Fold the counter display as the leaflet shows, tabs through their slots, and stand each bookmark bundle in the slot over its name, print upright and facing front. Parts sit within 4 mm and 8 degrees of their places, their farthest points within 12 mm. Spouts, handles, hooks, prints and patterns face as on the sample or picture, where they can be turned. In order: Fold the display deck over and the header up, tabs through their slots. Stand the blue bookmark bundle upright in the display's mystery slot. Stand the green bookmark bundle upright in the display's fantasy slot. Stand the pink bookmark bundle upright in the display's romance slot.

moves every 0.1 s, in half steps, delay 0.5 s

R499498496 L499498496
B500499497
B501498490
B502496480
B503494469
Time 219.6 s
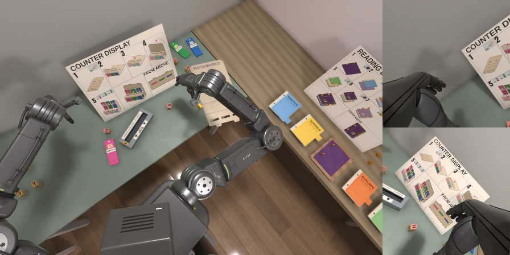C572 R512695351500600500427500569081t513490603i518589604m503590605r489590602l476588586e586685300 L405675317500600500573500431080t513510603i518411604m503410605r489410602l476412586e408627225

R502500500 B504491460
B505489451
B506487443
B506486436
B506485430
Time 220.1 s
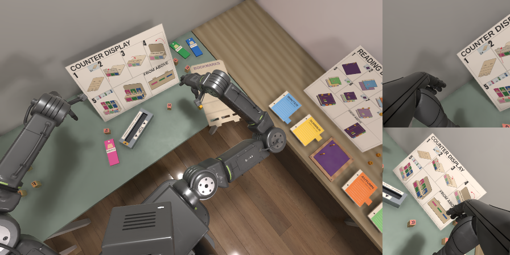C572 R522695351500600500432500574081t513490603i518589604m503590605r489590602l476588586e592685297 L414675325500600500567500426080t513510603i518411604m503410605r489410602l476412586e409628232

B507484425
L501498496 B507483422
B507482420
B507482419
B507482419
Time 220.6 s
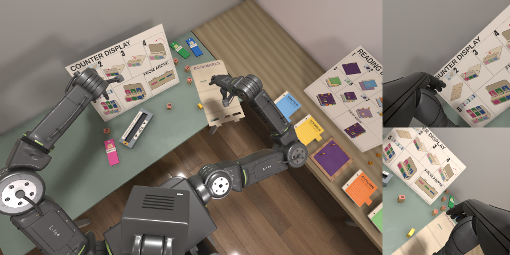C572 R553696350500600500449500586081t513490603i518589604m503590605r489590602l476588586e612685282 L442675346500600500551500414080t513510603i518411604m503410605r489410602l476412586e419628258

B507483421
B507484425
B507485429
B506486435
B505487442
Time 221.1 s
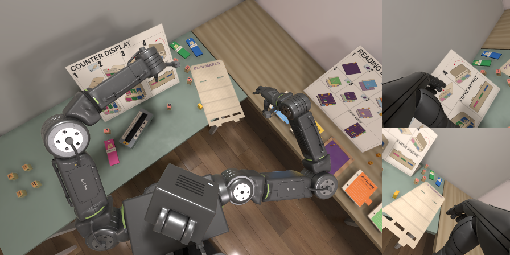C572 R597696337500600500476500597081t513490603i518589604m503590605r489590602l476588586e632685254 L490675366500600500523500403080t513510603i518411604m503410605r489410602l476412586e442628288

B505489450
B504491459
B503493468
B502495478
B501498488
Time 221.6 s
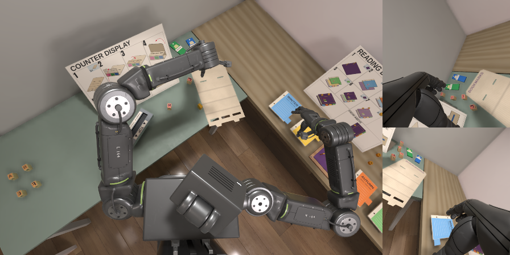C572 R630696315500600500502500600081t513490603i518589604m503590605r489590602l476588586e643685226 L533675371500600500498500400080t513510603i518411604m503410605r489410602l476412586e467627308

hold
hold
hold
hold
hold
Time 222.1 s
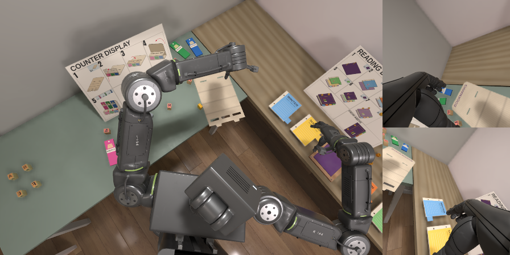C572 R642696304500600500513500599081t513490603i518589604m503590605r489590602l476588586e645685214 L552675369500600500487500401080t513510603i518411604m503410605r489410602l476412586e479627314

hold
hold
hold
B503499500
B512495498
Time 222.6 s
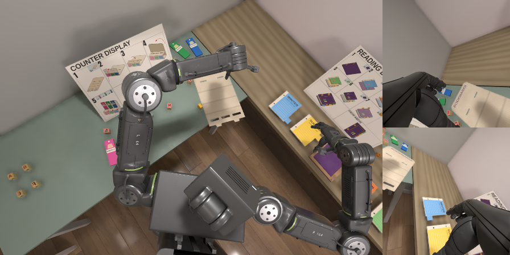C572 R642696304500600500513500599081t513490603i518589604m503590605r489590602l476588586e645685214 L552675369500600500487500401080t513510603i518411604m503410605r489410602l476412586e479628314

B524490496
B536485495
B545481494
B551479493
B553478493
B552478493
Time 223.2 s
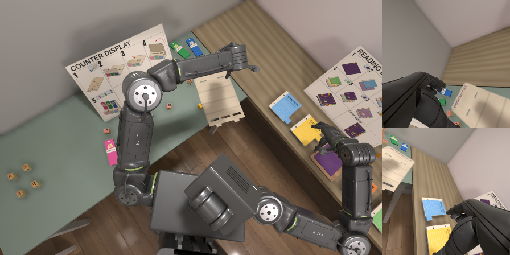C572 R643695305500600500513500599081t513490603i518589604m503590605r489590602l476588586e648685218 L553675371500600500487500401080t513510603i518411604m503410605r489410602l476412586e482628319

B548479493
B541483494
B531487496
B518492498
hold
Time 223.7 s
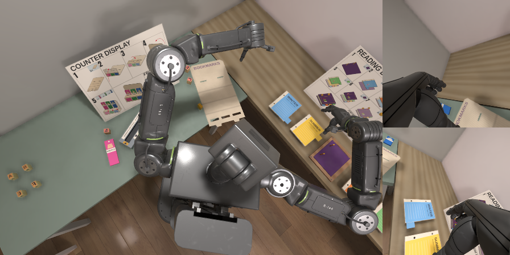C572 R659696328500600500515500599081t513490603i518589604m503590605r489590602l476588586e662685240 L571676396500600500485500401080t513510603i518411604m503410605r489410602l476412586e499628344

hold
hold
hold
hold
hold
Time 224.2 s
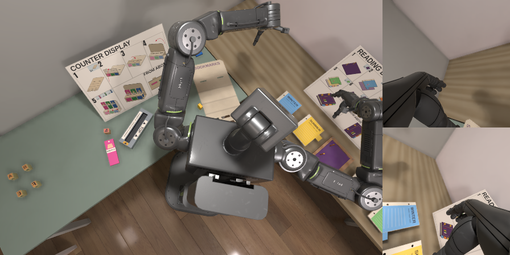C572 R670696342500600500517501599081t513490603i518589604m503590605r489590602l476588586e670685251 L584676411500600499483499401080t513510603i518411604m503410605r489410602l476412586e507627357

hold
hold
hold
hold
hold
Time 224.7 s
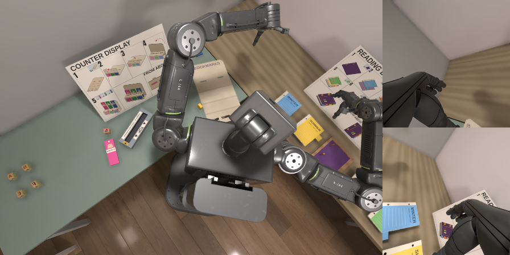C572 R670696341500600500517500599081t513490603i518589604m503590605r489590602l476588586e670685251 L583676410500600500483500401080t513510603i518411604m503410605r489410602l476412586e508628357

hold
Lr500503501
Li501500500m501500500r500520500l501510505
Li502500500r501549484l504536503
Lm502500500r502552462l506553484
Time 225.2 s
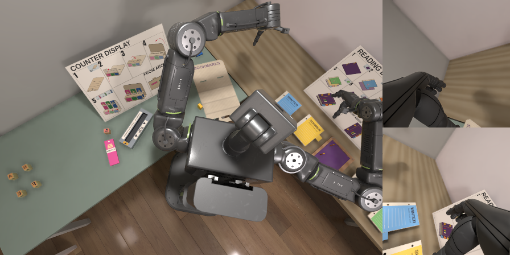C572 R670695340500600500517500599081t513490603i518589604m503590605r489590602l476588586e670685251 L583675410500600500483500401080t513510603i518411604m503410605r489410602l476412586e508628357

Lr502535457l505544462
hold
hold
hold
Lr500500498
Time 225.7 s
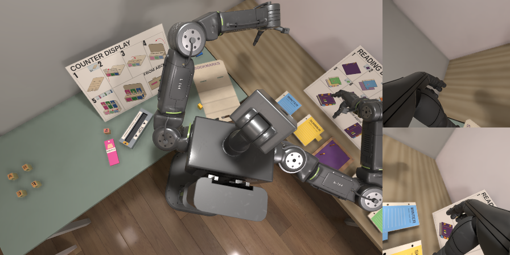C572 R670695340500600500517500599081t513490603i518589604m503590605r489590602l476588586e670685251 L583675410500600500483500401080t513510603i519411604m504410605r490445597l479435592e508628357

Rr500497501 Ll500500498
Ri501500500m501500500r500480500l501490505 Lr500500498
Ri502500500r501451484l504464503
Rm502500500r502449462l506447484 Ll500500499
Rr502466456l505456462 Lr500499499
Rr501489470l502480462
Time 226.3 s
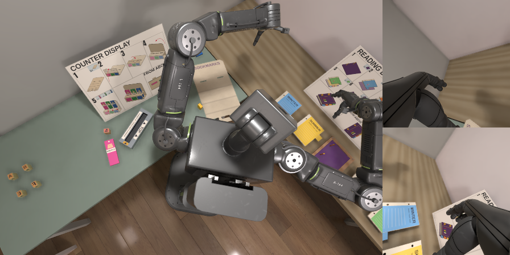C572 R670695340500600500517500599081t513490603i518589604m503590605r489590602l476588586e670685251 L583675410500600500483500401080t513511603i520411604m505410605r492467558l482468553e508628357

Ll500499499
Rr500500498l500501493
R494502503502498500500t500503501i500493501m500496500r500500497l501500497 L496502499500498500500t500496501i500507501m500504500
R483512519509494503500t500509501i500488501m500491500e501514504 L490518502496494499500t500491501i500512501m500510500
R471526537517488505500t500511501i500486501m500488500l500500499e500530510 L483534505494490499500t500489501i500514501m500512500
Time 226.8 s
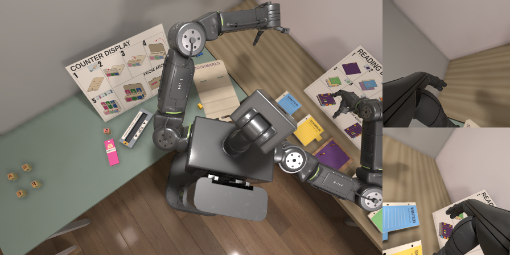C572 R670695340500600500517500599081t513490603i520589604m505590605r491534564l482532564e670685251 L583675410500600500483500401080t513511603i520411604m505410605r492467556l482468551e508628357

R457542558526482508500t500511500i500488500m500488500e499544516 L479544507492488499500t500487500i500512500m500512500
R447552571532478509500t500511500i500489500m500488500e498550514 L479546507492486499500t500488500i500511500m500512500
R439558575536474510500t500512500i500489500m500488500e495556517 L479546505490486500500t500488500i500511500m500512500
R434562569538474510500t500514500i500489500m500488500e492552513 L479546505490486500500t500486500i500512500m500512500
R426564558538474510500t500512500i500495500m500488500e490540504 L479544505490486500500t500488500i500505500m500511500
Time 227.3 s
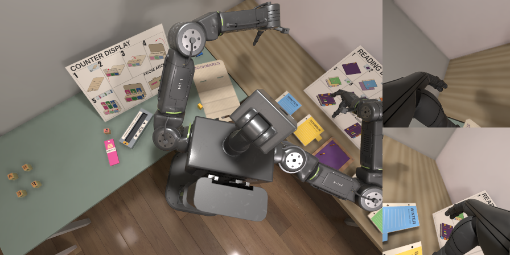C572 R668697342499600503515498599074t513495605i520580605m505584605r491533557l482533550e670687251 L582677410500600499485499401073t513505604i520420605m505417605r492466556l482467550e508628358

R418568544538474510500t500509500i500495500m500495500 L479544505492486499500t500495500i500505500m500505500
R408570521538474512500t500503500m500495500 L477544508492486499500t500497500m500504500
R405570501538474512500i500499500m500499500 L477544508492486499500
R402566481538474512500t500508499i500495499m500494499r500501498l501500499 L479546505490486500500t500490498i500506499m500506499r500500498l501500499
R402564469538474510500t500501500i500499500m500499500r500501499l501500500e462536455 L479546505492486499500t500498500i500501500m500501500r500500499l501500500
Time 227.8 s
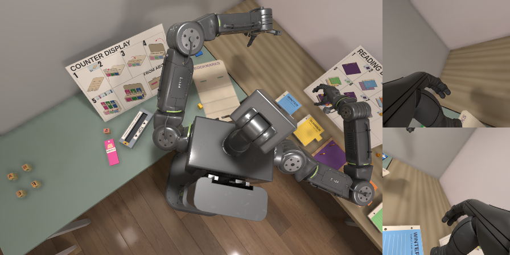C572 R656709359489596525499475597038t513513605i520563606m505565605r491533556l482533550e669697255 L578688412501600491495491400037t513486605i520438606m505435605r492466556l482467550e507632361

R404564457536474510500e450544451 L479546505492486499500
R407564450536476510500t500498500e415582447 L479546507492486499500r500500501
R409562448536476510500t500499500 L479546507490486500500
R407558448536474512500 L479546507490486500500t500501500
R405558448538472512500 L479546507492488499500
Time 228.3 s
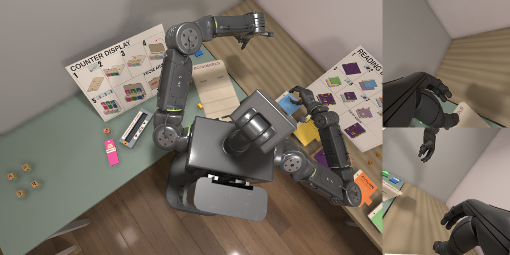C572 R636724362475584547483448584024t513521604i520558605m505558605r491534555l482533550e662706248 L574698413503599484506484401022t513478604i520443605m505442605r492466555l482467550e506637364

R405560448538472512500 L477546508492488499500e500522510
R409566452538472510500 L479546507492486499500
R421572460536474510500 L479546507492486499500
R441574475530476509500 L481546505492486499500
R464564490524482508500 L481542505492488499500
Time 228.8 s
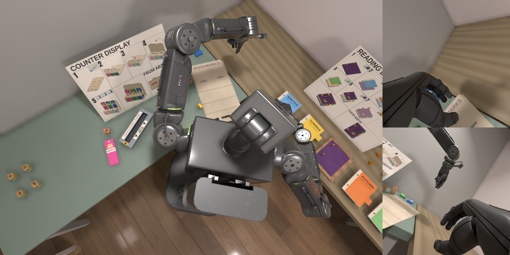C572 R616738352459567561475427563026t513520604i520559606m505559605r491534555l482533550e635729237 L570708415505597478517477404025t513480605i520442606m505441605r492466556l482467550e505642367

R483540497513488504500 L486526504
R493518497506494501500 L494512501498496498500
R497504496 L498500498
hold
hold
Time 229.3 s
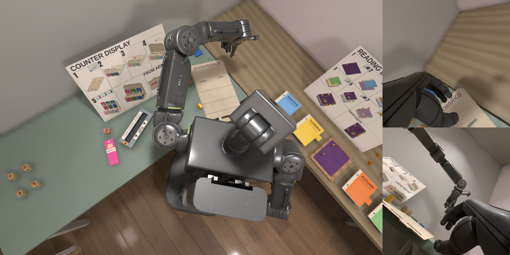C572 R598752344442546567472411536026t513520604i520559606m505559605r491534555l482533550e612740240 L565719417508596472526471408026t513480604i520442606m505441605r492466556l482467550e505648370

hold
hold
L497498496
hold
hold
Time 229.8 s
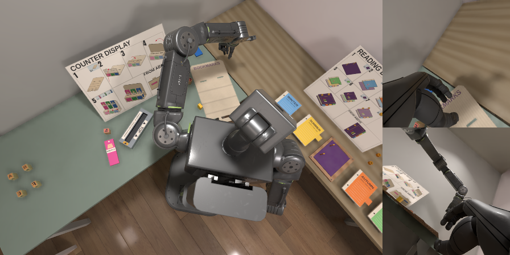C572 R597756344439542567471409531026t513520604i520559606m505559605r491534555l482533550e611741241 L564721417510595471528469409026t513480604i520442606m505441605r492466556l482467550e505649370

hold
R491500508 L493508507498500500500
R482500515 L488518516
R474502524e499510516 L484530525
R468502529e499512520 L481538531498500498500e492548515
R468502529e503510520 L477540536496500499500e489558518
R474500524t500503500i500496500m500497500e506508515 L475542536496500499500
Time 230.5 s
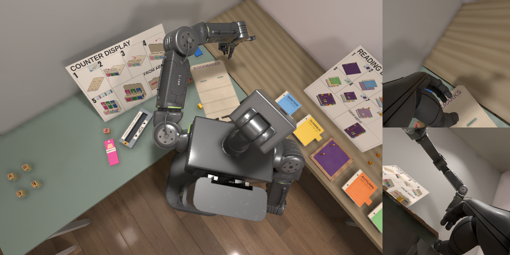C572 R597756344439542567471409531026t513520604i520559606m505559605r491534555l482533550e611741241 L564721417510595470528469409026t513480604i520442606m505441605r492466556l482467550e504649371

R482498515498502498500t500505500i500494500m500495500e509502509 L475544536496500499500
Ri500494500m500495500 L477546536496500499500
Rt500504500i500494500m500495500 L479546534
R500500498502500502500t500504500i500494500m500495500 L481546533498500498500
R500502498t500504500i500494500m500495500 L482550529498500498500
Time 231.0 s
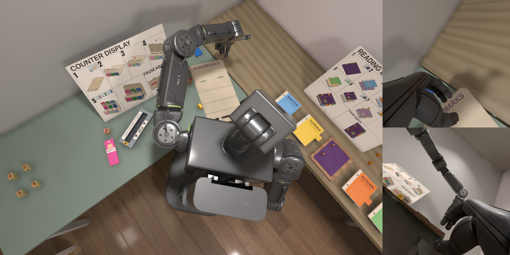C572 R591756350439542567471409531025t513520604i520558606m505558605r491534555l482533550e611744245 L560729424510594467528466410026t513480604i520442606m505441605r492466556l483467550e503659374

R500504498505500503500t500504500i500494500m500495500 L486552525496500499500
R500504498505500503500t500504500i500493500m500495500 L490548516
R500502498505500503500t500504500i500499499m500494500 L493540509
R500502498505500503500t500504500m500494500 L497524505500500500500
R498504498505500503500t500506498i499494498m500498498e507502505
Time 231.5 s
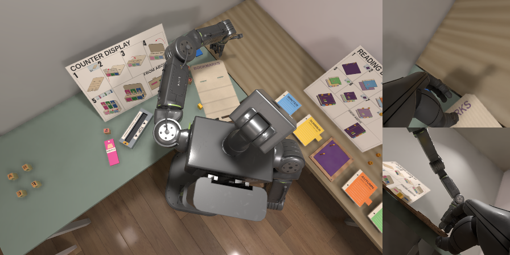C572 R590756351439542567472409532010t513527604i520549606m505550605r491534555l482533550e611744246 L556740432511593464527463411026t513480604i520442606m505441605r492466556l482467550e505669375

R498504498505500503500t501512495i498490497m499495496r500500498l500500498e513500504
R498506498505500503500t502517492i498488496m499492494e513500506
R500510498511500506500t501515494i497489496r500500497e500506512
R500514498516500512500l501500498e495512519
R498518498518500513500r500500498e494514525
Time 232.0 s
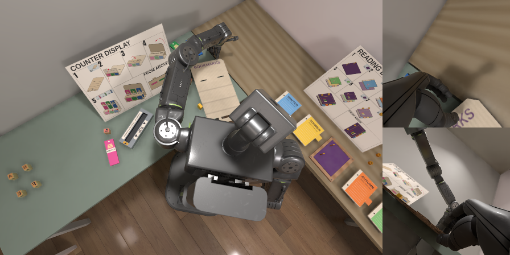C572 R590757351438538569474408528003t513530605i520546605m506546607r491534555l482533550e610744246 L555748435511592462527461412026t513480604i520442606m505441605r492466556l482467550e508676375

R498518500518500513500r500500498l501500498e496512525
R498514500516500510500e501510522
R498512500511500508500r500500498l500500498e505506517
hold
hold
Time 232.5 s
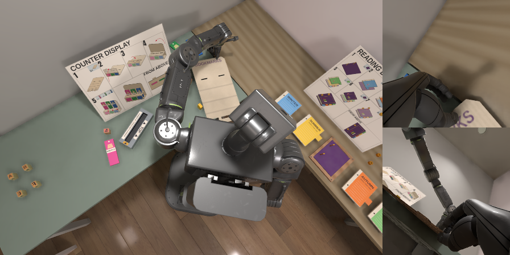C572 R590759351436527572481404520000t513532603i520544606m505545605r492534552l483533547e610746249 L555748435511592463527461412026t513480604i520442606m505441605r492466556l482467550e508676375

Ri497489495r500501498l500501499
hold
hold
L499500494
Rt501513495r500501499l500501499 L500500490
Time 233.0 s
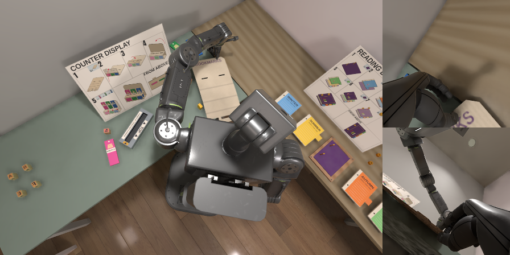C572 R590760351434517574487401511000t513533603i520545606m505546605r492534550l482533545e611747252 L555748435511592463527461412026t513480604i520442606m505441605r492466556l482467550e508676375

L503500479
L505498471t500497500i500504500m500503500
L505498469t500495500i500506500m500505500e480492503
L504498473i500506500m500505500e484496503
Lt500496500i500506500m500505500
L500498490t500497500i500502499m500505500
Lt500497500i500502499m500505500
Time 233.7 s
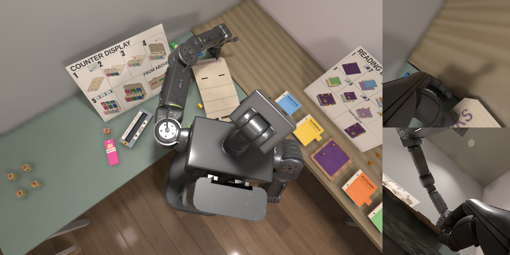C572 R590760351434517573487401511000t513533603i519545606m505546605r492535548l482535543e611747252 L555748433511592463527461412026t513480604i520442606m505441605r492466556l482467550e506675375

Lt500496500m500500499
Lm500500499
L501500496t500496500
Lt499495500
hold
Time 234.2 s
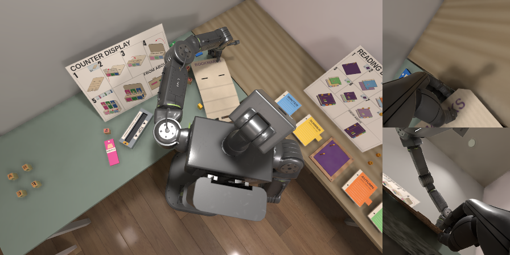C572 R590761351434517573487401511000t513533603i519544606m505545605r492535548l482535543e611747252 L556748429511592463527461412015t513474604i520445606m505447606r492466556l482467550e503674376

Lt499494499i499504499
Lt500493499
R500500500497500496500 Lt500492499
R500494500491500491500 L502498498t500494498i500506499m500504499
R500486498481500485500 L501494496t501488495i499509497m499507497r500500498l500500498
R500478500470500478500 L501490496t501482492i499512497m499510496
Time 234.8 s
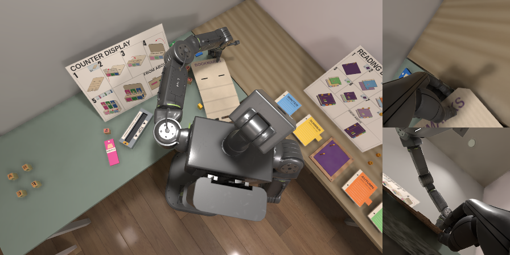C572 R590760351434517573487401511000t513533603i519544606m505545605r492535548l482535543e611747252 L556748429511592462527461412014t513471605i520443606m506445606r492466556l483467550e503674376

R500474500466500475500 L501486494t502481492i498513496m499511495r500500497
R498474500468498479500 L501484494l501500498
R498476502473496484500t500513495i498488495m499493497r500501499 L503480491t502486494r500500498
R499476504474492490500 L504466485500500500500r500500498l501500498
R499474504472490492500 L506450477r500500498l500500498
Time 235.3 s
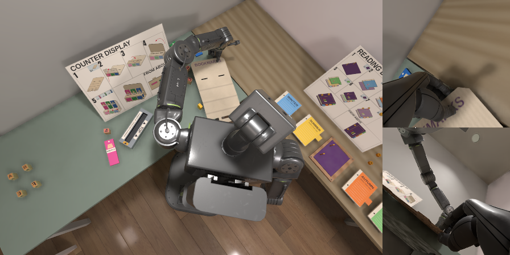C572 R590759351436528571480404520000t513532603i519544606m505545605r492535548l482535543e614745249 L556747428511592462527461412010t513467604i520443606m505446605r492466554l482467549e503673376

R499472506468488493500e601458522 L509436466
R497470509465486494500t501514495m500496498 L513430455i499508498m500508497r500500498l500500498
R498468511463486496500 L515430445506500501500r500500498
R496468513463486496500 L517432439513500504500i500505499l500499498
R496468515461486498500 L518438432521500507500r500499498e493428483
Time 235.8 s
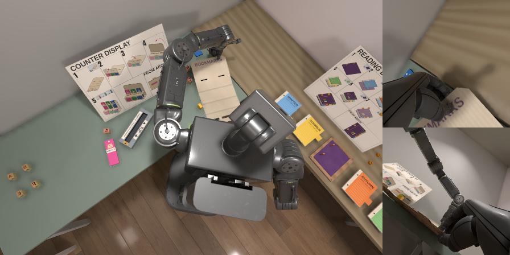C572 R590754351437550560469413539000t512532604i519543605m504544604r492536547l482535543e629739246 L557741427511592463527461412002t513463603i520447605m505448604r492467551l483467546e501669376

R494468515461486498500 L521444428526500508500
R494470515461488498500 L522454422530500509500l500499499
R495472517462488500500 L523462417530500509500r500499499
R495474519460490500500t499515494m500497499 L525472413530500509500m500505499e538438470
R495474519462490500500 L525480413528500510500t501490496e555432461
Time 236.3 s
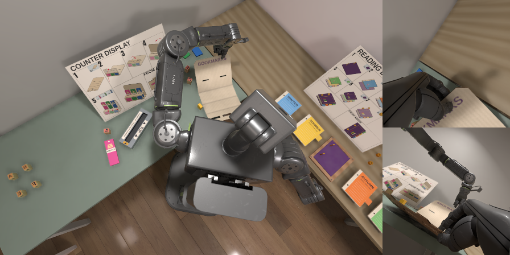C572 R590748353434565537461428557000t513532604i519543605m504543604r492536547l482535543e653726256 L560726416509595470528468410000t513461602i520450604m505450603r492467549l482466544e497656373

R497478517465492499500 L522490422524500508500r499499500e559442462
R496484515472494500500 L516496437519500507500
R498490511482496501500 L510502460513500504500
hold
L499504494t502489495i499504499r500499499
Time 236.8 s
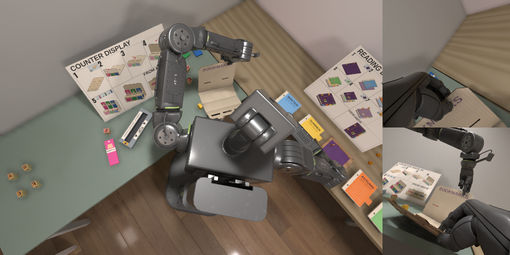C572 R589742356432572511455447572000t513531604i518542605m504543604r492536547l482535543e668712273 L566718399503600492530492405000t513461602i520451604m505451603r492465547l482465543e503641367

hold
R496500499500500500500m500498500
hold
hold
R494498503494498501500t499517493i498489495m500496499 L499506494500500500500t502485493i499506498m499506498e511496494
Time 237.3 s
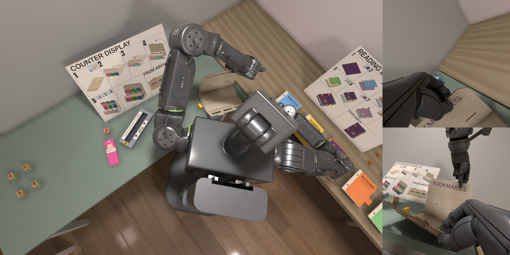C572 R589740358431573499454457577000t513531604i518542605m504543604r492536547l482535543e669709279 L568717391499600502530502405000t513461603i519451604m505451603r491464547l482465543e509635363

R495494507488498502500t500520491i498487494m500495498 L502506488502500502500t502482491i499507497m499507497e520490489
R494490511478496501500t500521491 L502508488e522488486
R492488515470496503500t500522490i498486493m500494497 Le518490487
R491486522464496504500i499485493 Lm500507498
R490486524460496504500
R490486526458496505500i496489495m500495498
R490488526456498505500
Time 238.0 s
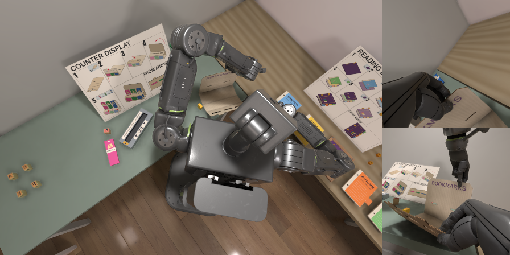C572 R588739358431572495454461580000t512532604i516542605m504543604r492536547l482535543e669709281 L569717389499600503530504405000t513461602i519451604m505452603r491464547l482465543e512634361

R490490526456498505500e488506553
R490492526456500505500i495491496m500497499
R488494526456502505500
R488496526456504505500
R488498526456504505500t500522490i496489494 L498508500
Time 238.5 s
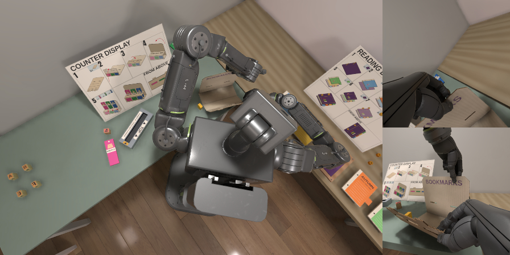C572 R587736363429565473453485587000t512531604i522540605m505542603r492536547l482535543e668711292 L569717389498600504530504405000t513461602i519451604m505451603r491464547l482465543e513633360

R488498526456506505500
R490500526456506503500i496487493
R490502524456508503500
R490502524456510503500
R490504524456512503500
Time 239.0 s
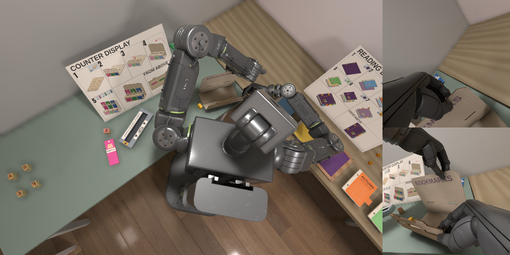C572 R586734368426550454454512588000t513532604i520542605m505542603r492536547l482535543e664712302 L569717389498600504530504405000t513461602i519451604m505451603r491464547l482465543e513632360

R490506524456512501500m500498500
R489508522458512501500
R491508522457514499500
R491508520457514499500
R491510518457516499500t501522490m500499501
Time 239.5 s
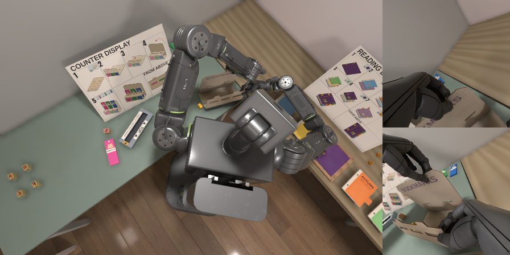C572 R584734373422531445459541582000t513532604i521541605m505542603r492536547l482535543e661713310 L569717389498600504530504405000t513461602i519451604m505451603r491464547l482465543e513633360

R491510518457516497500
R491512518457518497500 L498508500
R492514515457518495500
R492514515458518492500
R492514513458518492500e493490519 L496508501
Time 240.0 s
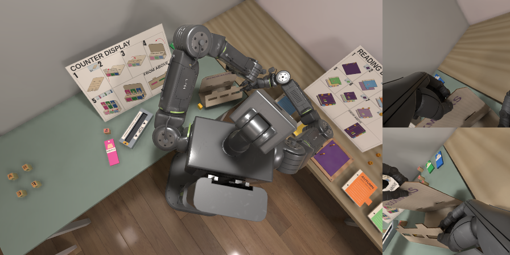C572 R583735378417514446467566568000t513532604i521541605m505542603r492536547l482535543e657713316 L568717389498600504530504405000t513461602i519451604m505451603r491464547l482465543e513632360

R492514513458518491500
R492514511458520491500 Lt502482490i499507498m500506498
R493516509460520488500 L496510503498500498500
R493516509459520486500e495486517
R493516507459518486500i495486493m500500501e497476521 L496508503
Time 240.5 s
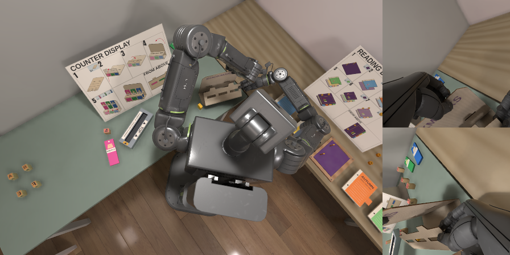C572 R581738382411502454478586546000t513532604i521541605m505542603r492536547l482535543e655712321 L568717390498600504530504405000t513461602i519451604m505451603r491464547l482465543e513633360

R493514507461518484500 L496508503
R495514505465516485500
R494510503472514488500i496484492e496486515 L498508502496500501500
R496508501483510493500e500488510
L498510500
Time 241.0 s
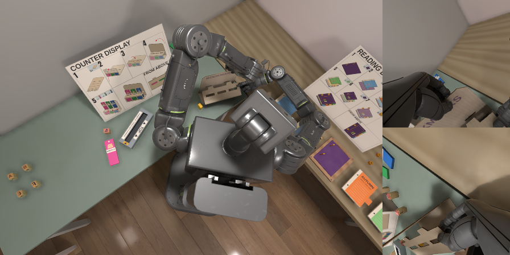C572 R580741385406498467491598518000t513532604i520541605m505542603r492536547l482535543e654709325 L568717390499600503530503405000t513460602i520451604m505451603r491464547l482465543e512633360

hold
hold
R496498501
R496496503
R495496507
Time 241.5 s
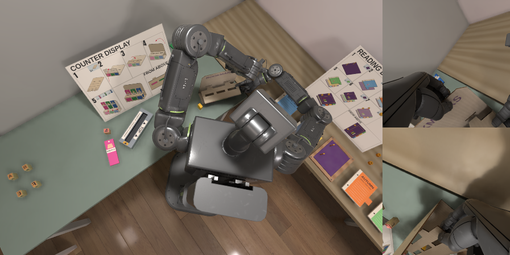C572 R580743386403500475500600500000t512533603i519542605m505543604r492536547l482535543e654706328 L568717391499600502530503405000t513460602i520451604m505451603r491464547l482465543e512633361

R492496513
R492498515 L496508503498500498500
R492500515 L497508505
R494500511 L495508507
R493500509 L497508507496500499500
Re497490509
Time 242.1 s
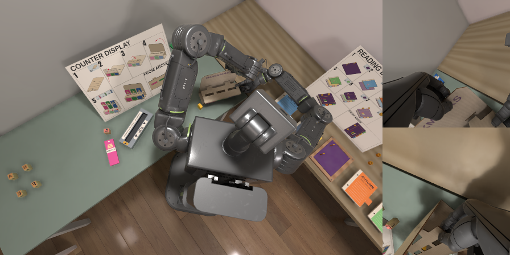C572 R580742386403500475500600500000t512533603i519542605m505543604r492536547l482535543e653705329 L568717391499600502530503405000t513460602i520451604m505451603r491464547l482465543e512633361

hold
hold
hold
Rt503520491m500498500
L498508500
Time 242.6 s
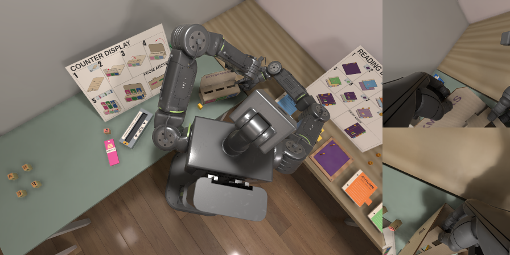C572 R579742389403500475500600500000t512533603i519542605m505543604r492536547l482535543e651705331 L568717392499600501530501404000t513460602i520451604m505451603r491464547l482465543e511633361

R496500501 L496510503
R496500503 L495510507496500499500
R497500505 L495508509
hold
R496500503
L499508496
L502508488502500500500
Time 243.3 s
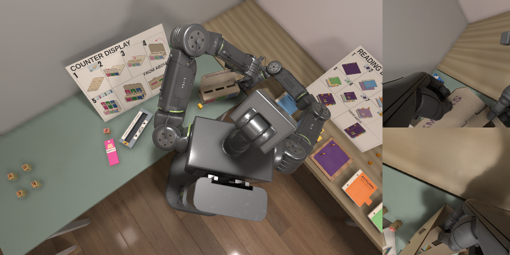C572 R579742389403500475500600500000t512533603i519542605m505543604r492536547l482535543e651704331 L568717392499600501530501404000t513460602i520451604m505451603r491464547l482465543e510634362

L503508481504500501500
L505510481506500501500
L503510483504500501500
L502510488502500502500
hold
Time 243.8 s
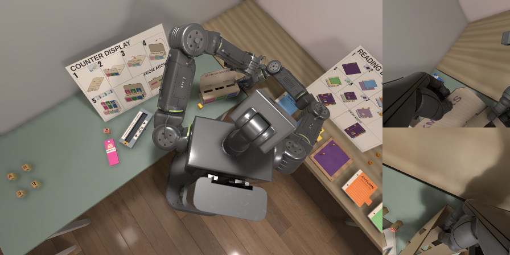C572 R579742390403500475500600500000t512533603i519542605m505543604r492536547l482535543e651704332 L567717393500600499530499405000t513460602i520451604m505451603r491464547l482465543e510634362

hold
hold
L498504500
Rt501515494i498488494 L498498502t502488494i499507498m499505499
R498500500t500505498i499496498m500499500 L498496500t500496498i500502499m500502500
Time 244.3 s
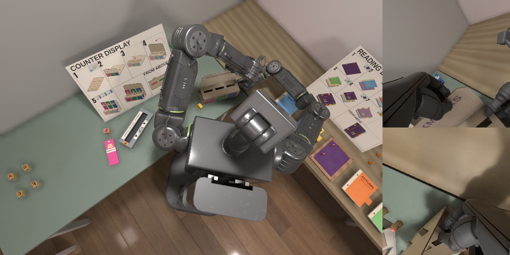C572 R579742390403500475500600500000t513533603i519542605m505543604r492536547l482535543e651704332 L568717390499600503530504405000t513460602i520450604m505451603r491464547l482465543e512633361

Rt500499500i500501500m500501500 Lt500501500i500499500m500499500
R500500500t500499500i499502500m500502500 L499496496i500498500
Rt500499500i500502500m500503500 L499496496t500501500i500498500m500498500
Rt500499500i500503500m500503500 Lt500502500i500498500m500498500
R500498498t501495500i500507500m500507500r500499501l500500501 Lt500508500i500494500m500494500r500501501l500500501
Rt501489500i500512500m500511501l500499503 Lt500512502i500494501m500493501l501502502
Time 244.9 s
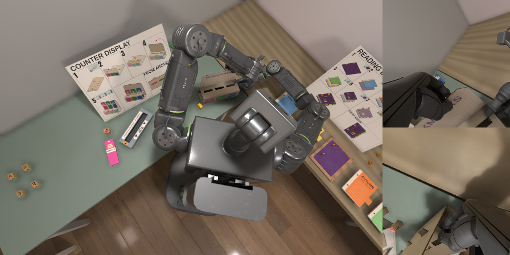C572 R579742390403500475500600500000t512532604i519543605m505543604r492536547l482535543e651704332 L568717390498600503530503405000t512461602i520450604m505450604r491464547l482465543e512633360

Rt501491500r500498505 Lt500512502i500496501r500501504l500502504
Rt500496501i501507500r500499503l500498505 Lt500509502i500500501m500498502r500501503l500501503
Rr500499506l500500503 Li500501500m500501501r500501506l500500502
Lt500503500l500499503
Rr500500504l501500501
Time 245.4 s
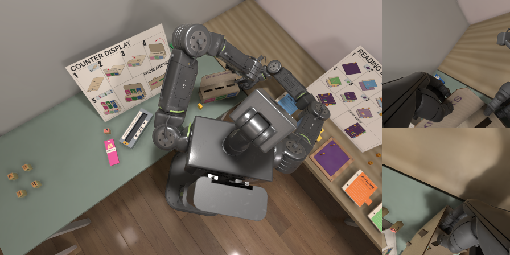C572 R579742390403500476500600500008t512528604i519548605m505549604r492536547l482535543e651704331 L568716390499600503530503405008t512466602i520445604m505445603r491464547l482465543e512633360

R495498497l501499502 Lr500500502
Rl500500501
Rl500500501 Lr500500501
hold
hold
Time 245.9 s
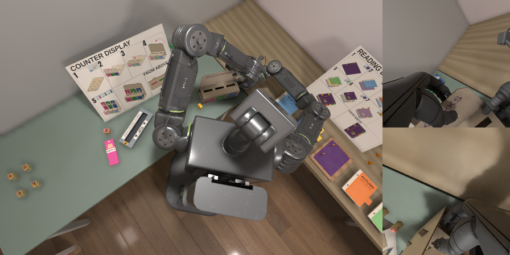C572 R579742390403500476500600500022t513522605i520557605m505556605r492534554l482534548e651704331 L568716390499600503530503405021t512477604i520444605m505443605r492466554l482467548e512633360

R510500500 L498484498
R523500504 L496470501
R542496509e505482503 L493448507e482478487
R555492512502498500500t500498500i500502500m500502500e507472507 L490432516500502498500t500504500i500497500m500497500e471474486
R555482514514492500500t500492500i500507500m500508500 L475420518493514497500t500509500i500491500m500492500e439472487
R548474509529486502500t500487500i500513500m500513500 L456420515489526496500t500514500i500486500m500486500
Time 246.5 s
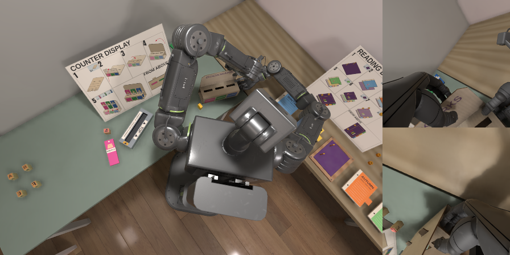C572 R579742390403500476500600500022t513522605i520557605m505556605r492534555l482533550e651704331 L568716390499600503530503405022t512478604i520444605m505443605r492466555l482466549e512632360

R540472498537480502500t500483500i500516500m500517500e518476489 L433436509485536496500t500516500i500484500m500484500
R539474488541478504500e524476484 L415454501484540499500
R537480478539476502500i500507500e525480478 L406470495484542501500
R538486470539474502500e524490476 L405478491486542500500
R537488464537472502500 L405484487488542500500
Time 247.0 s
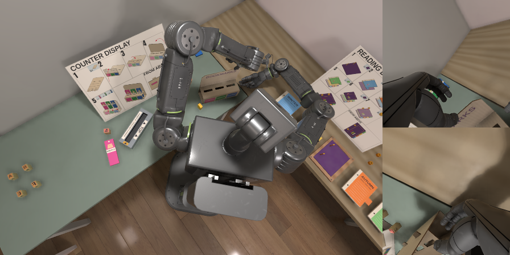C572 R590740393404501472499600507035t513516605i520563605m505563605r492534555l482533550e653700331 L565702393500600500523500403036t512485604i520436605m505436605r492466555l482466549e501627357

R534490460537470502500e524490472 L404486483492542499500
R532492460536468500500e522482474 L406490481496542499500
R532494460536468500500e521482476 L407492478499544496500
R534494462536470500500 L409496476503544495500
R539494465536472500500 L411498474505542493500
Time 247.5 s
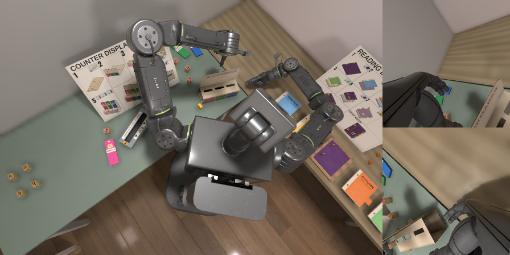C572 R599736388410510457493593536060t512503605i520575605m506575605r492534555l482533550e659696326 L546694392499599489492489401059t512497604i520425605m505424605r492466555l482466549e472628354

R546494470536472500500 L412500471511540492500
R550494474536472500500 L414500469515540492500
R554492481538474498500 L418502469520536489500
R557492487540476498500 L422504468522534486500
R557492491540476496500e513480482 L426504467525528482500
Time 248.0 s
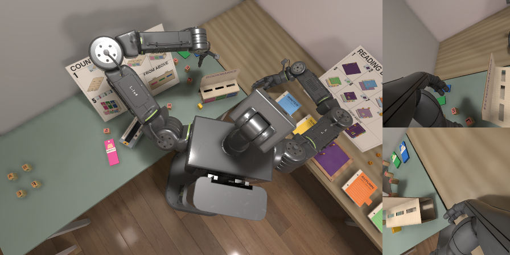C572 R607735379422524442482580558060t512503605i520575605m505575605r492534555l482533550e665693319 L525693388499599489459490409059t512497604i520425605m505424605r492466555l482466549e445640344

R558494495540476496500e512480484 L430504469527524481500
R559494499539476494500e510482484 L441504473527516481500
R555494501538478494500e508490485 L456504479524510486500
R539496502526484496500 L475502486515504492500
R520498501514492498500
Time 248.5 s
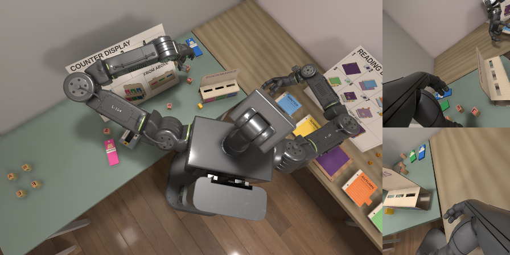C572 R620735375435543438470560574060t512503605i520575605m506575605r492534555l482533550e669691312 L508693382508600504436508423059t512497604i520425605m505424605r492466555l482466549e425665326

L497500496
hold
hold
hold
hold
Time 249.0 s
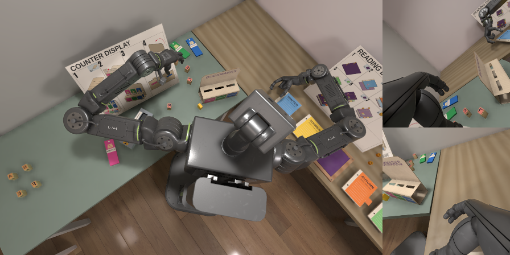C572 R630734376445560442460543581060t512503605i520575605m505575605r492534555l482533550e670688309 L499694378518596519432526431059t512497604i520425605m505424605r492466555l482466549e420684311

B500500502
B501499508
B501498518
B502497528
B503496537
B504494545
B504493552
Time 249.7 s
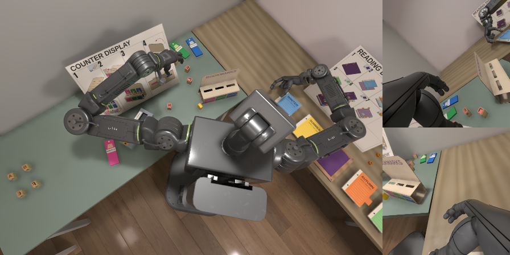C572 R630734376445560442460543581060t512503605i520575605m505575605r492534555l482533550e670688311 L499694378518597518433526431059t512497604i520425605m505424605r492466555l482466549e420684310

B505493559
B505493566
B506492572
B506491576
B507491579
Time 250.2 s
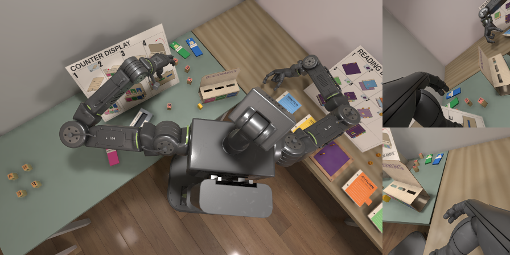C572 R618734388453560435450543575060t512503605i520575605m506575605r492534555l482533550e666688330 L488694372516597521442526423059t512497604i520425605m505424605r492466555l482466549e419684293

B507491581
B507491582
B506491582
B506491581
B506491578
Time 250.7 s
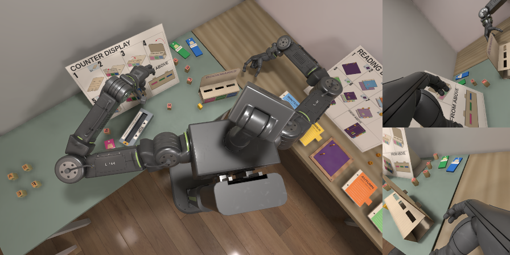C572 R590734405472560425432543560060t512503605i520575605m505575605r492534555l482533550e651688363 L469694357510597524464526410059t512497604i520425605m505424605r492466555l482466549e423684261

B506491575
B506492570
B506492565
B505493559
B504494552
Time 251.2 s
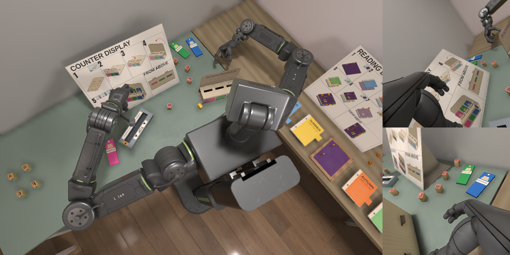C572 R554734416496560420417543536060t512503605i520575605m506575605r492534555l482533550e625688393 L452694333502597526493526404059t512497604i520425605m505424605r492466555l482466549e437684228

B503495543
B503496534
B502497526
B501498517
hold
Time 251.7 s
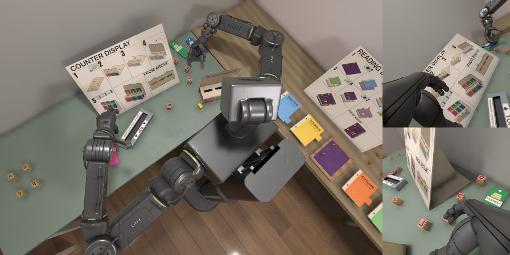C572 R523735417515560421411543515060t512503605i520575605m505575605r492534555l482533550e598688411 L445694311496597525517526405059t512497604i520425605m505424605r492466555l482466549e455684206

hold
hold
hold
R528498522510496511500
R552496544518490521500
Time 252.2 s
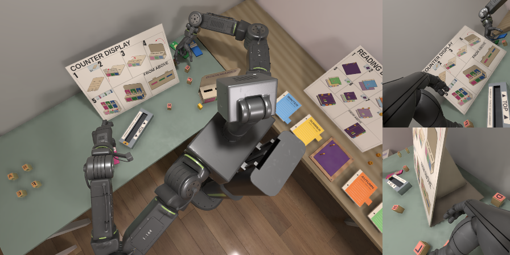C572 R510734414523560423410543506060t512503605i520575605m505575605r492534555l482533550e588688416 L443694302493597525526526407059t512497604i520425605m505424605r492466555l482466549e462684200

R556494558525484528500
R540492558527480530500
R525494557529478528500
R519496556530476526500
R517496556530474526500
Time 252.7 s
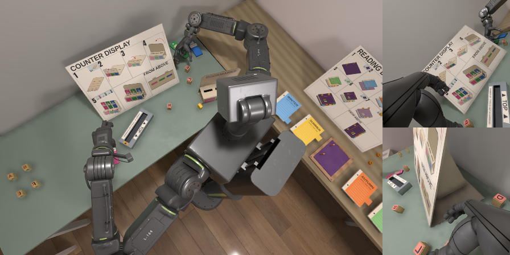C572 R512735416522563425408540506060t513503605i520575605m506575605r492534555l482533550e592688415 L443694302493597525526526407059t512497604i520425605m505424605r492466555l482466549e462684200

R519496556532474525500
R519498556532474523500
R519498558532474523500
R518500560532474521500
R516504560534474521500
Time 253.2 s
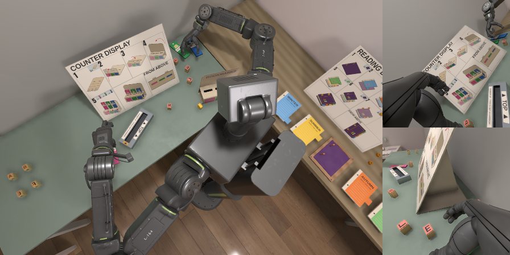C572 R520734430517581444402519497060t512503605i520575605m505575605r492534555l482533550e595687415 L443694302493597525526526407059t512497604i520425605m505424605r492466555l482466549e462684200

R516508560533474519500
R514514561533474517500
R507528556533470515500e470504505
R497540547532468513500
R492542536528470510500
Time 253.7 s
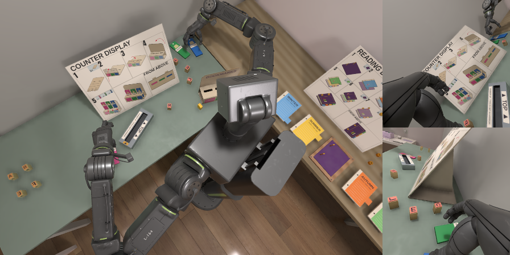C572 R524734444510594468402503480060t512503605i520575605m505575605r492534555l482533550e595687415 L444694302493597525526526407059t512497604i520425605m505424605r492466555l482466549e462684200

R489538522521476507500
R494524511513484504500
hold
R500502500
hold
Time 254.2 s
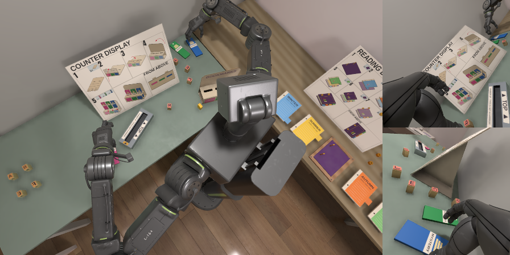C572 R525740457502600493409499459060t512503605i520575605m505575605r492534555l482533550e588689416 L444694302493597525526526407059t512497604i520425605m505424605r492466555l482466549e462684200

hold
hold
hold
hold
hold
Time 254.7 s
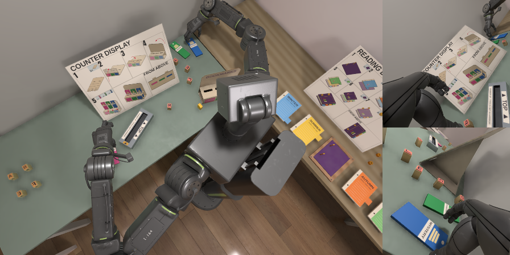C572 R523745460500600500413500450060t513503605i520575605m505575605r492534555l482533550e586690416 L444694302493597525526526407059t512497604i520425605m505424605r492466555l482466549e462684200

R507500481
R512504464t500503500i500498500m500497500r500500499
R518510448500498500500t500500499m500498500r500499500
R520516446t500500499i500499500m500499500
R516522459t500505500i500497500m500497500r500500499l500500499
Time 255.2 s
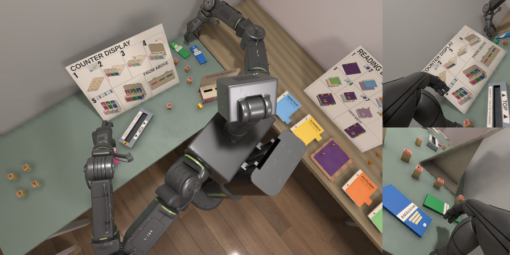C572 R523745460500600500413500451060t513503605i520575605m505575605r492534555l482533550e586690416 L444694302493597525526526407059t512497604i520425605m505424605r492466555l482466549e462684200

R508528474t500501500i500500499m500501500r499500500l500499500
R504528489i500501500m500501500
R501526496i500501500m500501500r500500501l500500501
R502522498
R500516498t500503500i500497500m500497500
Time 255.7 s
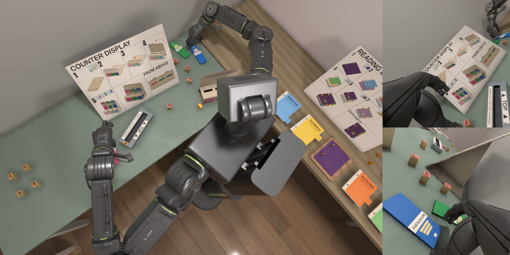C572 R526747451500600501413500450057t513504604i520574605m505573605r492533555l482533550e596690414 L444694302493597525526526407059t512497604i520425605m505424605r492466555l482466549e462684200

R500510498t500506500i500495500m500495500
R500504498i500495500m500495500
R500502498t500505500i500495500m500495500
R499500496t500504500i500495500m500495500
R500500498t500504500i500495500m500495500
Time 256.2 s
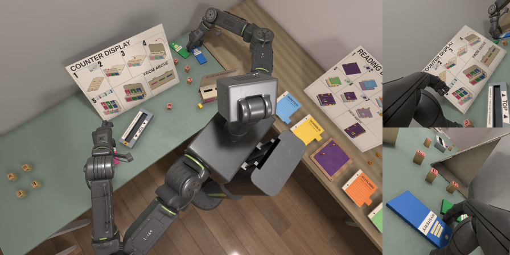C572 R527753450500600500413500450055t513505604i520573605m505573605r492534556l482533550e596692414 L444694302493597525526526407059t512497604i520425605m505424605r492466555l482466549e462684200

Rt500504500i500495500m500495500
Rt500499500i500499500m500499500
Rt500505500i500498500m500498500r500500499l501500499
Rt501510499i500496500m500496499r500500498l501500498
Rt501514498i499495499m500495499r500500497
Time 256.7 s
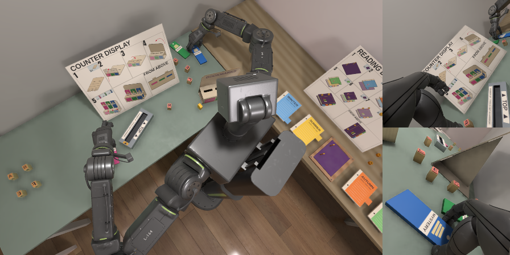C572 R526754450500600500414500450042t513512604i520566605m505567605r492534556l482533550e596692414 L444694302493597525526526407059t512497604i520425605m505424605r492466555l482466549e462684200

Rt501512498l501500498
Rt501513498i499492499m499493499r500500498l500500498
Rr500500498l500500498
Rr500500498l500500498
R502492498r500500498l500500498
R502484498
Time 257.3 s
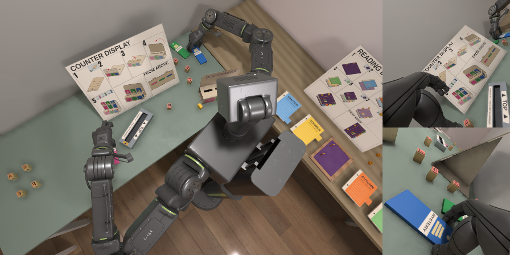C572 R526754450500600500414500450040t513513604i520566605m506566605r492534553l483533548e596692414 L444694302493597525526526407059t512497604i520425605m505424605r492466555l482466549e462684200

R500466498i500493499r500500498l500501498
R502448498500498500500
R503416493507494507500
R506392487514488514500t500513498r500501498l500501499
R512374476521484519500
R517378467521482519500
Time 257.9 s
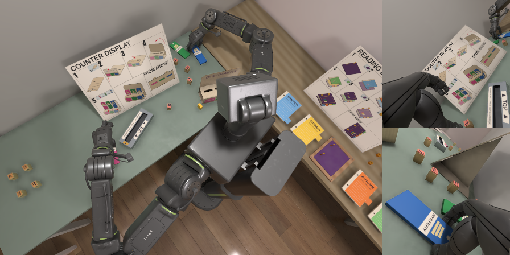C572 R526753450500600500413500450039t513513604i520565606m505565605r492533550l482533545e596692414 L444694302493597525526526407059t512497604i520425605m505424605r492466555l482466549e462684200

R514414471516486512500
Rm500493498r499501499
R503488495500498502500
hold
hold
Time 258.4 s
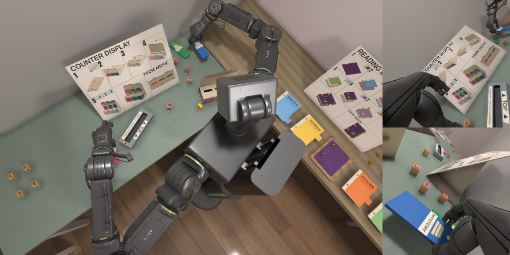C572 R527732447492599509417498444039t513513604i520565605m505565605r492534548l482535543e606684411 L444694302493597525526526407059t512497604i520425605m505424605r492466555l482466549e462684200

hold
B498506500
B496518499
B493531498
B490541498
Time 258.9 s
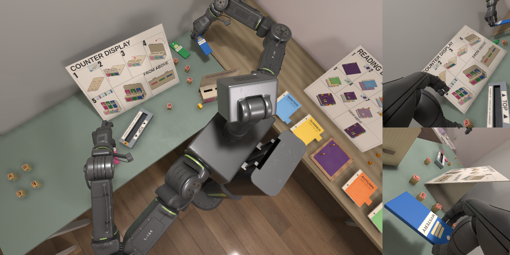C572 R528724445487598513420498440039t512513604i520565605m505565605r491535547l482535543e609682410 L443694302493597525526526407059t512497604i520425605m505424605r492466555l482466549e462684200

B487550498
B486557497
B485561497
B485562497
B485561497
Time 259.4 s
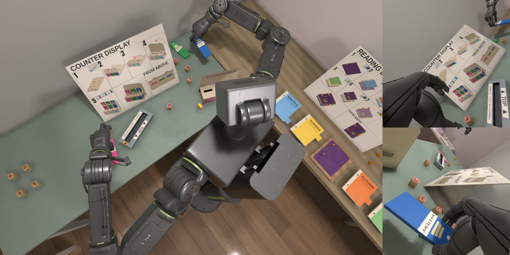C572 R525724437487598513420497440039t512513604i520565605m505565605r491535547l482535543e605682400 L440694295493597525526526407059t512497604i520425605m505424605r492466555l482466549e457684189

B486557497
B488550497
B490541497
R503502504 B492530498
B495518499
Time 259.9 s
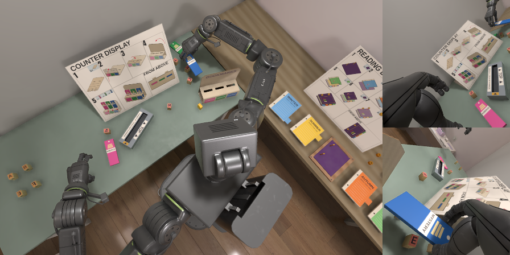C572 R512724408487598513419497441039t512513604i520565605m505565605r491535547l482535543e591682369 L425694266493597525525526407059t512497604i520425605m505424605r492466555l482466549e441684161

hold
hold
hold
hold
hold
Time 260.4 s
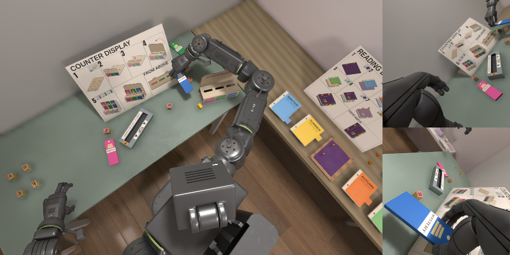C572 R503724387488598514419498442039t512513604i520565605m505565605r491535547l482535543e583682351 L415694246494597525524526406059t512497604i520425605m505424605r492466555l482466549e431684143

hold
hold
hold
R507458479511494506500
R514420459522490511500
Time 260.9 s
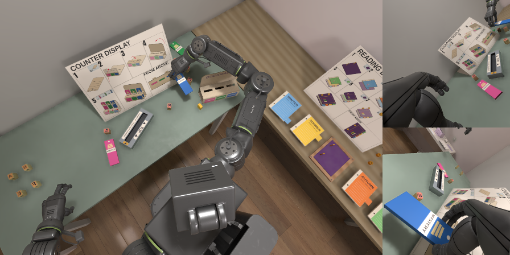C572 R503724387487598513419497442039t512513604i520565605m505565605r491535547l482535543e583682351 L415694246494597525524526406059t512497604i520425605m505424605r492466555l482466549e431684143

R529408453532492513500
R540426461536500512500
R544452473540506512500
R546468481540512512500
R546478485541514514500
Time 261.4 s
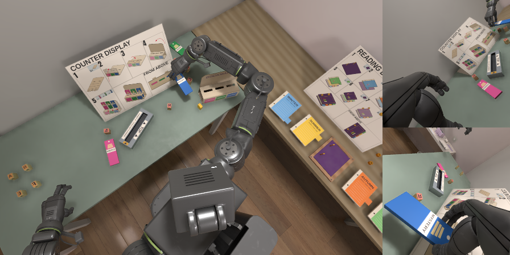C572 R503721386485598516420498440039t512513604i520565605m505565605r491535547l482535543e587680349 L415694246494597525524526406059t512497604i520425605m505424605r492466555l482466549e431684143

R549482488539518514500
R553486489539518514500
R557488491539520514500
R564492492537520516500e556472408
R568494495537522516500
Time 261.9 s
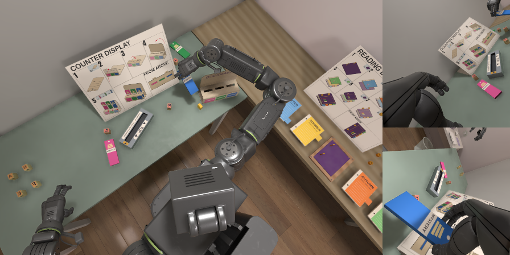C572 R511707380478587545418508443039t512513604i520565605m505565605r491535547l482535543e603670336 L415694246494597525524526406059t512497604i520425605m505424605r492466555l482466549e431684143

R572498497535522519500
R577500498535522519500t501513498i499493499m501494499r500501500l500500499
R581502499536522521500
R587506500536520521500
R591510502538516522500
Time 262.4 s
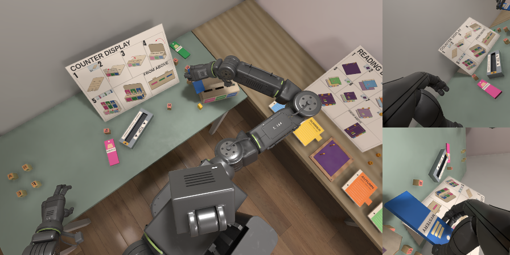C572 R524704379478567571409513460039t512513604i520565605m505565605r491535547l482535543e616663317 L415694246494597525524526406059t512497604i520425605m505424605r492466555l482466549e431684143

R600512504538512522500
R605514508540508522500e502472451
R609514509542500520500e498476474
R607518509541492516500
R599522509538484510500
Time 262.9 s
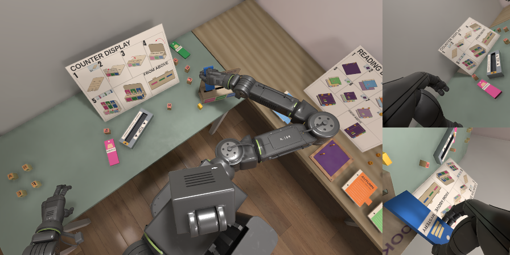C572 R541704380483541590403507478039t513513604i520565605m506565605r491536547l482535542e624662296 L415694246494597525524526406059t512497604i520425605m505424605r492466555l482466549e431684143

R575534510527482504500
R548542511516484497500
R524532508506490497500
hold
R500502502
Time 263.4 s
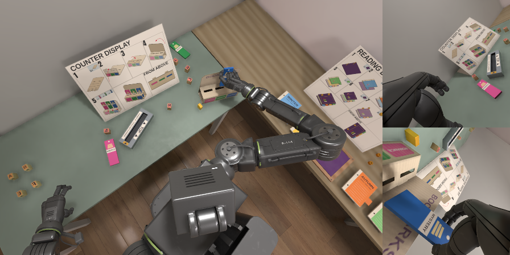C572 R564706382480509597402497480039t513513604i520565605m506565605r491536547l482535542e624658291 L415694246494597525524526406059t512497604i520425605m505424605r492466555l482466549e431684143

hold
hold
hold
hold
R500498502
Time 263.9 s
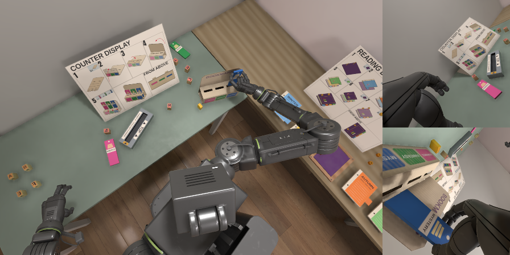C572 R573712383471500596404500471039t513513604i520565605m506565605r491536547l482535542e623660296 L415694246494597525524526406059t512497604i520425605m505424605r492466555l482466549e431684143

hold
R498498502
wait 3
R500508498500500502500
R499514496t502513498m499494499
R499516496502500502500
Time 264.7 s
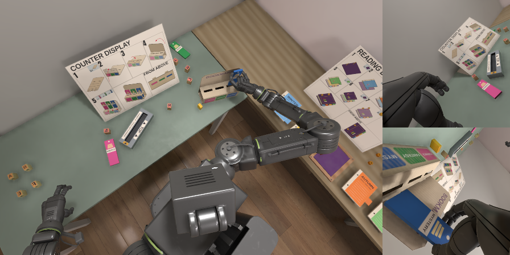C572 R573712384471500596404500471039t513513604i520565605m506565605r491536547l482535542e623660296 L415694246494597525524526406059t512497604i520425605m505424605r492466555l482466549e431684143

R500514498
R500516500
R500516500
R500512500
hold
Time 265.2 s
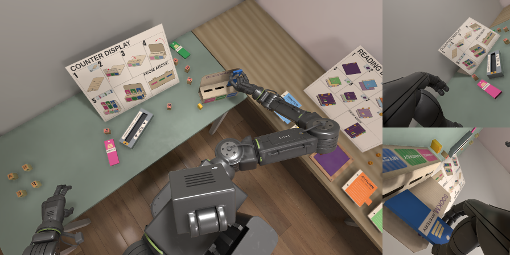C572 R572714384471499596404499471039t513513604i520565605m506565605r491536547l482535542e624662297 L415694246494597525524526406059t512497604i520425605m505424605r492466555l482466549e431684143

hold
hold
hold
hold
Rt500513498
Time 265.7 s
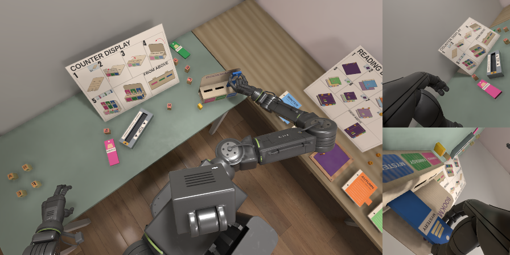C572 R572717384471499596404499471039t514513604i520565605m506565606r491536547l482535542e624664298 L415694246494597525524526406059t512497604i520425605m505424605r492466555l482466549e431684143

R502500498
hold
hold
R500498498
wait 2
R498510498498500502500
R498524500
R498540500t499513498
R498550500
R500552500
R500546498
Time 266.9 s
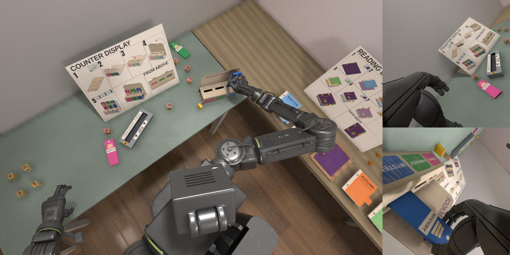C572 R573717383471499596404499471039t513513604i520565605m506565606r491536547l482535542e624664298 L415694246494597525524526406059t512497604i520425605m505424605r492466555l482466549e431684143

R500534498
R500520498t501509499i500495499m500495499
R500510500t500503500i500498500m500498500
R500506500t500499500i500501500m500501500
Rt500499500i500502500m500502500
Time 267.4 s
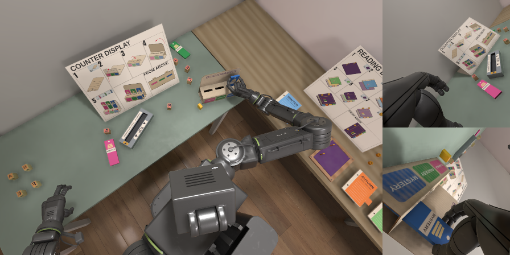C572 R572726384471499596404498471039t512513604i520565605m506565606r491536547l482535542e623670303 L415694246494597525524526406059t512497604i520425605m505424605r492466555l482466549e431684143

Rt500499500i500502500m500502500
Rt500498500i500503500m500503500
Rt500495500i500505500m500505500r500499501l500500501
Rt500496500l500499503
Rr500498505l501498505
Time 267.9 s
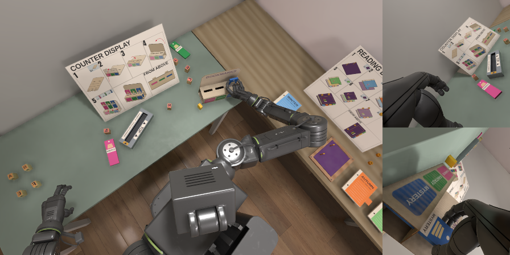C572 R572731384471499596404498471042t512511605i520566605m506566606r491536547l482535542e623672304 L415694246494597525524526406059t512497604i520425605m505424605r492466555l482466549e431684143

R499498496r500499504l500499504
R502498488l500500502
R506498477r500500502l500500501
R512490460l501500501
R512478447498502500500t501497500i500503500m500503500r500500502
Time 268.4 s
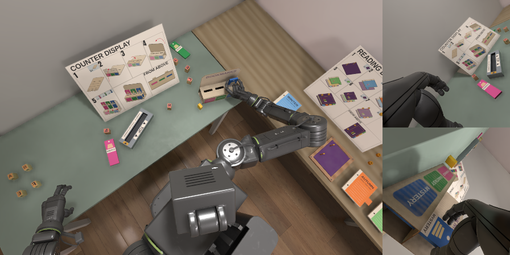C572 R572731384471499596404498471052t512507605i520571605m506572606r491535549l482534545e623672304 L415694246494597525524526406059t512497604i520425605m505424605r492466555l482466549e431684143

R491462445490510504500t501496500i500504500l501500501
R462452451483518507500r500500502l500500501e505454442
R424448466477516508500t500498500l500500501e497454470
R396452480475508506500l500500501
R379456491474496502500r500500501
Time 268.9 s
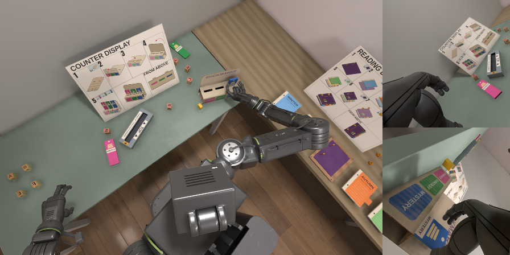C572 R574729378471500596404498471053t512506605i520572605m506573606r492534553l482533548e624669299 L415694246494597525524526406059t512497604i520425605m505424605r492466555l482466549e431684143

R376458496476490500500l500500501
R376460498477482498500
R376460500479478495500
R377462501481472493500
R375464504482470491500
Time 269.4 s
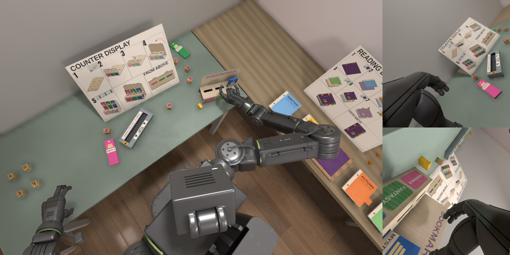C572 R558719371480515597402490481060t513503605i520575605m506575606r492534555l482533549e624662292 L415694245494597525524526406059t512497604i520425605m505424605r492466555l482466549e431684143

R375470506484466488500
R378474507485464484500
R384482510485462480500
R393490513484464478500
R400498518484466474500
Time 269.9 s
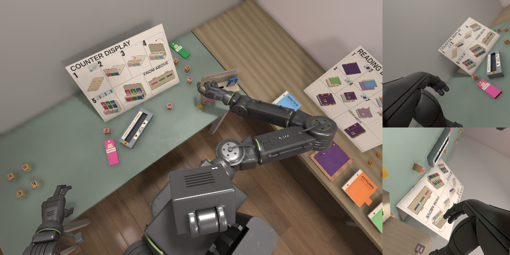C572 R530712371466532588406491467060t513503605i520576605m506575606r492534555l482533550e623665303 L415694246494597525524526406059t512497604i520425605m505424605r492466555l482466549e431684143

R412502518484470474500
R439504514489480482500
hold
hold
hold
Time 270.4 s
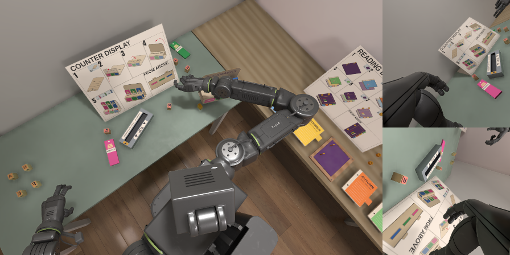C572 R505709373450548572418499443060t513503605i520576605m506575606r492534555l482533550e612671327 L415694246494597525524526406059t512497604i520425605m505424605r492466555l482466549e431684143

hold
hold
hold
B501497500
R502498498 B503489500
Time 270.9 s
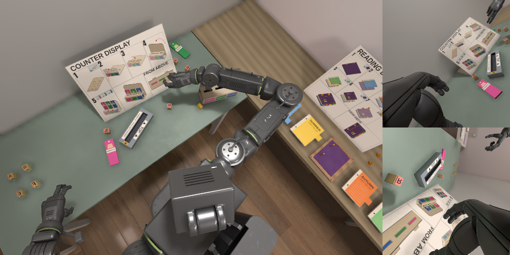C572 R497710374448556565423502436060t513503605i520576605m506575606r492534555l482533550e605674335 L415694246494597525524526406059t512497604i520425605m505424605r492466555l482466549e431684143

B506476501
B510464501
B513454501
B514446501
B516440502
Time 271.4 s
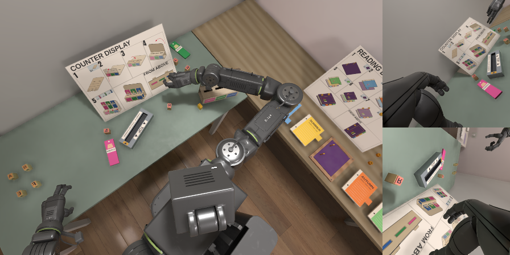C572 R497710375448556565423503436060t513503605i520576605m506575606r492534555l482533550e606674337 L415694247494597525524526406059t512497604i520425605m505424605r492466555l482466549e432684145

B517438502
B517439502
B515442502
B514447502
B512455501
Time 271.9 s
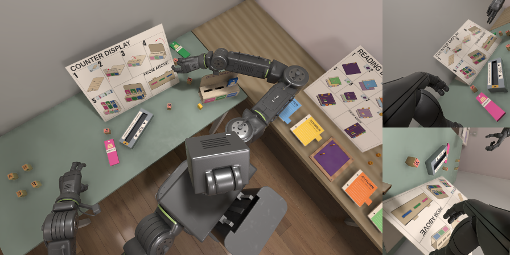C572 R508710399448556565423502436060t513503605i520576605m506575606r492534555l482533550e616674361 L427694270494597525524526406059t512497604i520425605m505424605r492466555l482466549e444684168

B510465501
B506477501
B503489500
hold
hold
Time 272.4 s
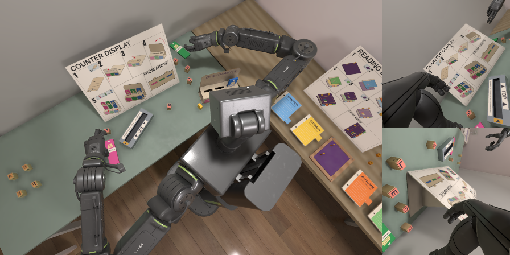C572 R521710428447556564424502435060t513503605i520576605m506575606r492534555l482533550e629674389 L441694298493597525525526407059t512497604i520425605m505424605r492466555l482466549e458684195

hold
hold
hold
hold
hold
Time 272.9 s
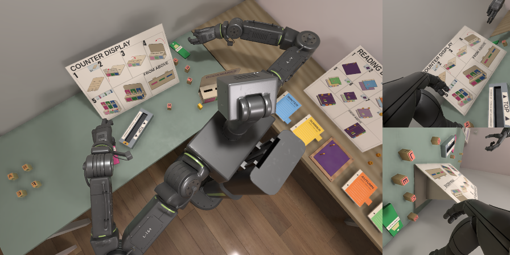C572 R523710432447556564424503435060t513503605i520576605m506575606r492534555l482533550e632674395 L443694303493597525525526407059t512497604i520425605m505424605r492466555l482466549e461684201

hold
R474510502492494489500
R451522510484488476500
R440536520479484467500
R446544529476486465500
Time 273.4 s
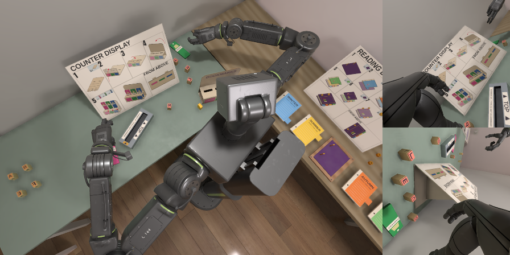C572 R523710433447556564424502435060t513503605i520576605m506575606r492534555l482533550e632674395 L443694303493597525525526407059t512497604i520425605m505424605r492466555l482466549e460684201

R454550532474490466500
R461552535472492466500
R465554534470496466500
R465558536470498466500
R465560536469500469500
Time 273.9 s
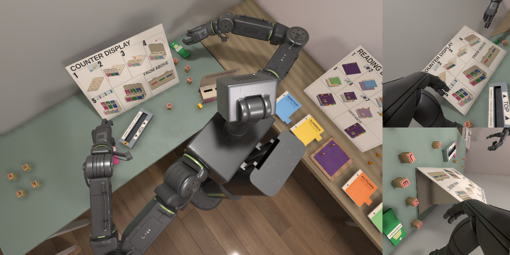C572 R515716436453571553430507429060t513503605i520576605m506575606r492534555l482533550e619677405 L443694303493597525525526407059t512497604i520425605m505424605r492466555l482466549e460684201

R465560536467504471500
R467562536465508473500
R471562535466510475500
R476556530471512480500
R481544523477512485500
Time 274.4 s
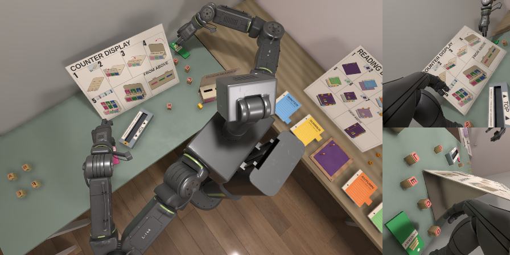C572 R507730443472591532435507424060t513503605i520576605m506575606r492534555l482533550e597683415 L443694303493597525525526407059t512497604i520425605m505424605r492466555l482466549e460684201

R490526514488510490500
hold
R502502500
hold
hold
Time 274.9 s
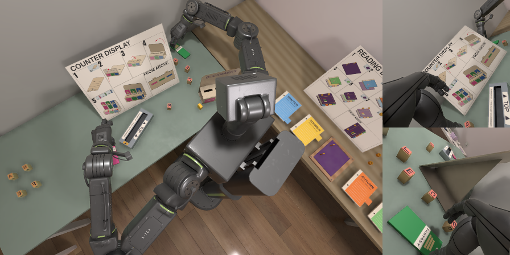C572 R501743450490599509431500428060t513503605i520576605m506575606r492534555l482533550e574689416 L443694303493597525525526407059t512497604i520425605m505424605r492466555l482466549e460684201

hold
hold
R504514499e494498501
R506528499
R506538499498500502500
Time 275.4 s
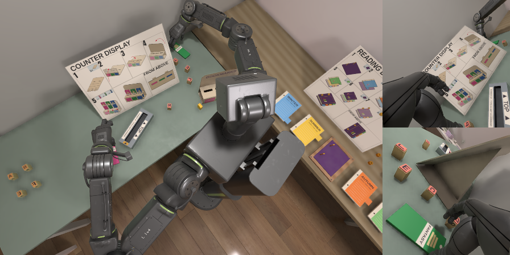C572 R500744450493599508429500429060t513503605i520576605m506575606r492534555l482533550e571690416 L443694303493597525525526407059t512497604i520425605m505424605r492466555l482466549e461684201

R504540499
R504534499
R502524500t500502500i500498500m500497500
R502512500t500504500i500495500m500495500
R502506498t500504500
R502502498t500504500i500495500m500495500
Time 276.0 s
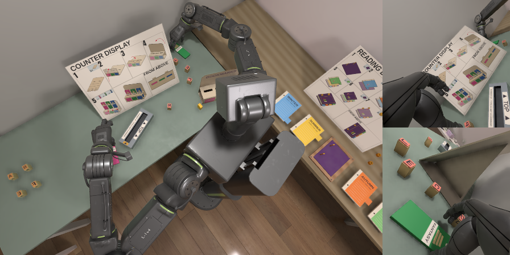C572 R501750451492599507429499429060t513503605i520576605m506575606r492534555l482533550e570692416 L443694303493597525525526407059t512497604i520425605m505424605r492466555l482466549e460684201

Rt500504500i500495500m500495500
Rt500504500i500495500m500494500
Rt500504500i500495500m500494499
Rt500504500i500495500m500494499
Rt500499500i500495500m500499500
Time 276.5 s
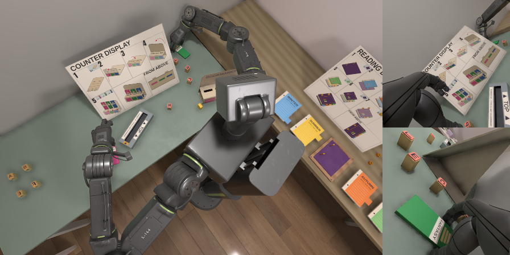C572 R501754451492599507429499429052t513507605i520572605m506570606r492534555l482533550e569693415 L443694303493597525525526407059t512497604i520425605m505424605r492466555l482466549e460684201

Ri500495500
Ri500495500
Ri500495500
Ri500495500
Ri500495500
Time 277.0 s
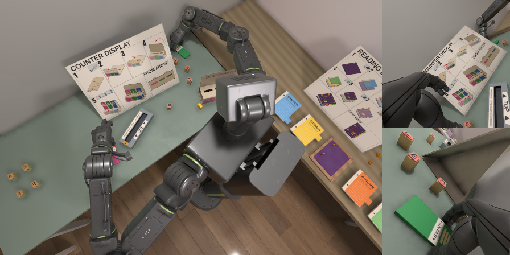C572 R501754450492599507429499429044t513509605i520569605m506564605r492534555l482533550e569694415 L443694303493597525525526407059t512497604i520425605m505424605r492466555l482466549e460684201

Ri500495500
R504504501502500498500i500494500
R505506503
Ri500494500
Ri500493500
hold
Ri499492499
Ri499491499
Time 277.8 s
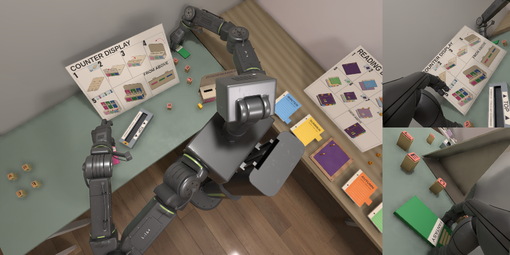C572 R501754450492599507429499429044t513508605i520565606m506564606r492534555l482533550e569693415 L443694303493597525525526407059t512497604i520425605m505424605r492466555l482466549e460684201

R506506501
R504498501
R504490501t500505500i500496499m500497499
R504472501t500511500i500496499m499495499r500500498l501500499
R506450497502500500500t501516498i499495498m499493498l501500498
R524426484507492505500r500500497
R547410474510484511500i499492498m500494498l501500498
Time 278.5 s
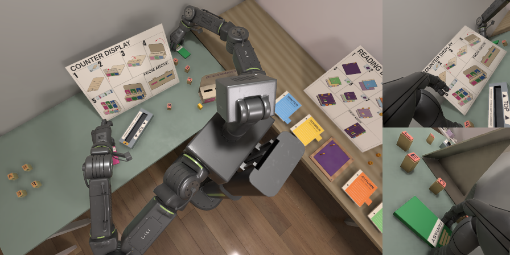C572 R501754450492599507429499429043t513507605i520561606m506564606r492534555l482533550e569693415 L443694303493597525525526407059t512497604i520425605m505424605r492466555l482466549e460684201

R578414483512486510500t501513499r500500498l500500498
R601428500509494509500r500500498
R614444516509504505500e605466485
R620454525509512503500r500500498l500500498
R616460526512516502500
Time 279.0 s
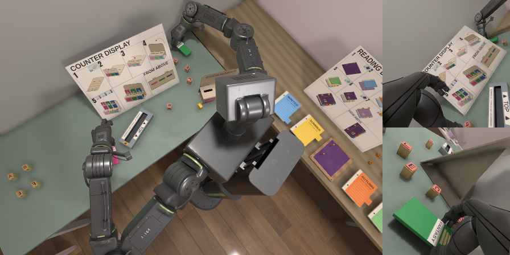C572 R504742449490599510432501427039t513510604i520561605m505562605r492534553l482533548e578688417 L443694303494597525525526407059t512497604i520425605m505424605r492466555l482466549e460684201

R609466521517518503500
R589472512525518506500r500501498l500501498
R569478503532518511500
R554480495536518512500
R547482490537516514500
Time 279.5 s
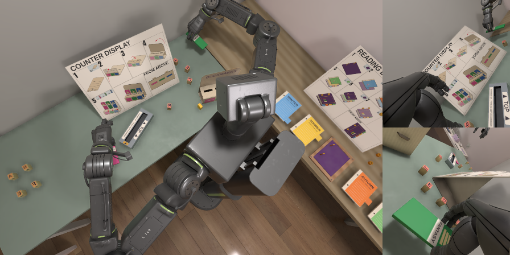C572 R528730453486597519430504429039t513509605i520561605m505562605r492534550l482533545e602681413 L443694303493597525525526407059t512497604i520425605m505424605r492466555l482466549e460684201

R533486493526510510500r500501499l500501499
hold
hold
hold
hold
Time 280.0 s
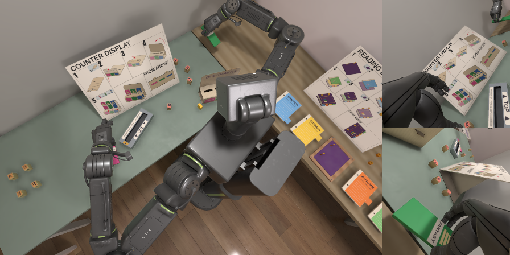C572 R543724455483589543420514442039t513509605i520561605m505562605r492535548l482534543e623676403 L443694303493597525525526407059t512497604i520425605m505424605r492466555l482466549e460684201

hold
hold
R501498496
R501498496
hold
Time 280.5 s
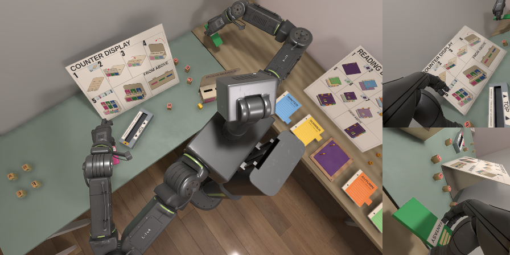C572 R545724455482586549419515444039t513509605i520561605m505562605r492536547l481535543e626675400 L443694303493597525525526407059t512497604i520425605m505424605r492466555l482466549e460684201

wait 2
B500503500
B498510500
R499496496 B496522500
B494533500
B493543500
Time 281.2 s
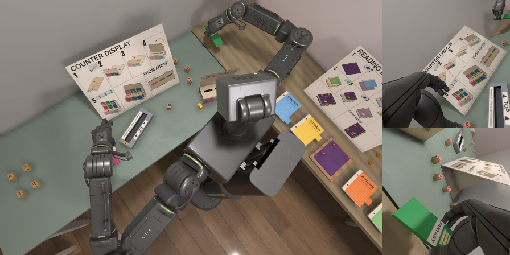C572 R546724454482586548419515444039t513509605i520561605m505562605r492536547l481535543e626675400 L443694303493597525525526407059t512497604i520425605m505424605r492466555l482466549e460684201

B491552500
B490559500
B489563499
B489565499
B488566500
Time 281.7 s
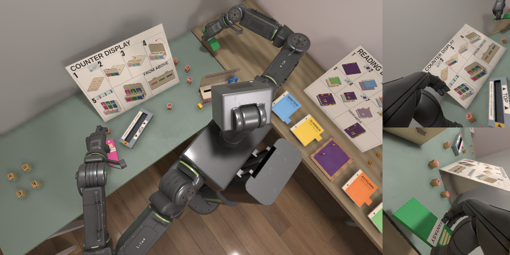C572 R539723443482586548419515444039t513509605i520561605m505562605r492536547l481535543e619675388 L436694292493597525525526407059t512497604i520425605m505424605r492466555l482466549e454684189

B489564500
B490560500
B491554500
B492547500
B493537500
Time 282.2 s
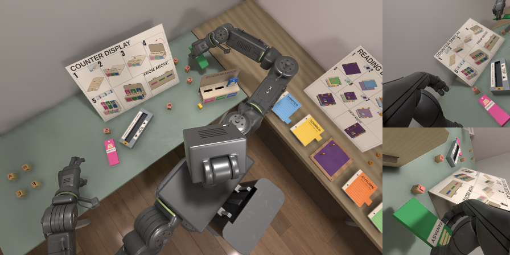C572 R522723413482586548418515444039t513509605i520561605m505562605r492536547l481535543e602675359 L419694262493597525525526407059t512497604i520425605m505424605r492466555l482466549e436684160

B495527500
B497515500
hold
hold
hold
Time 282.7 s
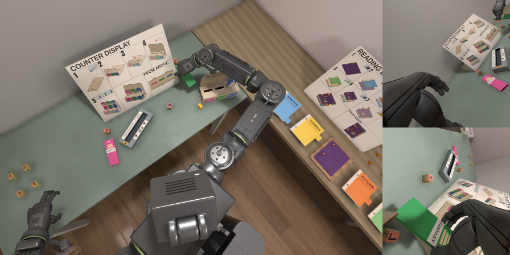C572 R507723389483586549419515444039t513509605i520561605m505562605r492536547l481535543e588675335 L404694238494597525525526407059t512497604i520425605m505424605r492466555l482466549e422684136

hold
hold
hold
hold
hold
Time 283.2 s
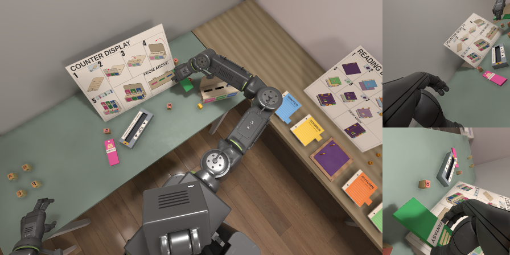C572 R506724386482586548418515444039t513509605i520561605m505562605r492536547l481535543e586675331 L403694236493597525525526407059t512497604i520425605m505424605r492466555l482466549e420684133

R513490494511506508500
R524482486525512514500
R534474474534514521500
R539472463536514523500
R535474454538512522500
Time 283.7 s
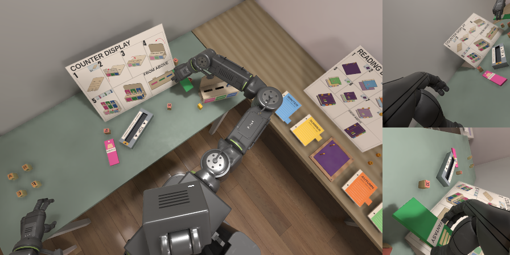C572 R506723386482586548418515444039t513509605i520561605m505562605r492536547l481535543e586675331 L403694235493597525525526407059t512497604i520425605m505424605r492466555l482466549e420684133

R530474447538510524500
R531474442536510525500
R540474443534512525500e544472410
R551476453532516525500e542488406
R563480464532518525500e542524398
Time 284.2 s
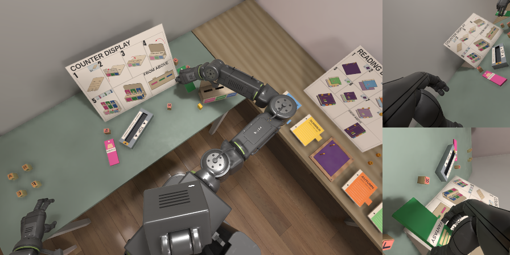C572 R512718381477569568412515456039t513509605i520561605m505562605r492536547l481535543e598670318 L403694235493597525525526407059t512497604i520425605m505424605r492466555l482466549e420684133

R571486478532520525500
R578492494532520523500e530546406
R584498509534518523500e514506437
R588502518536514521500e506486461
R593506524539508518500e500474486
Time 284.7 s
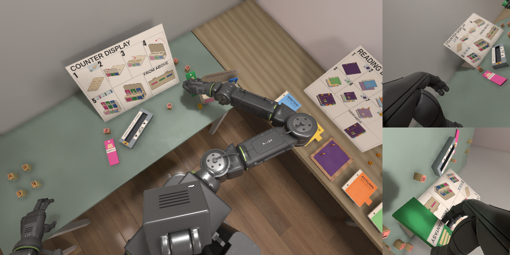C572 R522712371475544586405508469039t513509605i520561605m505562605r492536547l481535543e609666297 L403694235494597525525526407059t512497604i520425605m505424605r492466555l482466549e420684133

R594508528541502516500
R594512528542494511500
R585518527539488506500
R565530524528484500500
R540540520515486495500
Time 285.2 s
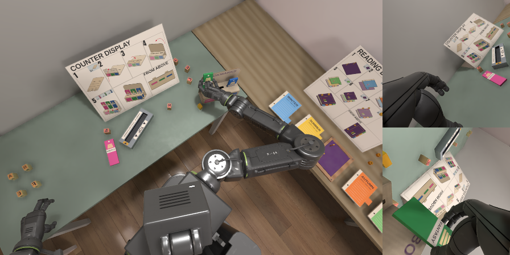C572 R540711373481515597402497481039t513509605i520561605m505562605r492536547l481535543e613669284 L403694235493597525525526407059t512497604i520425605m505424605r492466555l482466549e420684133

R518532513
hold
hold
hold
Rt500514498i499493499m500495499
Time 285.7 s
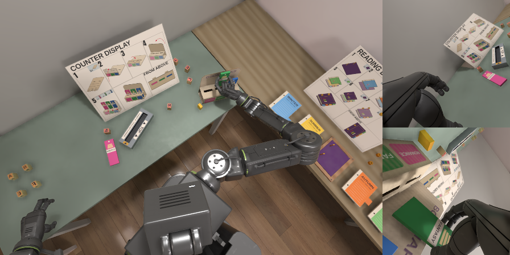C572 R557715379472490596404499472039t513509605i520561605m505562605r492536547l481535543e611670291 L403694235493597525525526407059t512497604i520425605m505424605r492466555l482466549e420684133

hold
R498500500
R498500502
hold
hold
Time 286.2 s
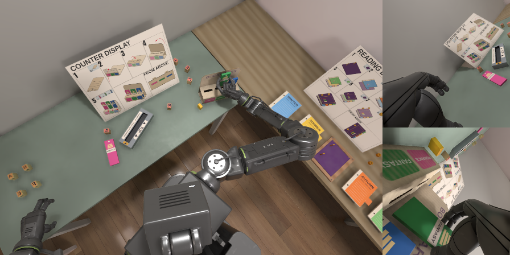C572 R558717379471489595404500471039t513509605i520561605m505562605r492536547l481535543e611670292 L403694235493597525525526407059t512497604i520425605m505424605r492466555l482466549e420684133

hold
R499506494495498505500
R498512490491498509500
R499516492491498509500
R499514496
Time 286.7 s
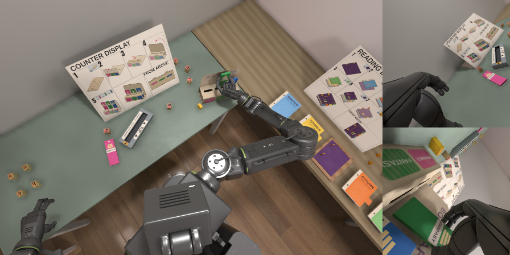C572 R557718380471490595404500471039t512510604i520561605m505562605r492536547l481535543e611671293 L403694235493597525525526407059t512497604i520425605m505424605r492466555l482466549e420684133

R500514498
R498514500
R498510500
R500506498
hold
hold
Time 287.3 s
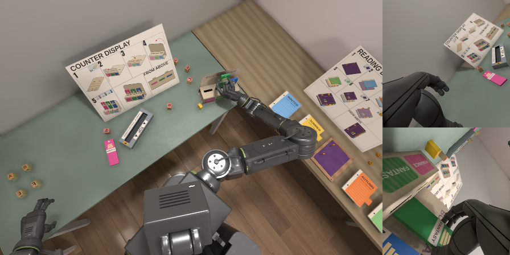C572 R557720379471492595405494470039t512510604i520561605m505562605r492536547l481535543e611672294 L403694235493597525525526407059t512497604i520425605m505424605r492466555l482466549e420684133

hold
R500510500
R500522500
R500540500
R500550500
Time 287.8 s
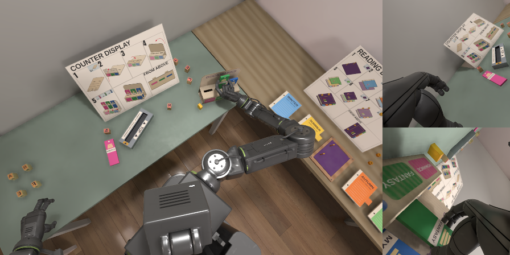C572 R557722379471492595405494470039t512510604i520561605m505562605r492536547l481535543e611673294 L403694235493597525525526407059t512497604i520425605m505424605r492466555l482466549e420684133

R500552500
R500546500
R500532500
R500520498t501510499i499494499m500495499
R500512498t500503500i500498500m500498500
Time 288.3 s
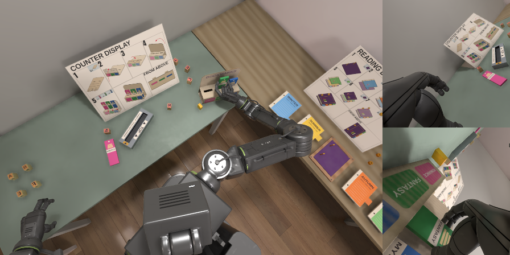C572 R557728379471492595405494470039t512510604i520561605m505562605r492536547l481535543e610676297 L403694235493597525525526407059t512497604i520425605m505424605r492466555l482466549e420684133

R500506498t500499500i500501500m500501500
Rt500499500i500501500
Rt500499500i500502500m500502500
R500500500t500498500i500503500m500503500
Rt500495500i500507500m500507500r500500501l500500501
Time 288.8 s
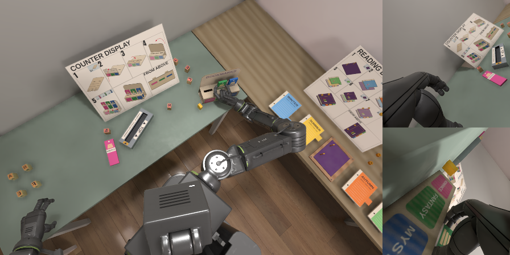C572 R557735379471492595405494470040t512509604i520561606m505562605r492536547l481535543e608680300 L403694235493597525525526407059t512497604i520425605m505424605r492466555l482466549e420684133

Rt500497500i500508500m500507500r500499504
Rt501500500r500499503l501498504
Rt501502500r500499506l501497504
Rl501498505
Rt500502500
Rt500501500r500500502l500500502
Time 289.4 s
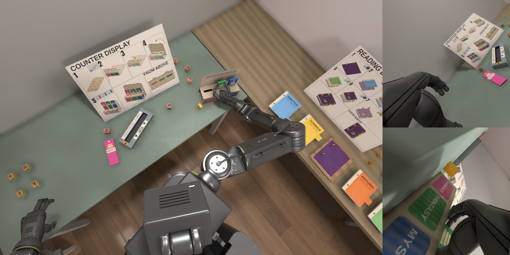C572 R557736379471492595405494470050t512505604i520567606m505568605r492535548l481535543e608680301 L403694235493597525525526407059t512497604i520425605m505424605r492466555l482466549e420684133

Rl500500501
Rl500500501
hold
hold
hold
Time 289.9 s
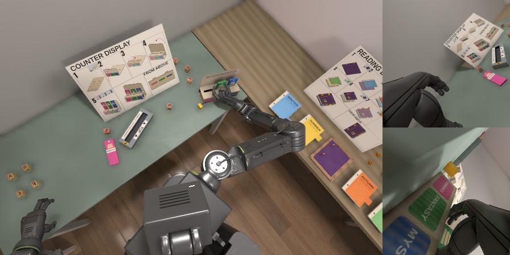C572 R557736379471492595405494470052t513506604i520572606m506571605r492534554l482533549e608680301 L403694235493597525525526407059t512497604i520425605m505424605r492466555l482466549e420684133

hold
hold
hold
hold
R502498498
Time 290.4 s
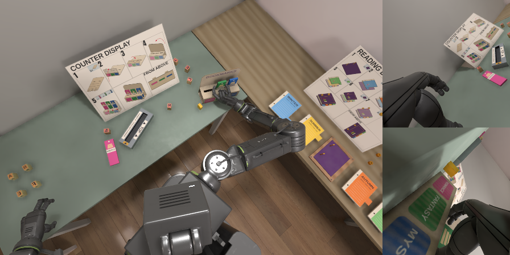C572 R557736379471492595405494470052t513507604i520572606m506571605r492534555l482533550e608680301 L403694235493597525525526407059t512497604i520425605m505424605r492466555l482466549e420684133

R502498489
R506498477
R512490460
R514480445498502502500t500497500i500503500m500503500
R502472439489502510500t500496500i500504500m500504500
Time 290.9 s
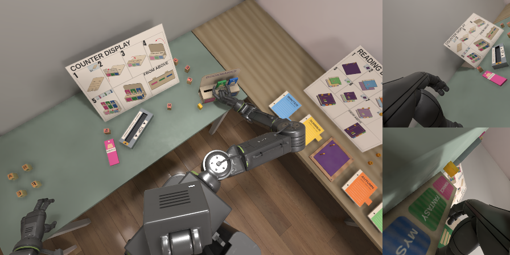C572 R557736379471492595405494470052t513507604i520572606m506571605r492534555l482533550e608680301 L403694235493597525525526407059t512497604i520425605m505424605r492466555l482466549e420684133

R483470442479504518500
R462476449469500523500
R444484456463496524500
R433492460461492522500
R427494461461490520500
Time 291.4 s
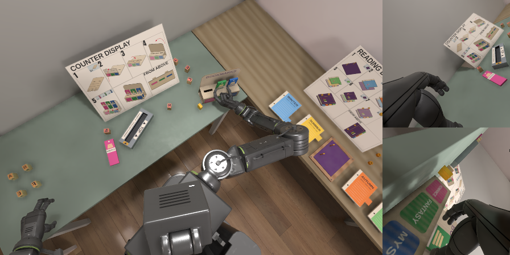C572 R559734372472493596405493471054t513506604i520573606m506573605r492534555l482533550e611677293 L403694235493597525525526407059t512497604i520425605m505424605r492466555l482466549e420684133

R425494461460488518500
R425496461460486518500
R423496462460484517500
R421498462460484515500
R421496464459482513500
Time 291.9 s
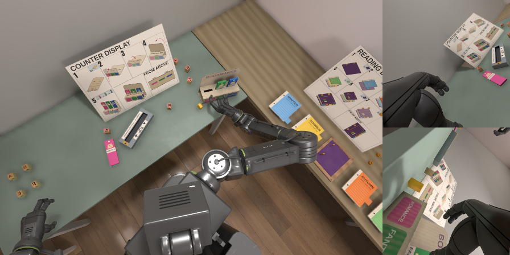C572 R549730361470513595408471475060t513503604i520575606m506575605r492534555l482533550e612671290 L403694235493597525525526407059t512497604i520425605m505424605r492466555l482466549e420684133

R419496462459482513500
R419498462459480513500
R417498463461480510500
R415498463461478508500
R415498461462476506500e480512550
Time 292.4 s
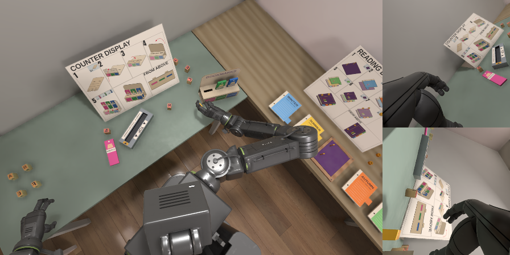C572 R531730352458536583415452478060t513503604i520575606m506575605r492534555l482533550e610668295 L403694235493597525525526407059t512497604i520425605m505424605r492466555l482466549e420684133

R413500461462474502500e476518552
R411498462464472500500
R407498460465470497500
R407498460468470493500
R405500461472468488500
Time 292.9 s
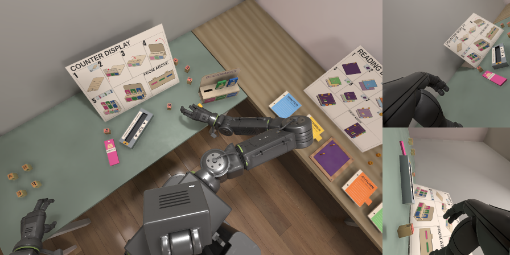C572 R512731343443555562422440482060t513503604i520575606m506575605r492534555l482533550e606669305 L403694235493597525525526407059t512497604i520425605m505424605r492466555l482466549e420684133

R402500459473468486500
R402500459477466481500
R402500459482468479500
R415498463488470478500
R428498467493476479500
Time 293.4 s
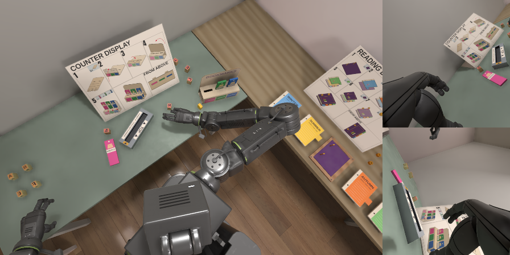C572 R492731334435569532425437483060t513503604i520575606m506575605r492534555l482533550e598674320 L403694235493597525525526407059t512497604i520425605m505424605r492466555l482466549e420684133

R438498469495480481500
R430500467497482478500
R411502460498480472500
R391504455501482467500
R382504448502484463500
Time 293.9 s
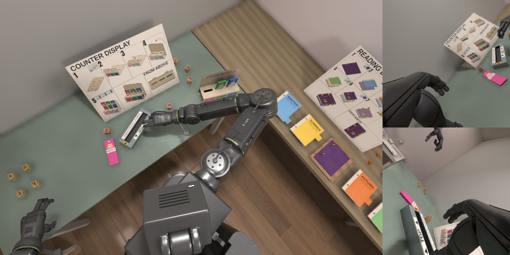C572 R471732325442581505421445473060t513503604i520575606m506575605r492534555l482533550e581680335 L403694235493597525525526407059t512497604i520425605m505424605r492466555l482466549e420684133

R380506444504490463500
R379508442506498463500
R384516446506506465500
R395530450505514465500
R419542462503518467500
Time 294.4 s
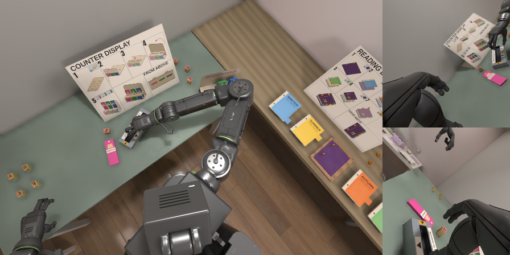C572 R452733316460592496416462461060t513503604i520575606m506575605r492534555l482533550e555685347 L403694235493597525525526407059t512497604i520425605m505424605r492466555l482466549e420684133

R454548477503518471500
R482540491503514481500
hold
R502508502
hold
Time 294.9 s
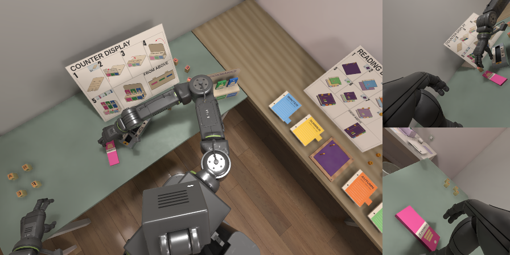C572 R428738304488599499408488462060t513503604i520575606m506575605r492534555l482533550e518688346 L403694235493597525525526407059t512497604i520425605m505424605r492466555l482466549e420684133

R502500502500500500500
hold
hold
R506514499
R508530499500500498500
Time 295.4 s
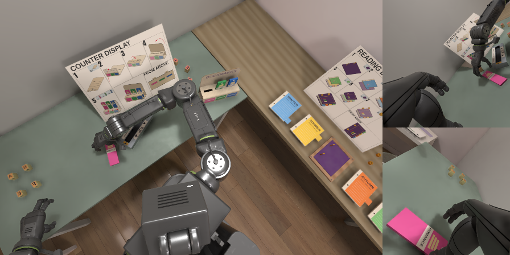C572 R424744302499600500405499469060t513503604i520575606m506575605r492534555l482533550e512689344 L403694235493597525525526407059t512497604i520425605m505424605r492466555l482466549e420684133

R508542497
R506540497
R506534499
R504524499t500504500i500499500m500497500
R504514499t500506500i500496500m500495500
Rt500506500
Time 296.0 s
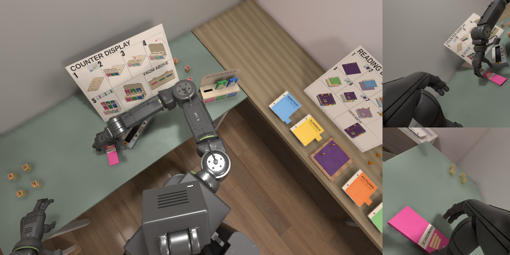C572 R424747302500600500405500469060t513503604i520575606m506575605r492534555l482533550e512691343 L403694235494597525525526407059t512497604i520425605m505424605r492466555l482466549e420684133

R502502500t500505500m500495500
Rt500505500i500496500m500495500
Rt500505500i500496500m500495500
Rt500504500i500496500m500495500
Rt500504500i500496500m500495500
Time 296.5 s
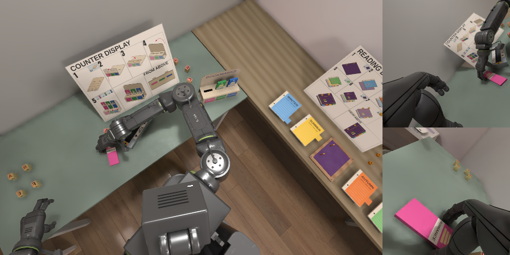C572 R425754302500600500405501469053t513507604i520573606m506572605r492534555l482533550e512694343 L403694235494597525525526407059t512497604i520425605m505424605r492466555l482466549e420684133

Rt500499500i500495500m500499500
Ri500495500
Rt500501500i500499500m500499500
Rt500507499i500499499m500497499
Rt501512499i499497499m500495499r500500498l500501498
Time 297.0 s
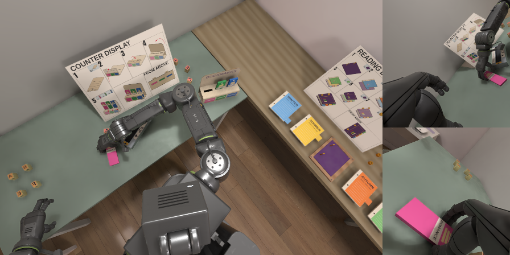C572 R425754302500600500405500469043t513512604i520568606m506567605r492534555l482533550e512694343 L403694235494597525525526407059t512497604i520425605m505424605r492466555l482466549e420684133

Rt501514498i499495499m500494498l501500498
Rr500500497
Ri500493499m499493498l501500498
R504500499m499493499r500500498
Rr500500498l500500498
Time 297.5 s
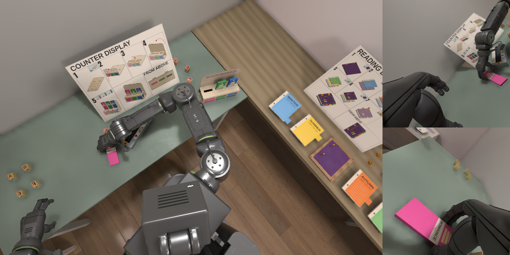C572 R425754302500600500405500469041t513512604i520566605m506566605r492534555l482533549e512694343 L403694235494597525525526407059t512497604i520425605m505424605r492466555l482466549e420684133

Rm500493499r500500498l500500498
R504500501
Rr499500498l500500498
hold
Rr500500498l500501499
R502496500
R502488500
R502474500
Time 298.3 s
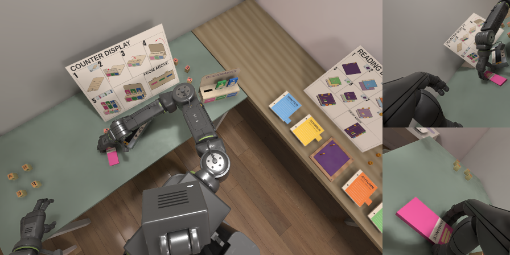C572 R425754302500600500405500469039t513513604i520565605m505566605r492534550l482533544e512694343 L403694235494597525525526407059t512497604i520425605m505424605r492466555l482466549e420684133

R502460500r500501499l500501499
R513440504501498506500
R529420514502496514500
R553418528502492524500
R578434542499488533500r499501499
R595452552498486539500e655482518
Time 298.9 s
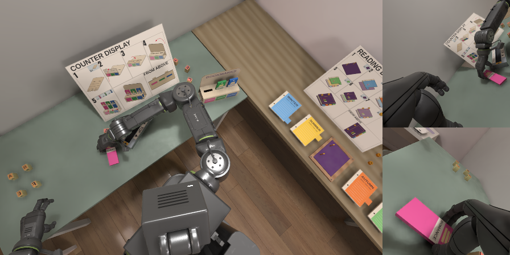C572 R425750302500600500405501469039t513513604i520565605m505565605r492534548l482534543e513693343 L403694235494597525525526407059t512497604i520425605m505424605r492466555l482466549e420684133

R606462558501490542500e671484503
R611468561505494544500e676482486
R615472563509500541500e673480468
R615474563515506540500e665470453
R615476561518510538500
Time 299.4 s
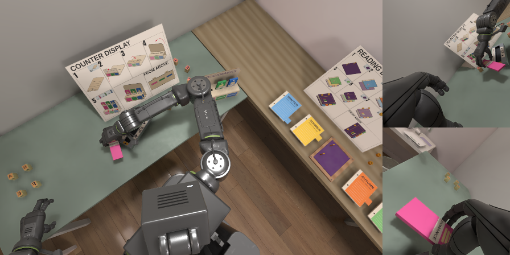C572 R436736309482598500408483463039t513513604i520565605m505565605r491535547l482535543e533688348 L403694235494597525525526407059t512497604i520425605m505424605r492466555l482466549e420684133

R613478559522514535500
R611480559525518530500
R608482558530520526500
R604482554534520521500
R599482551535522517500
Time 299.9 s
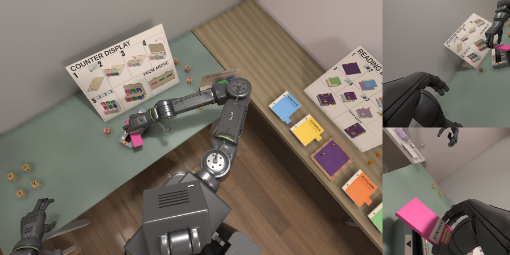C572 R460729323452587508418459461039t513513604i520565605m505565605r491536547l482535543e570682341 L403694235494597525525526407059t512497604i520425605m505424605r492466555l482466549e420684133

R597484549534522513500
R593484550536522510500
R591484548538522508500
R588484547539522504500
R586486545539522502500
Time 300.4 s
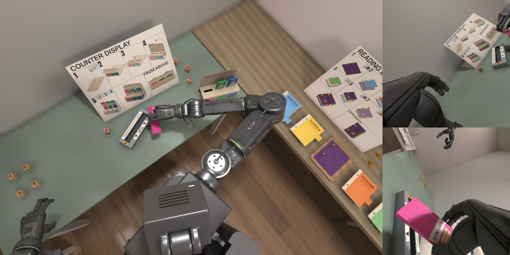C572 R483724337439572534421451462039t513513604i520565605m505565605r491536547l482535543e596677322 L403694235494597525525526407059t512497604i520425605m505424605r492466555l482466549e420684133

R584486545538522500500
R580488546540520498500
R578488546540520496500
R578488544541520493500
R576490545541518491500
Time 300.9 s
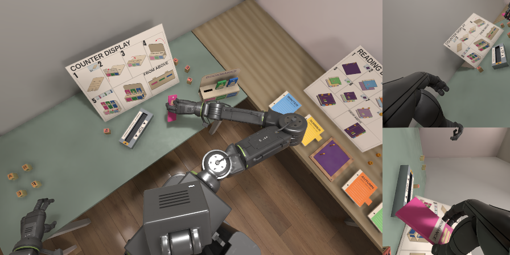C572 R503720348444554562418458462039t513513604i520565605m505565605r491536547l482535543e608675302 L403694235494597525525526407059t512497604i520425605m505424605r492466555l482466549e420684133

R576490543541518491500
R574492543539516490500
R572492543539516490500
R569494542541514487500
R569496542540514485500
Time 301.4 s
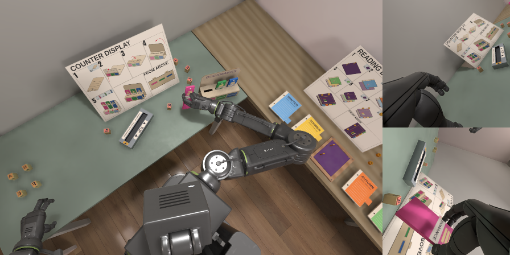C572 R520717359456533584411472464039t513513604i520565605m505565605r491536547l482535543e612678288 L403694235493597525525526407059t512497604i520425605m505424605r492466555l482466549e420684133

R561508541534512484500t499512498i499494500m500494499r500501500
R546522535524508486500
R528526526513504490500
R514518514
hold
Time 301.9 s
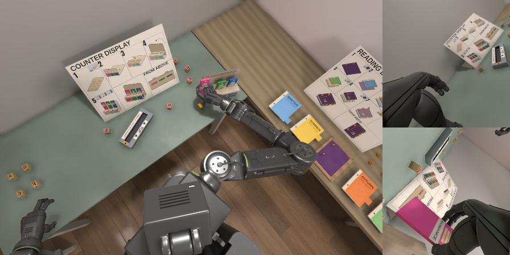C572 R537714369468508594406490469039t513513604i520565605m505565605r491536547l482535543e613683280 L403694235493597525525526407059t512497604i520425605m505424605r492466555l482466549e420684133

hold
hold
Rt501512498i499494499
hold
hold
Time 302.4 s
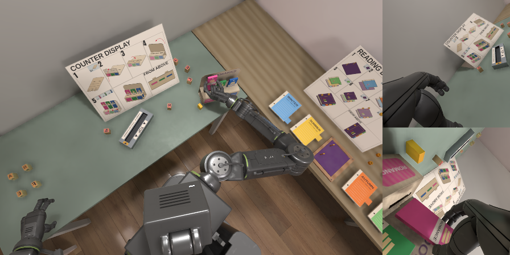C572 R543718375471500596404500471039t512513604i520565606m505566605r491536547l482535543e613686281 L403694235493597525525526407059t512497604i520425605m505424605r492466555l482466549e420684133

R498498500
hold
hold
hold
R498508500501500504500
R496514501501500508500
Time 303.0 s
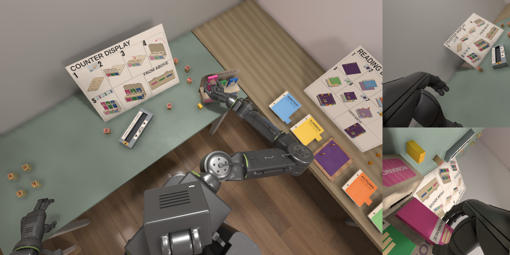C572 R543718374471500596404500471039t512513604i520565605m505566605r491536547l482535543e613686281 L403694235493597525525526407059t512497604i520425605m505424605r492466555l482466549e420684133

R498518500499500508500t502512498
R500514500
R500516500
R500514498
R500512498
hold
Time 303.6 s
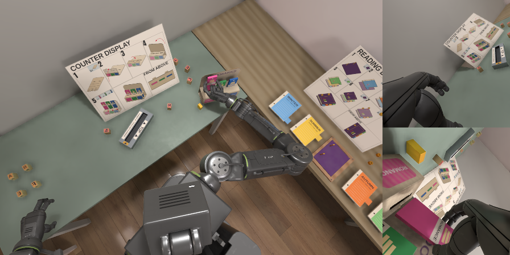C572 R543719375471499596404497471039t512513604i520565605m505566605r491536547l482535543e612689281 L403694235493597525525526407059t512497604i520425605m505424605r492466555l482466549e420684133

hold
hold
R500510500
R500522500
R500540502
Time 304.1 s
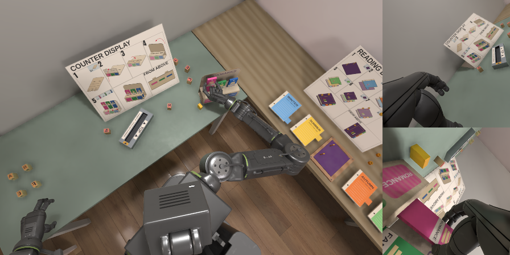C572 R543722375471499596404496471039t513513604i520565605m505565605r491536547l482535543e612691282 L403694235493597525525526407059t512497604i520425605m505424605r492466555l482466549e420684133

R500550500
R500552500
R500546500e492520513
R500534500500500500500e496510511
R500522500t500509499i500496499m500495499e495510509
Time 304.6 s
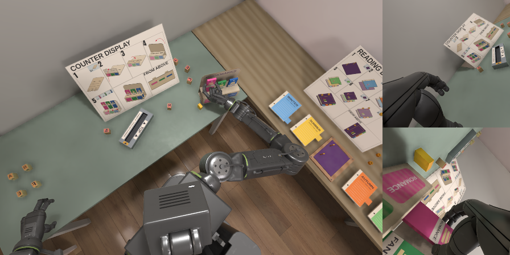C572 R543726375471499596404496471039t513513604i520565605m505565605r491536547l482535543e612693282 L403694235493597525525526407059t512497604i520425605m505424605r492466555l482466549e420684133

R500512498t500503500i500499500m500498500e498506502
Rt500499500i500501500m500501500
R502502498t500499500i500501500
Rt500498500i500502500m500502500
Rt500498500i500502500m500503500
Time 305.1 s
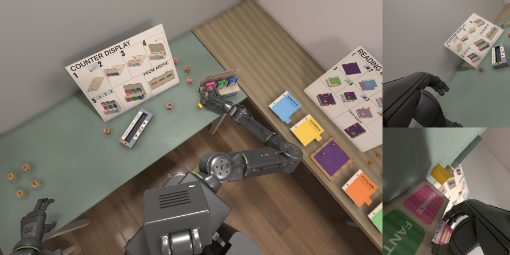C572 R543735375471499596404496471040t513513604i520565605m505565605r491536547l482535543e610697285 L403694235493597525525526407059t512497604i520425605m505424605r492466555l482466549e420684133

Rt500495500i500505500m500505500r500499501l500500501
R500500500t500496500r500500503l501498502
Rr500499504l500499503
R500500498t500499500i500501500r500497504l501498504
R502500489r500498505l500499505
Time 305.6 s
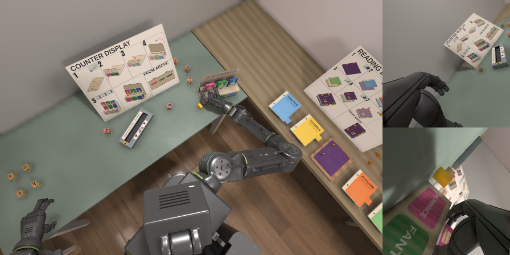C572 R543736375471499596404496471045t513511604i520568605m505568606r491536547l482535543e610697285 L403694235493597525525526407059t512497604i520425605m505424605r492466555l482466549e420684133

R507498479
R512488460
R518478447r500500502e513464457
R536466444e516438461
R547460452l500500501e516414475
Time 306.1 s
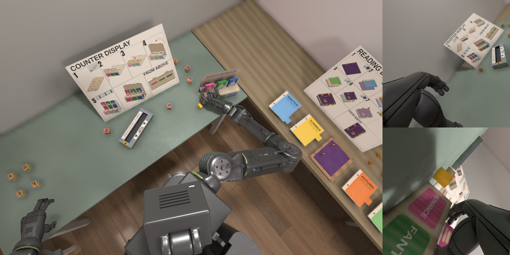C572 R543736374471499596404496471052t513507604i520572605m505572605r492534552l482533547e610697284 L403694235493597525525526407059t512497604i520425605m505424605r492466555l482466549e420684133

R547462464e512416486
R537470476e507432493
R522482488e502462500
Re500484502
hold
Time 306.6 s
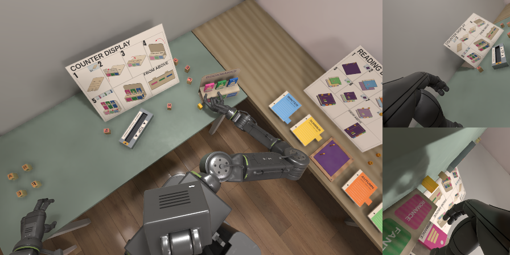C572 R548731364471500596404496471052t513507604i520572605m505572605r492534555l482532550e613688276 L403694235493597525525526407059t512497604i520425605m505424605r492466555l482466549e420684133

R500500500
hold
hold
hold
hold
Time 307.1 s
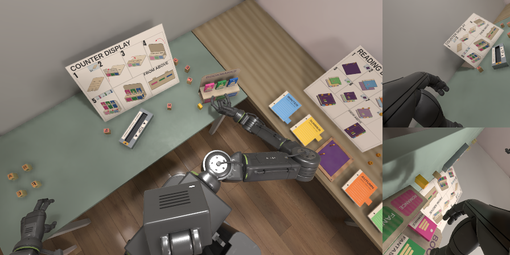C572 R553727361471499596404496471052t513507604i520572605m505572605r492534556l482532550e614678276 L403694235493597525525526407059t512497604i520425605m505424605r492466555l482466549e420684133

hold
hold
hold
hold
hold
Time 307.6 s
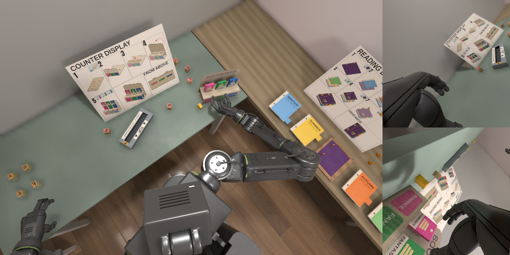C572 R553727361471499596404496471052t513507604i520572605m505572605r492534556l482532550e614679276 L403694235493597525525526407059t512497604i520425605m505424605r492466555l482466549e420684133

hold
hold
hold
hold
hold
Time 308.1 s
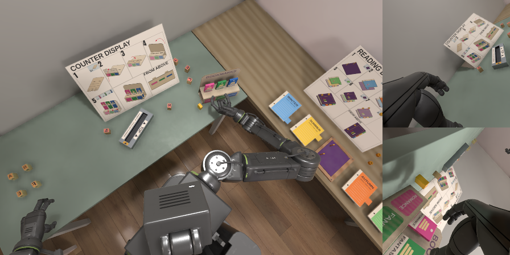C572 R553727361471499596404496471052t513507604i520572605m505572605r492534556l482532550e614679276 L403694235493597525525526407059t512497604i520425605m505424605r492466555l482466549e420684133

done
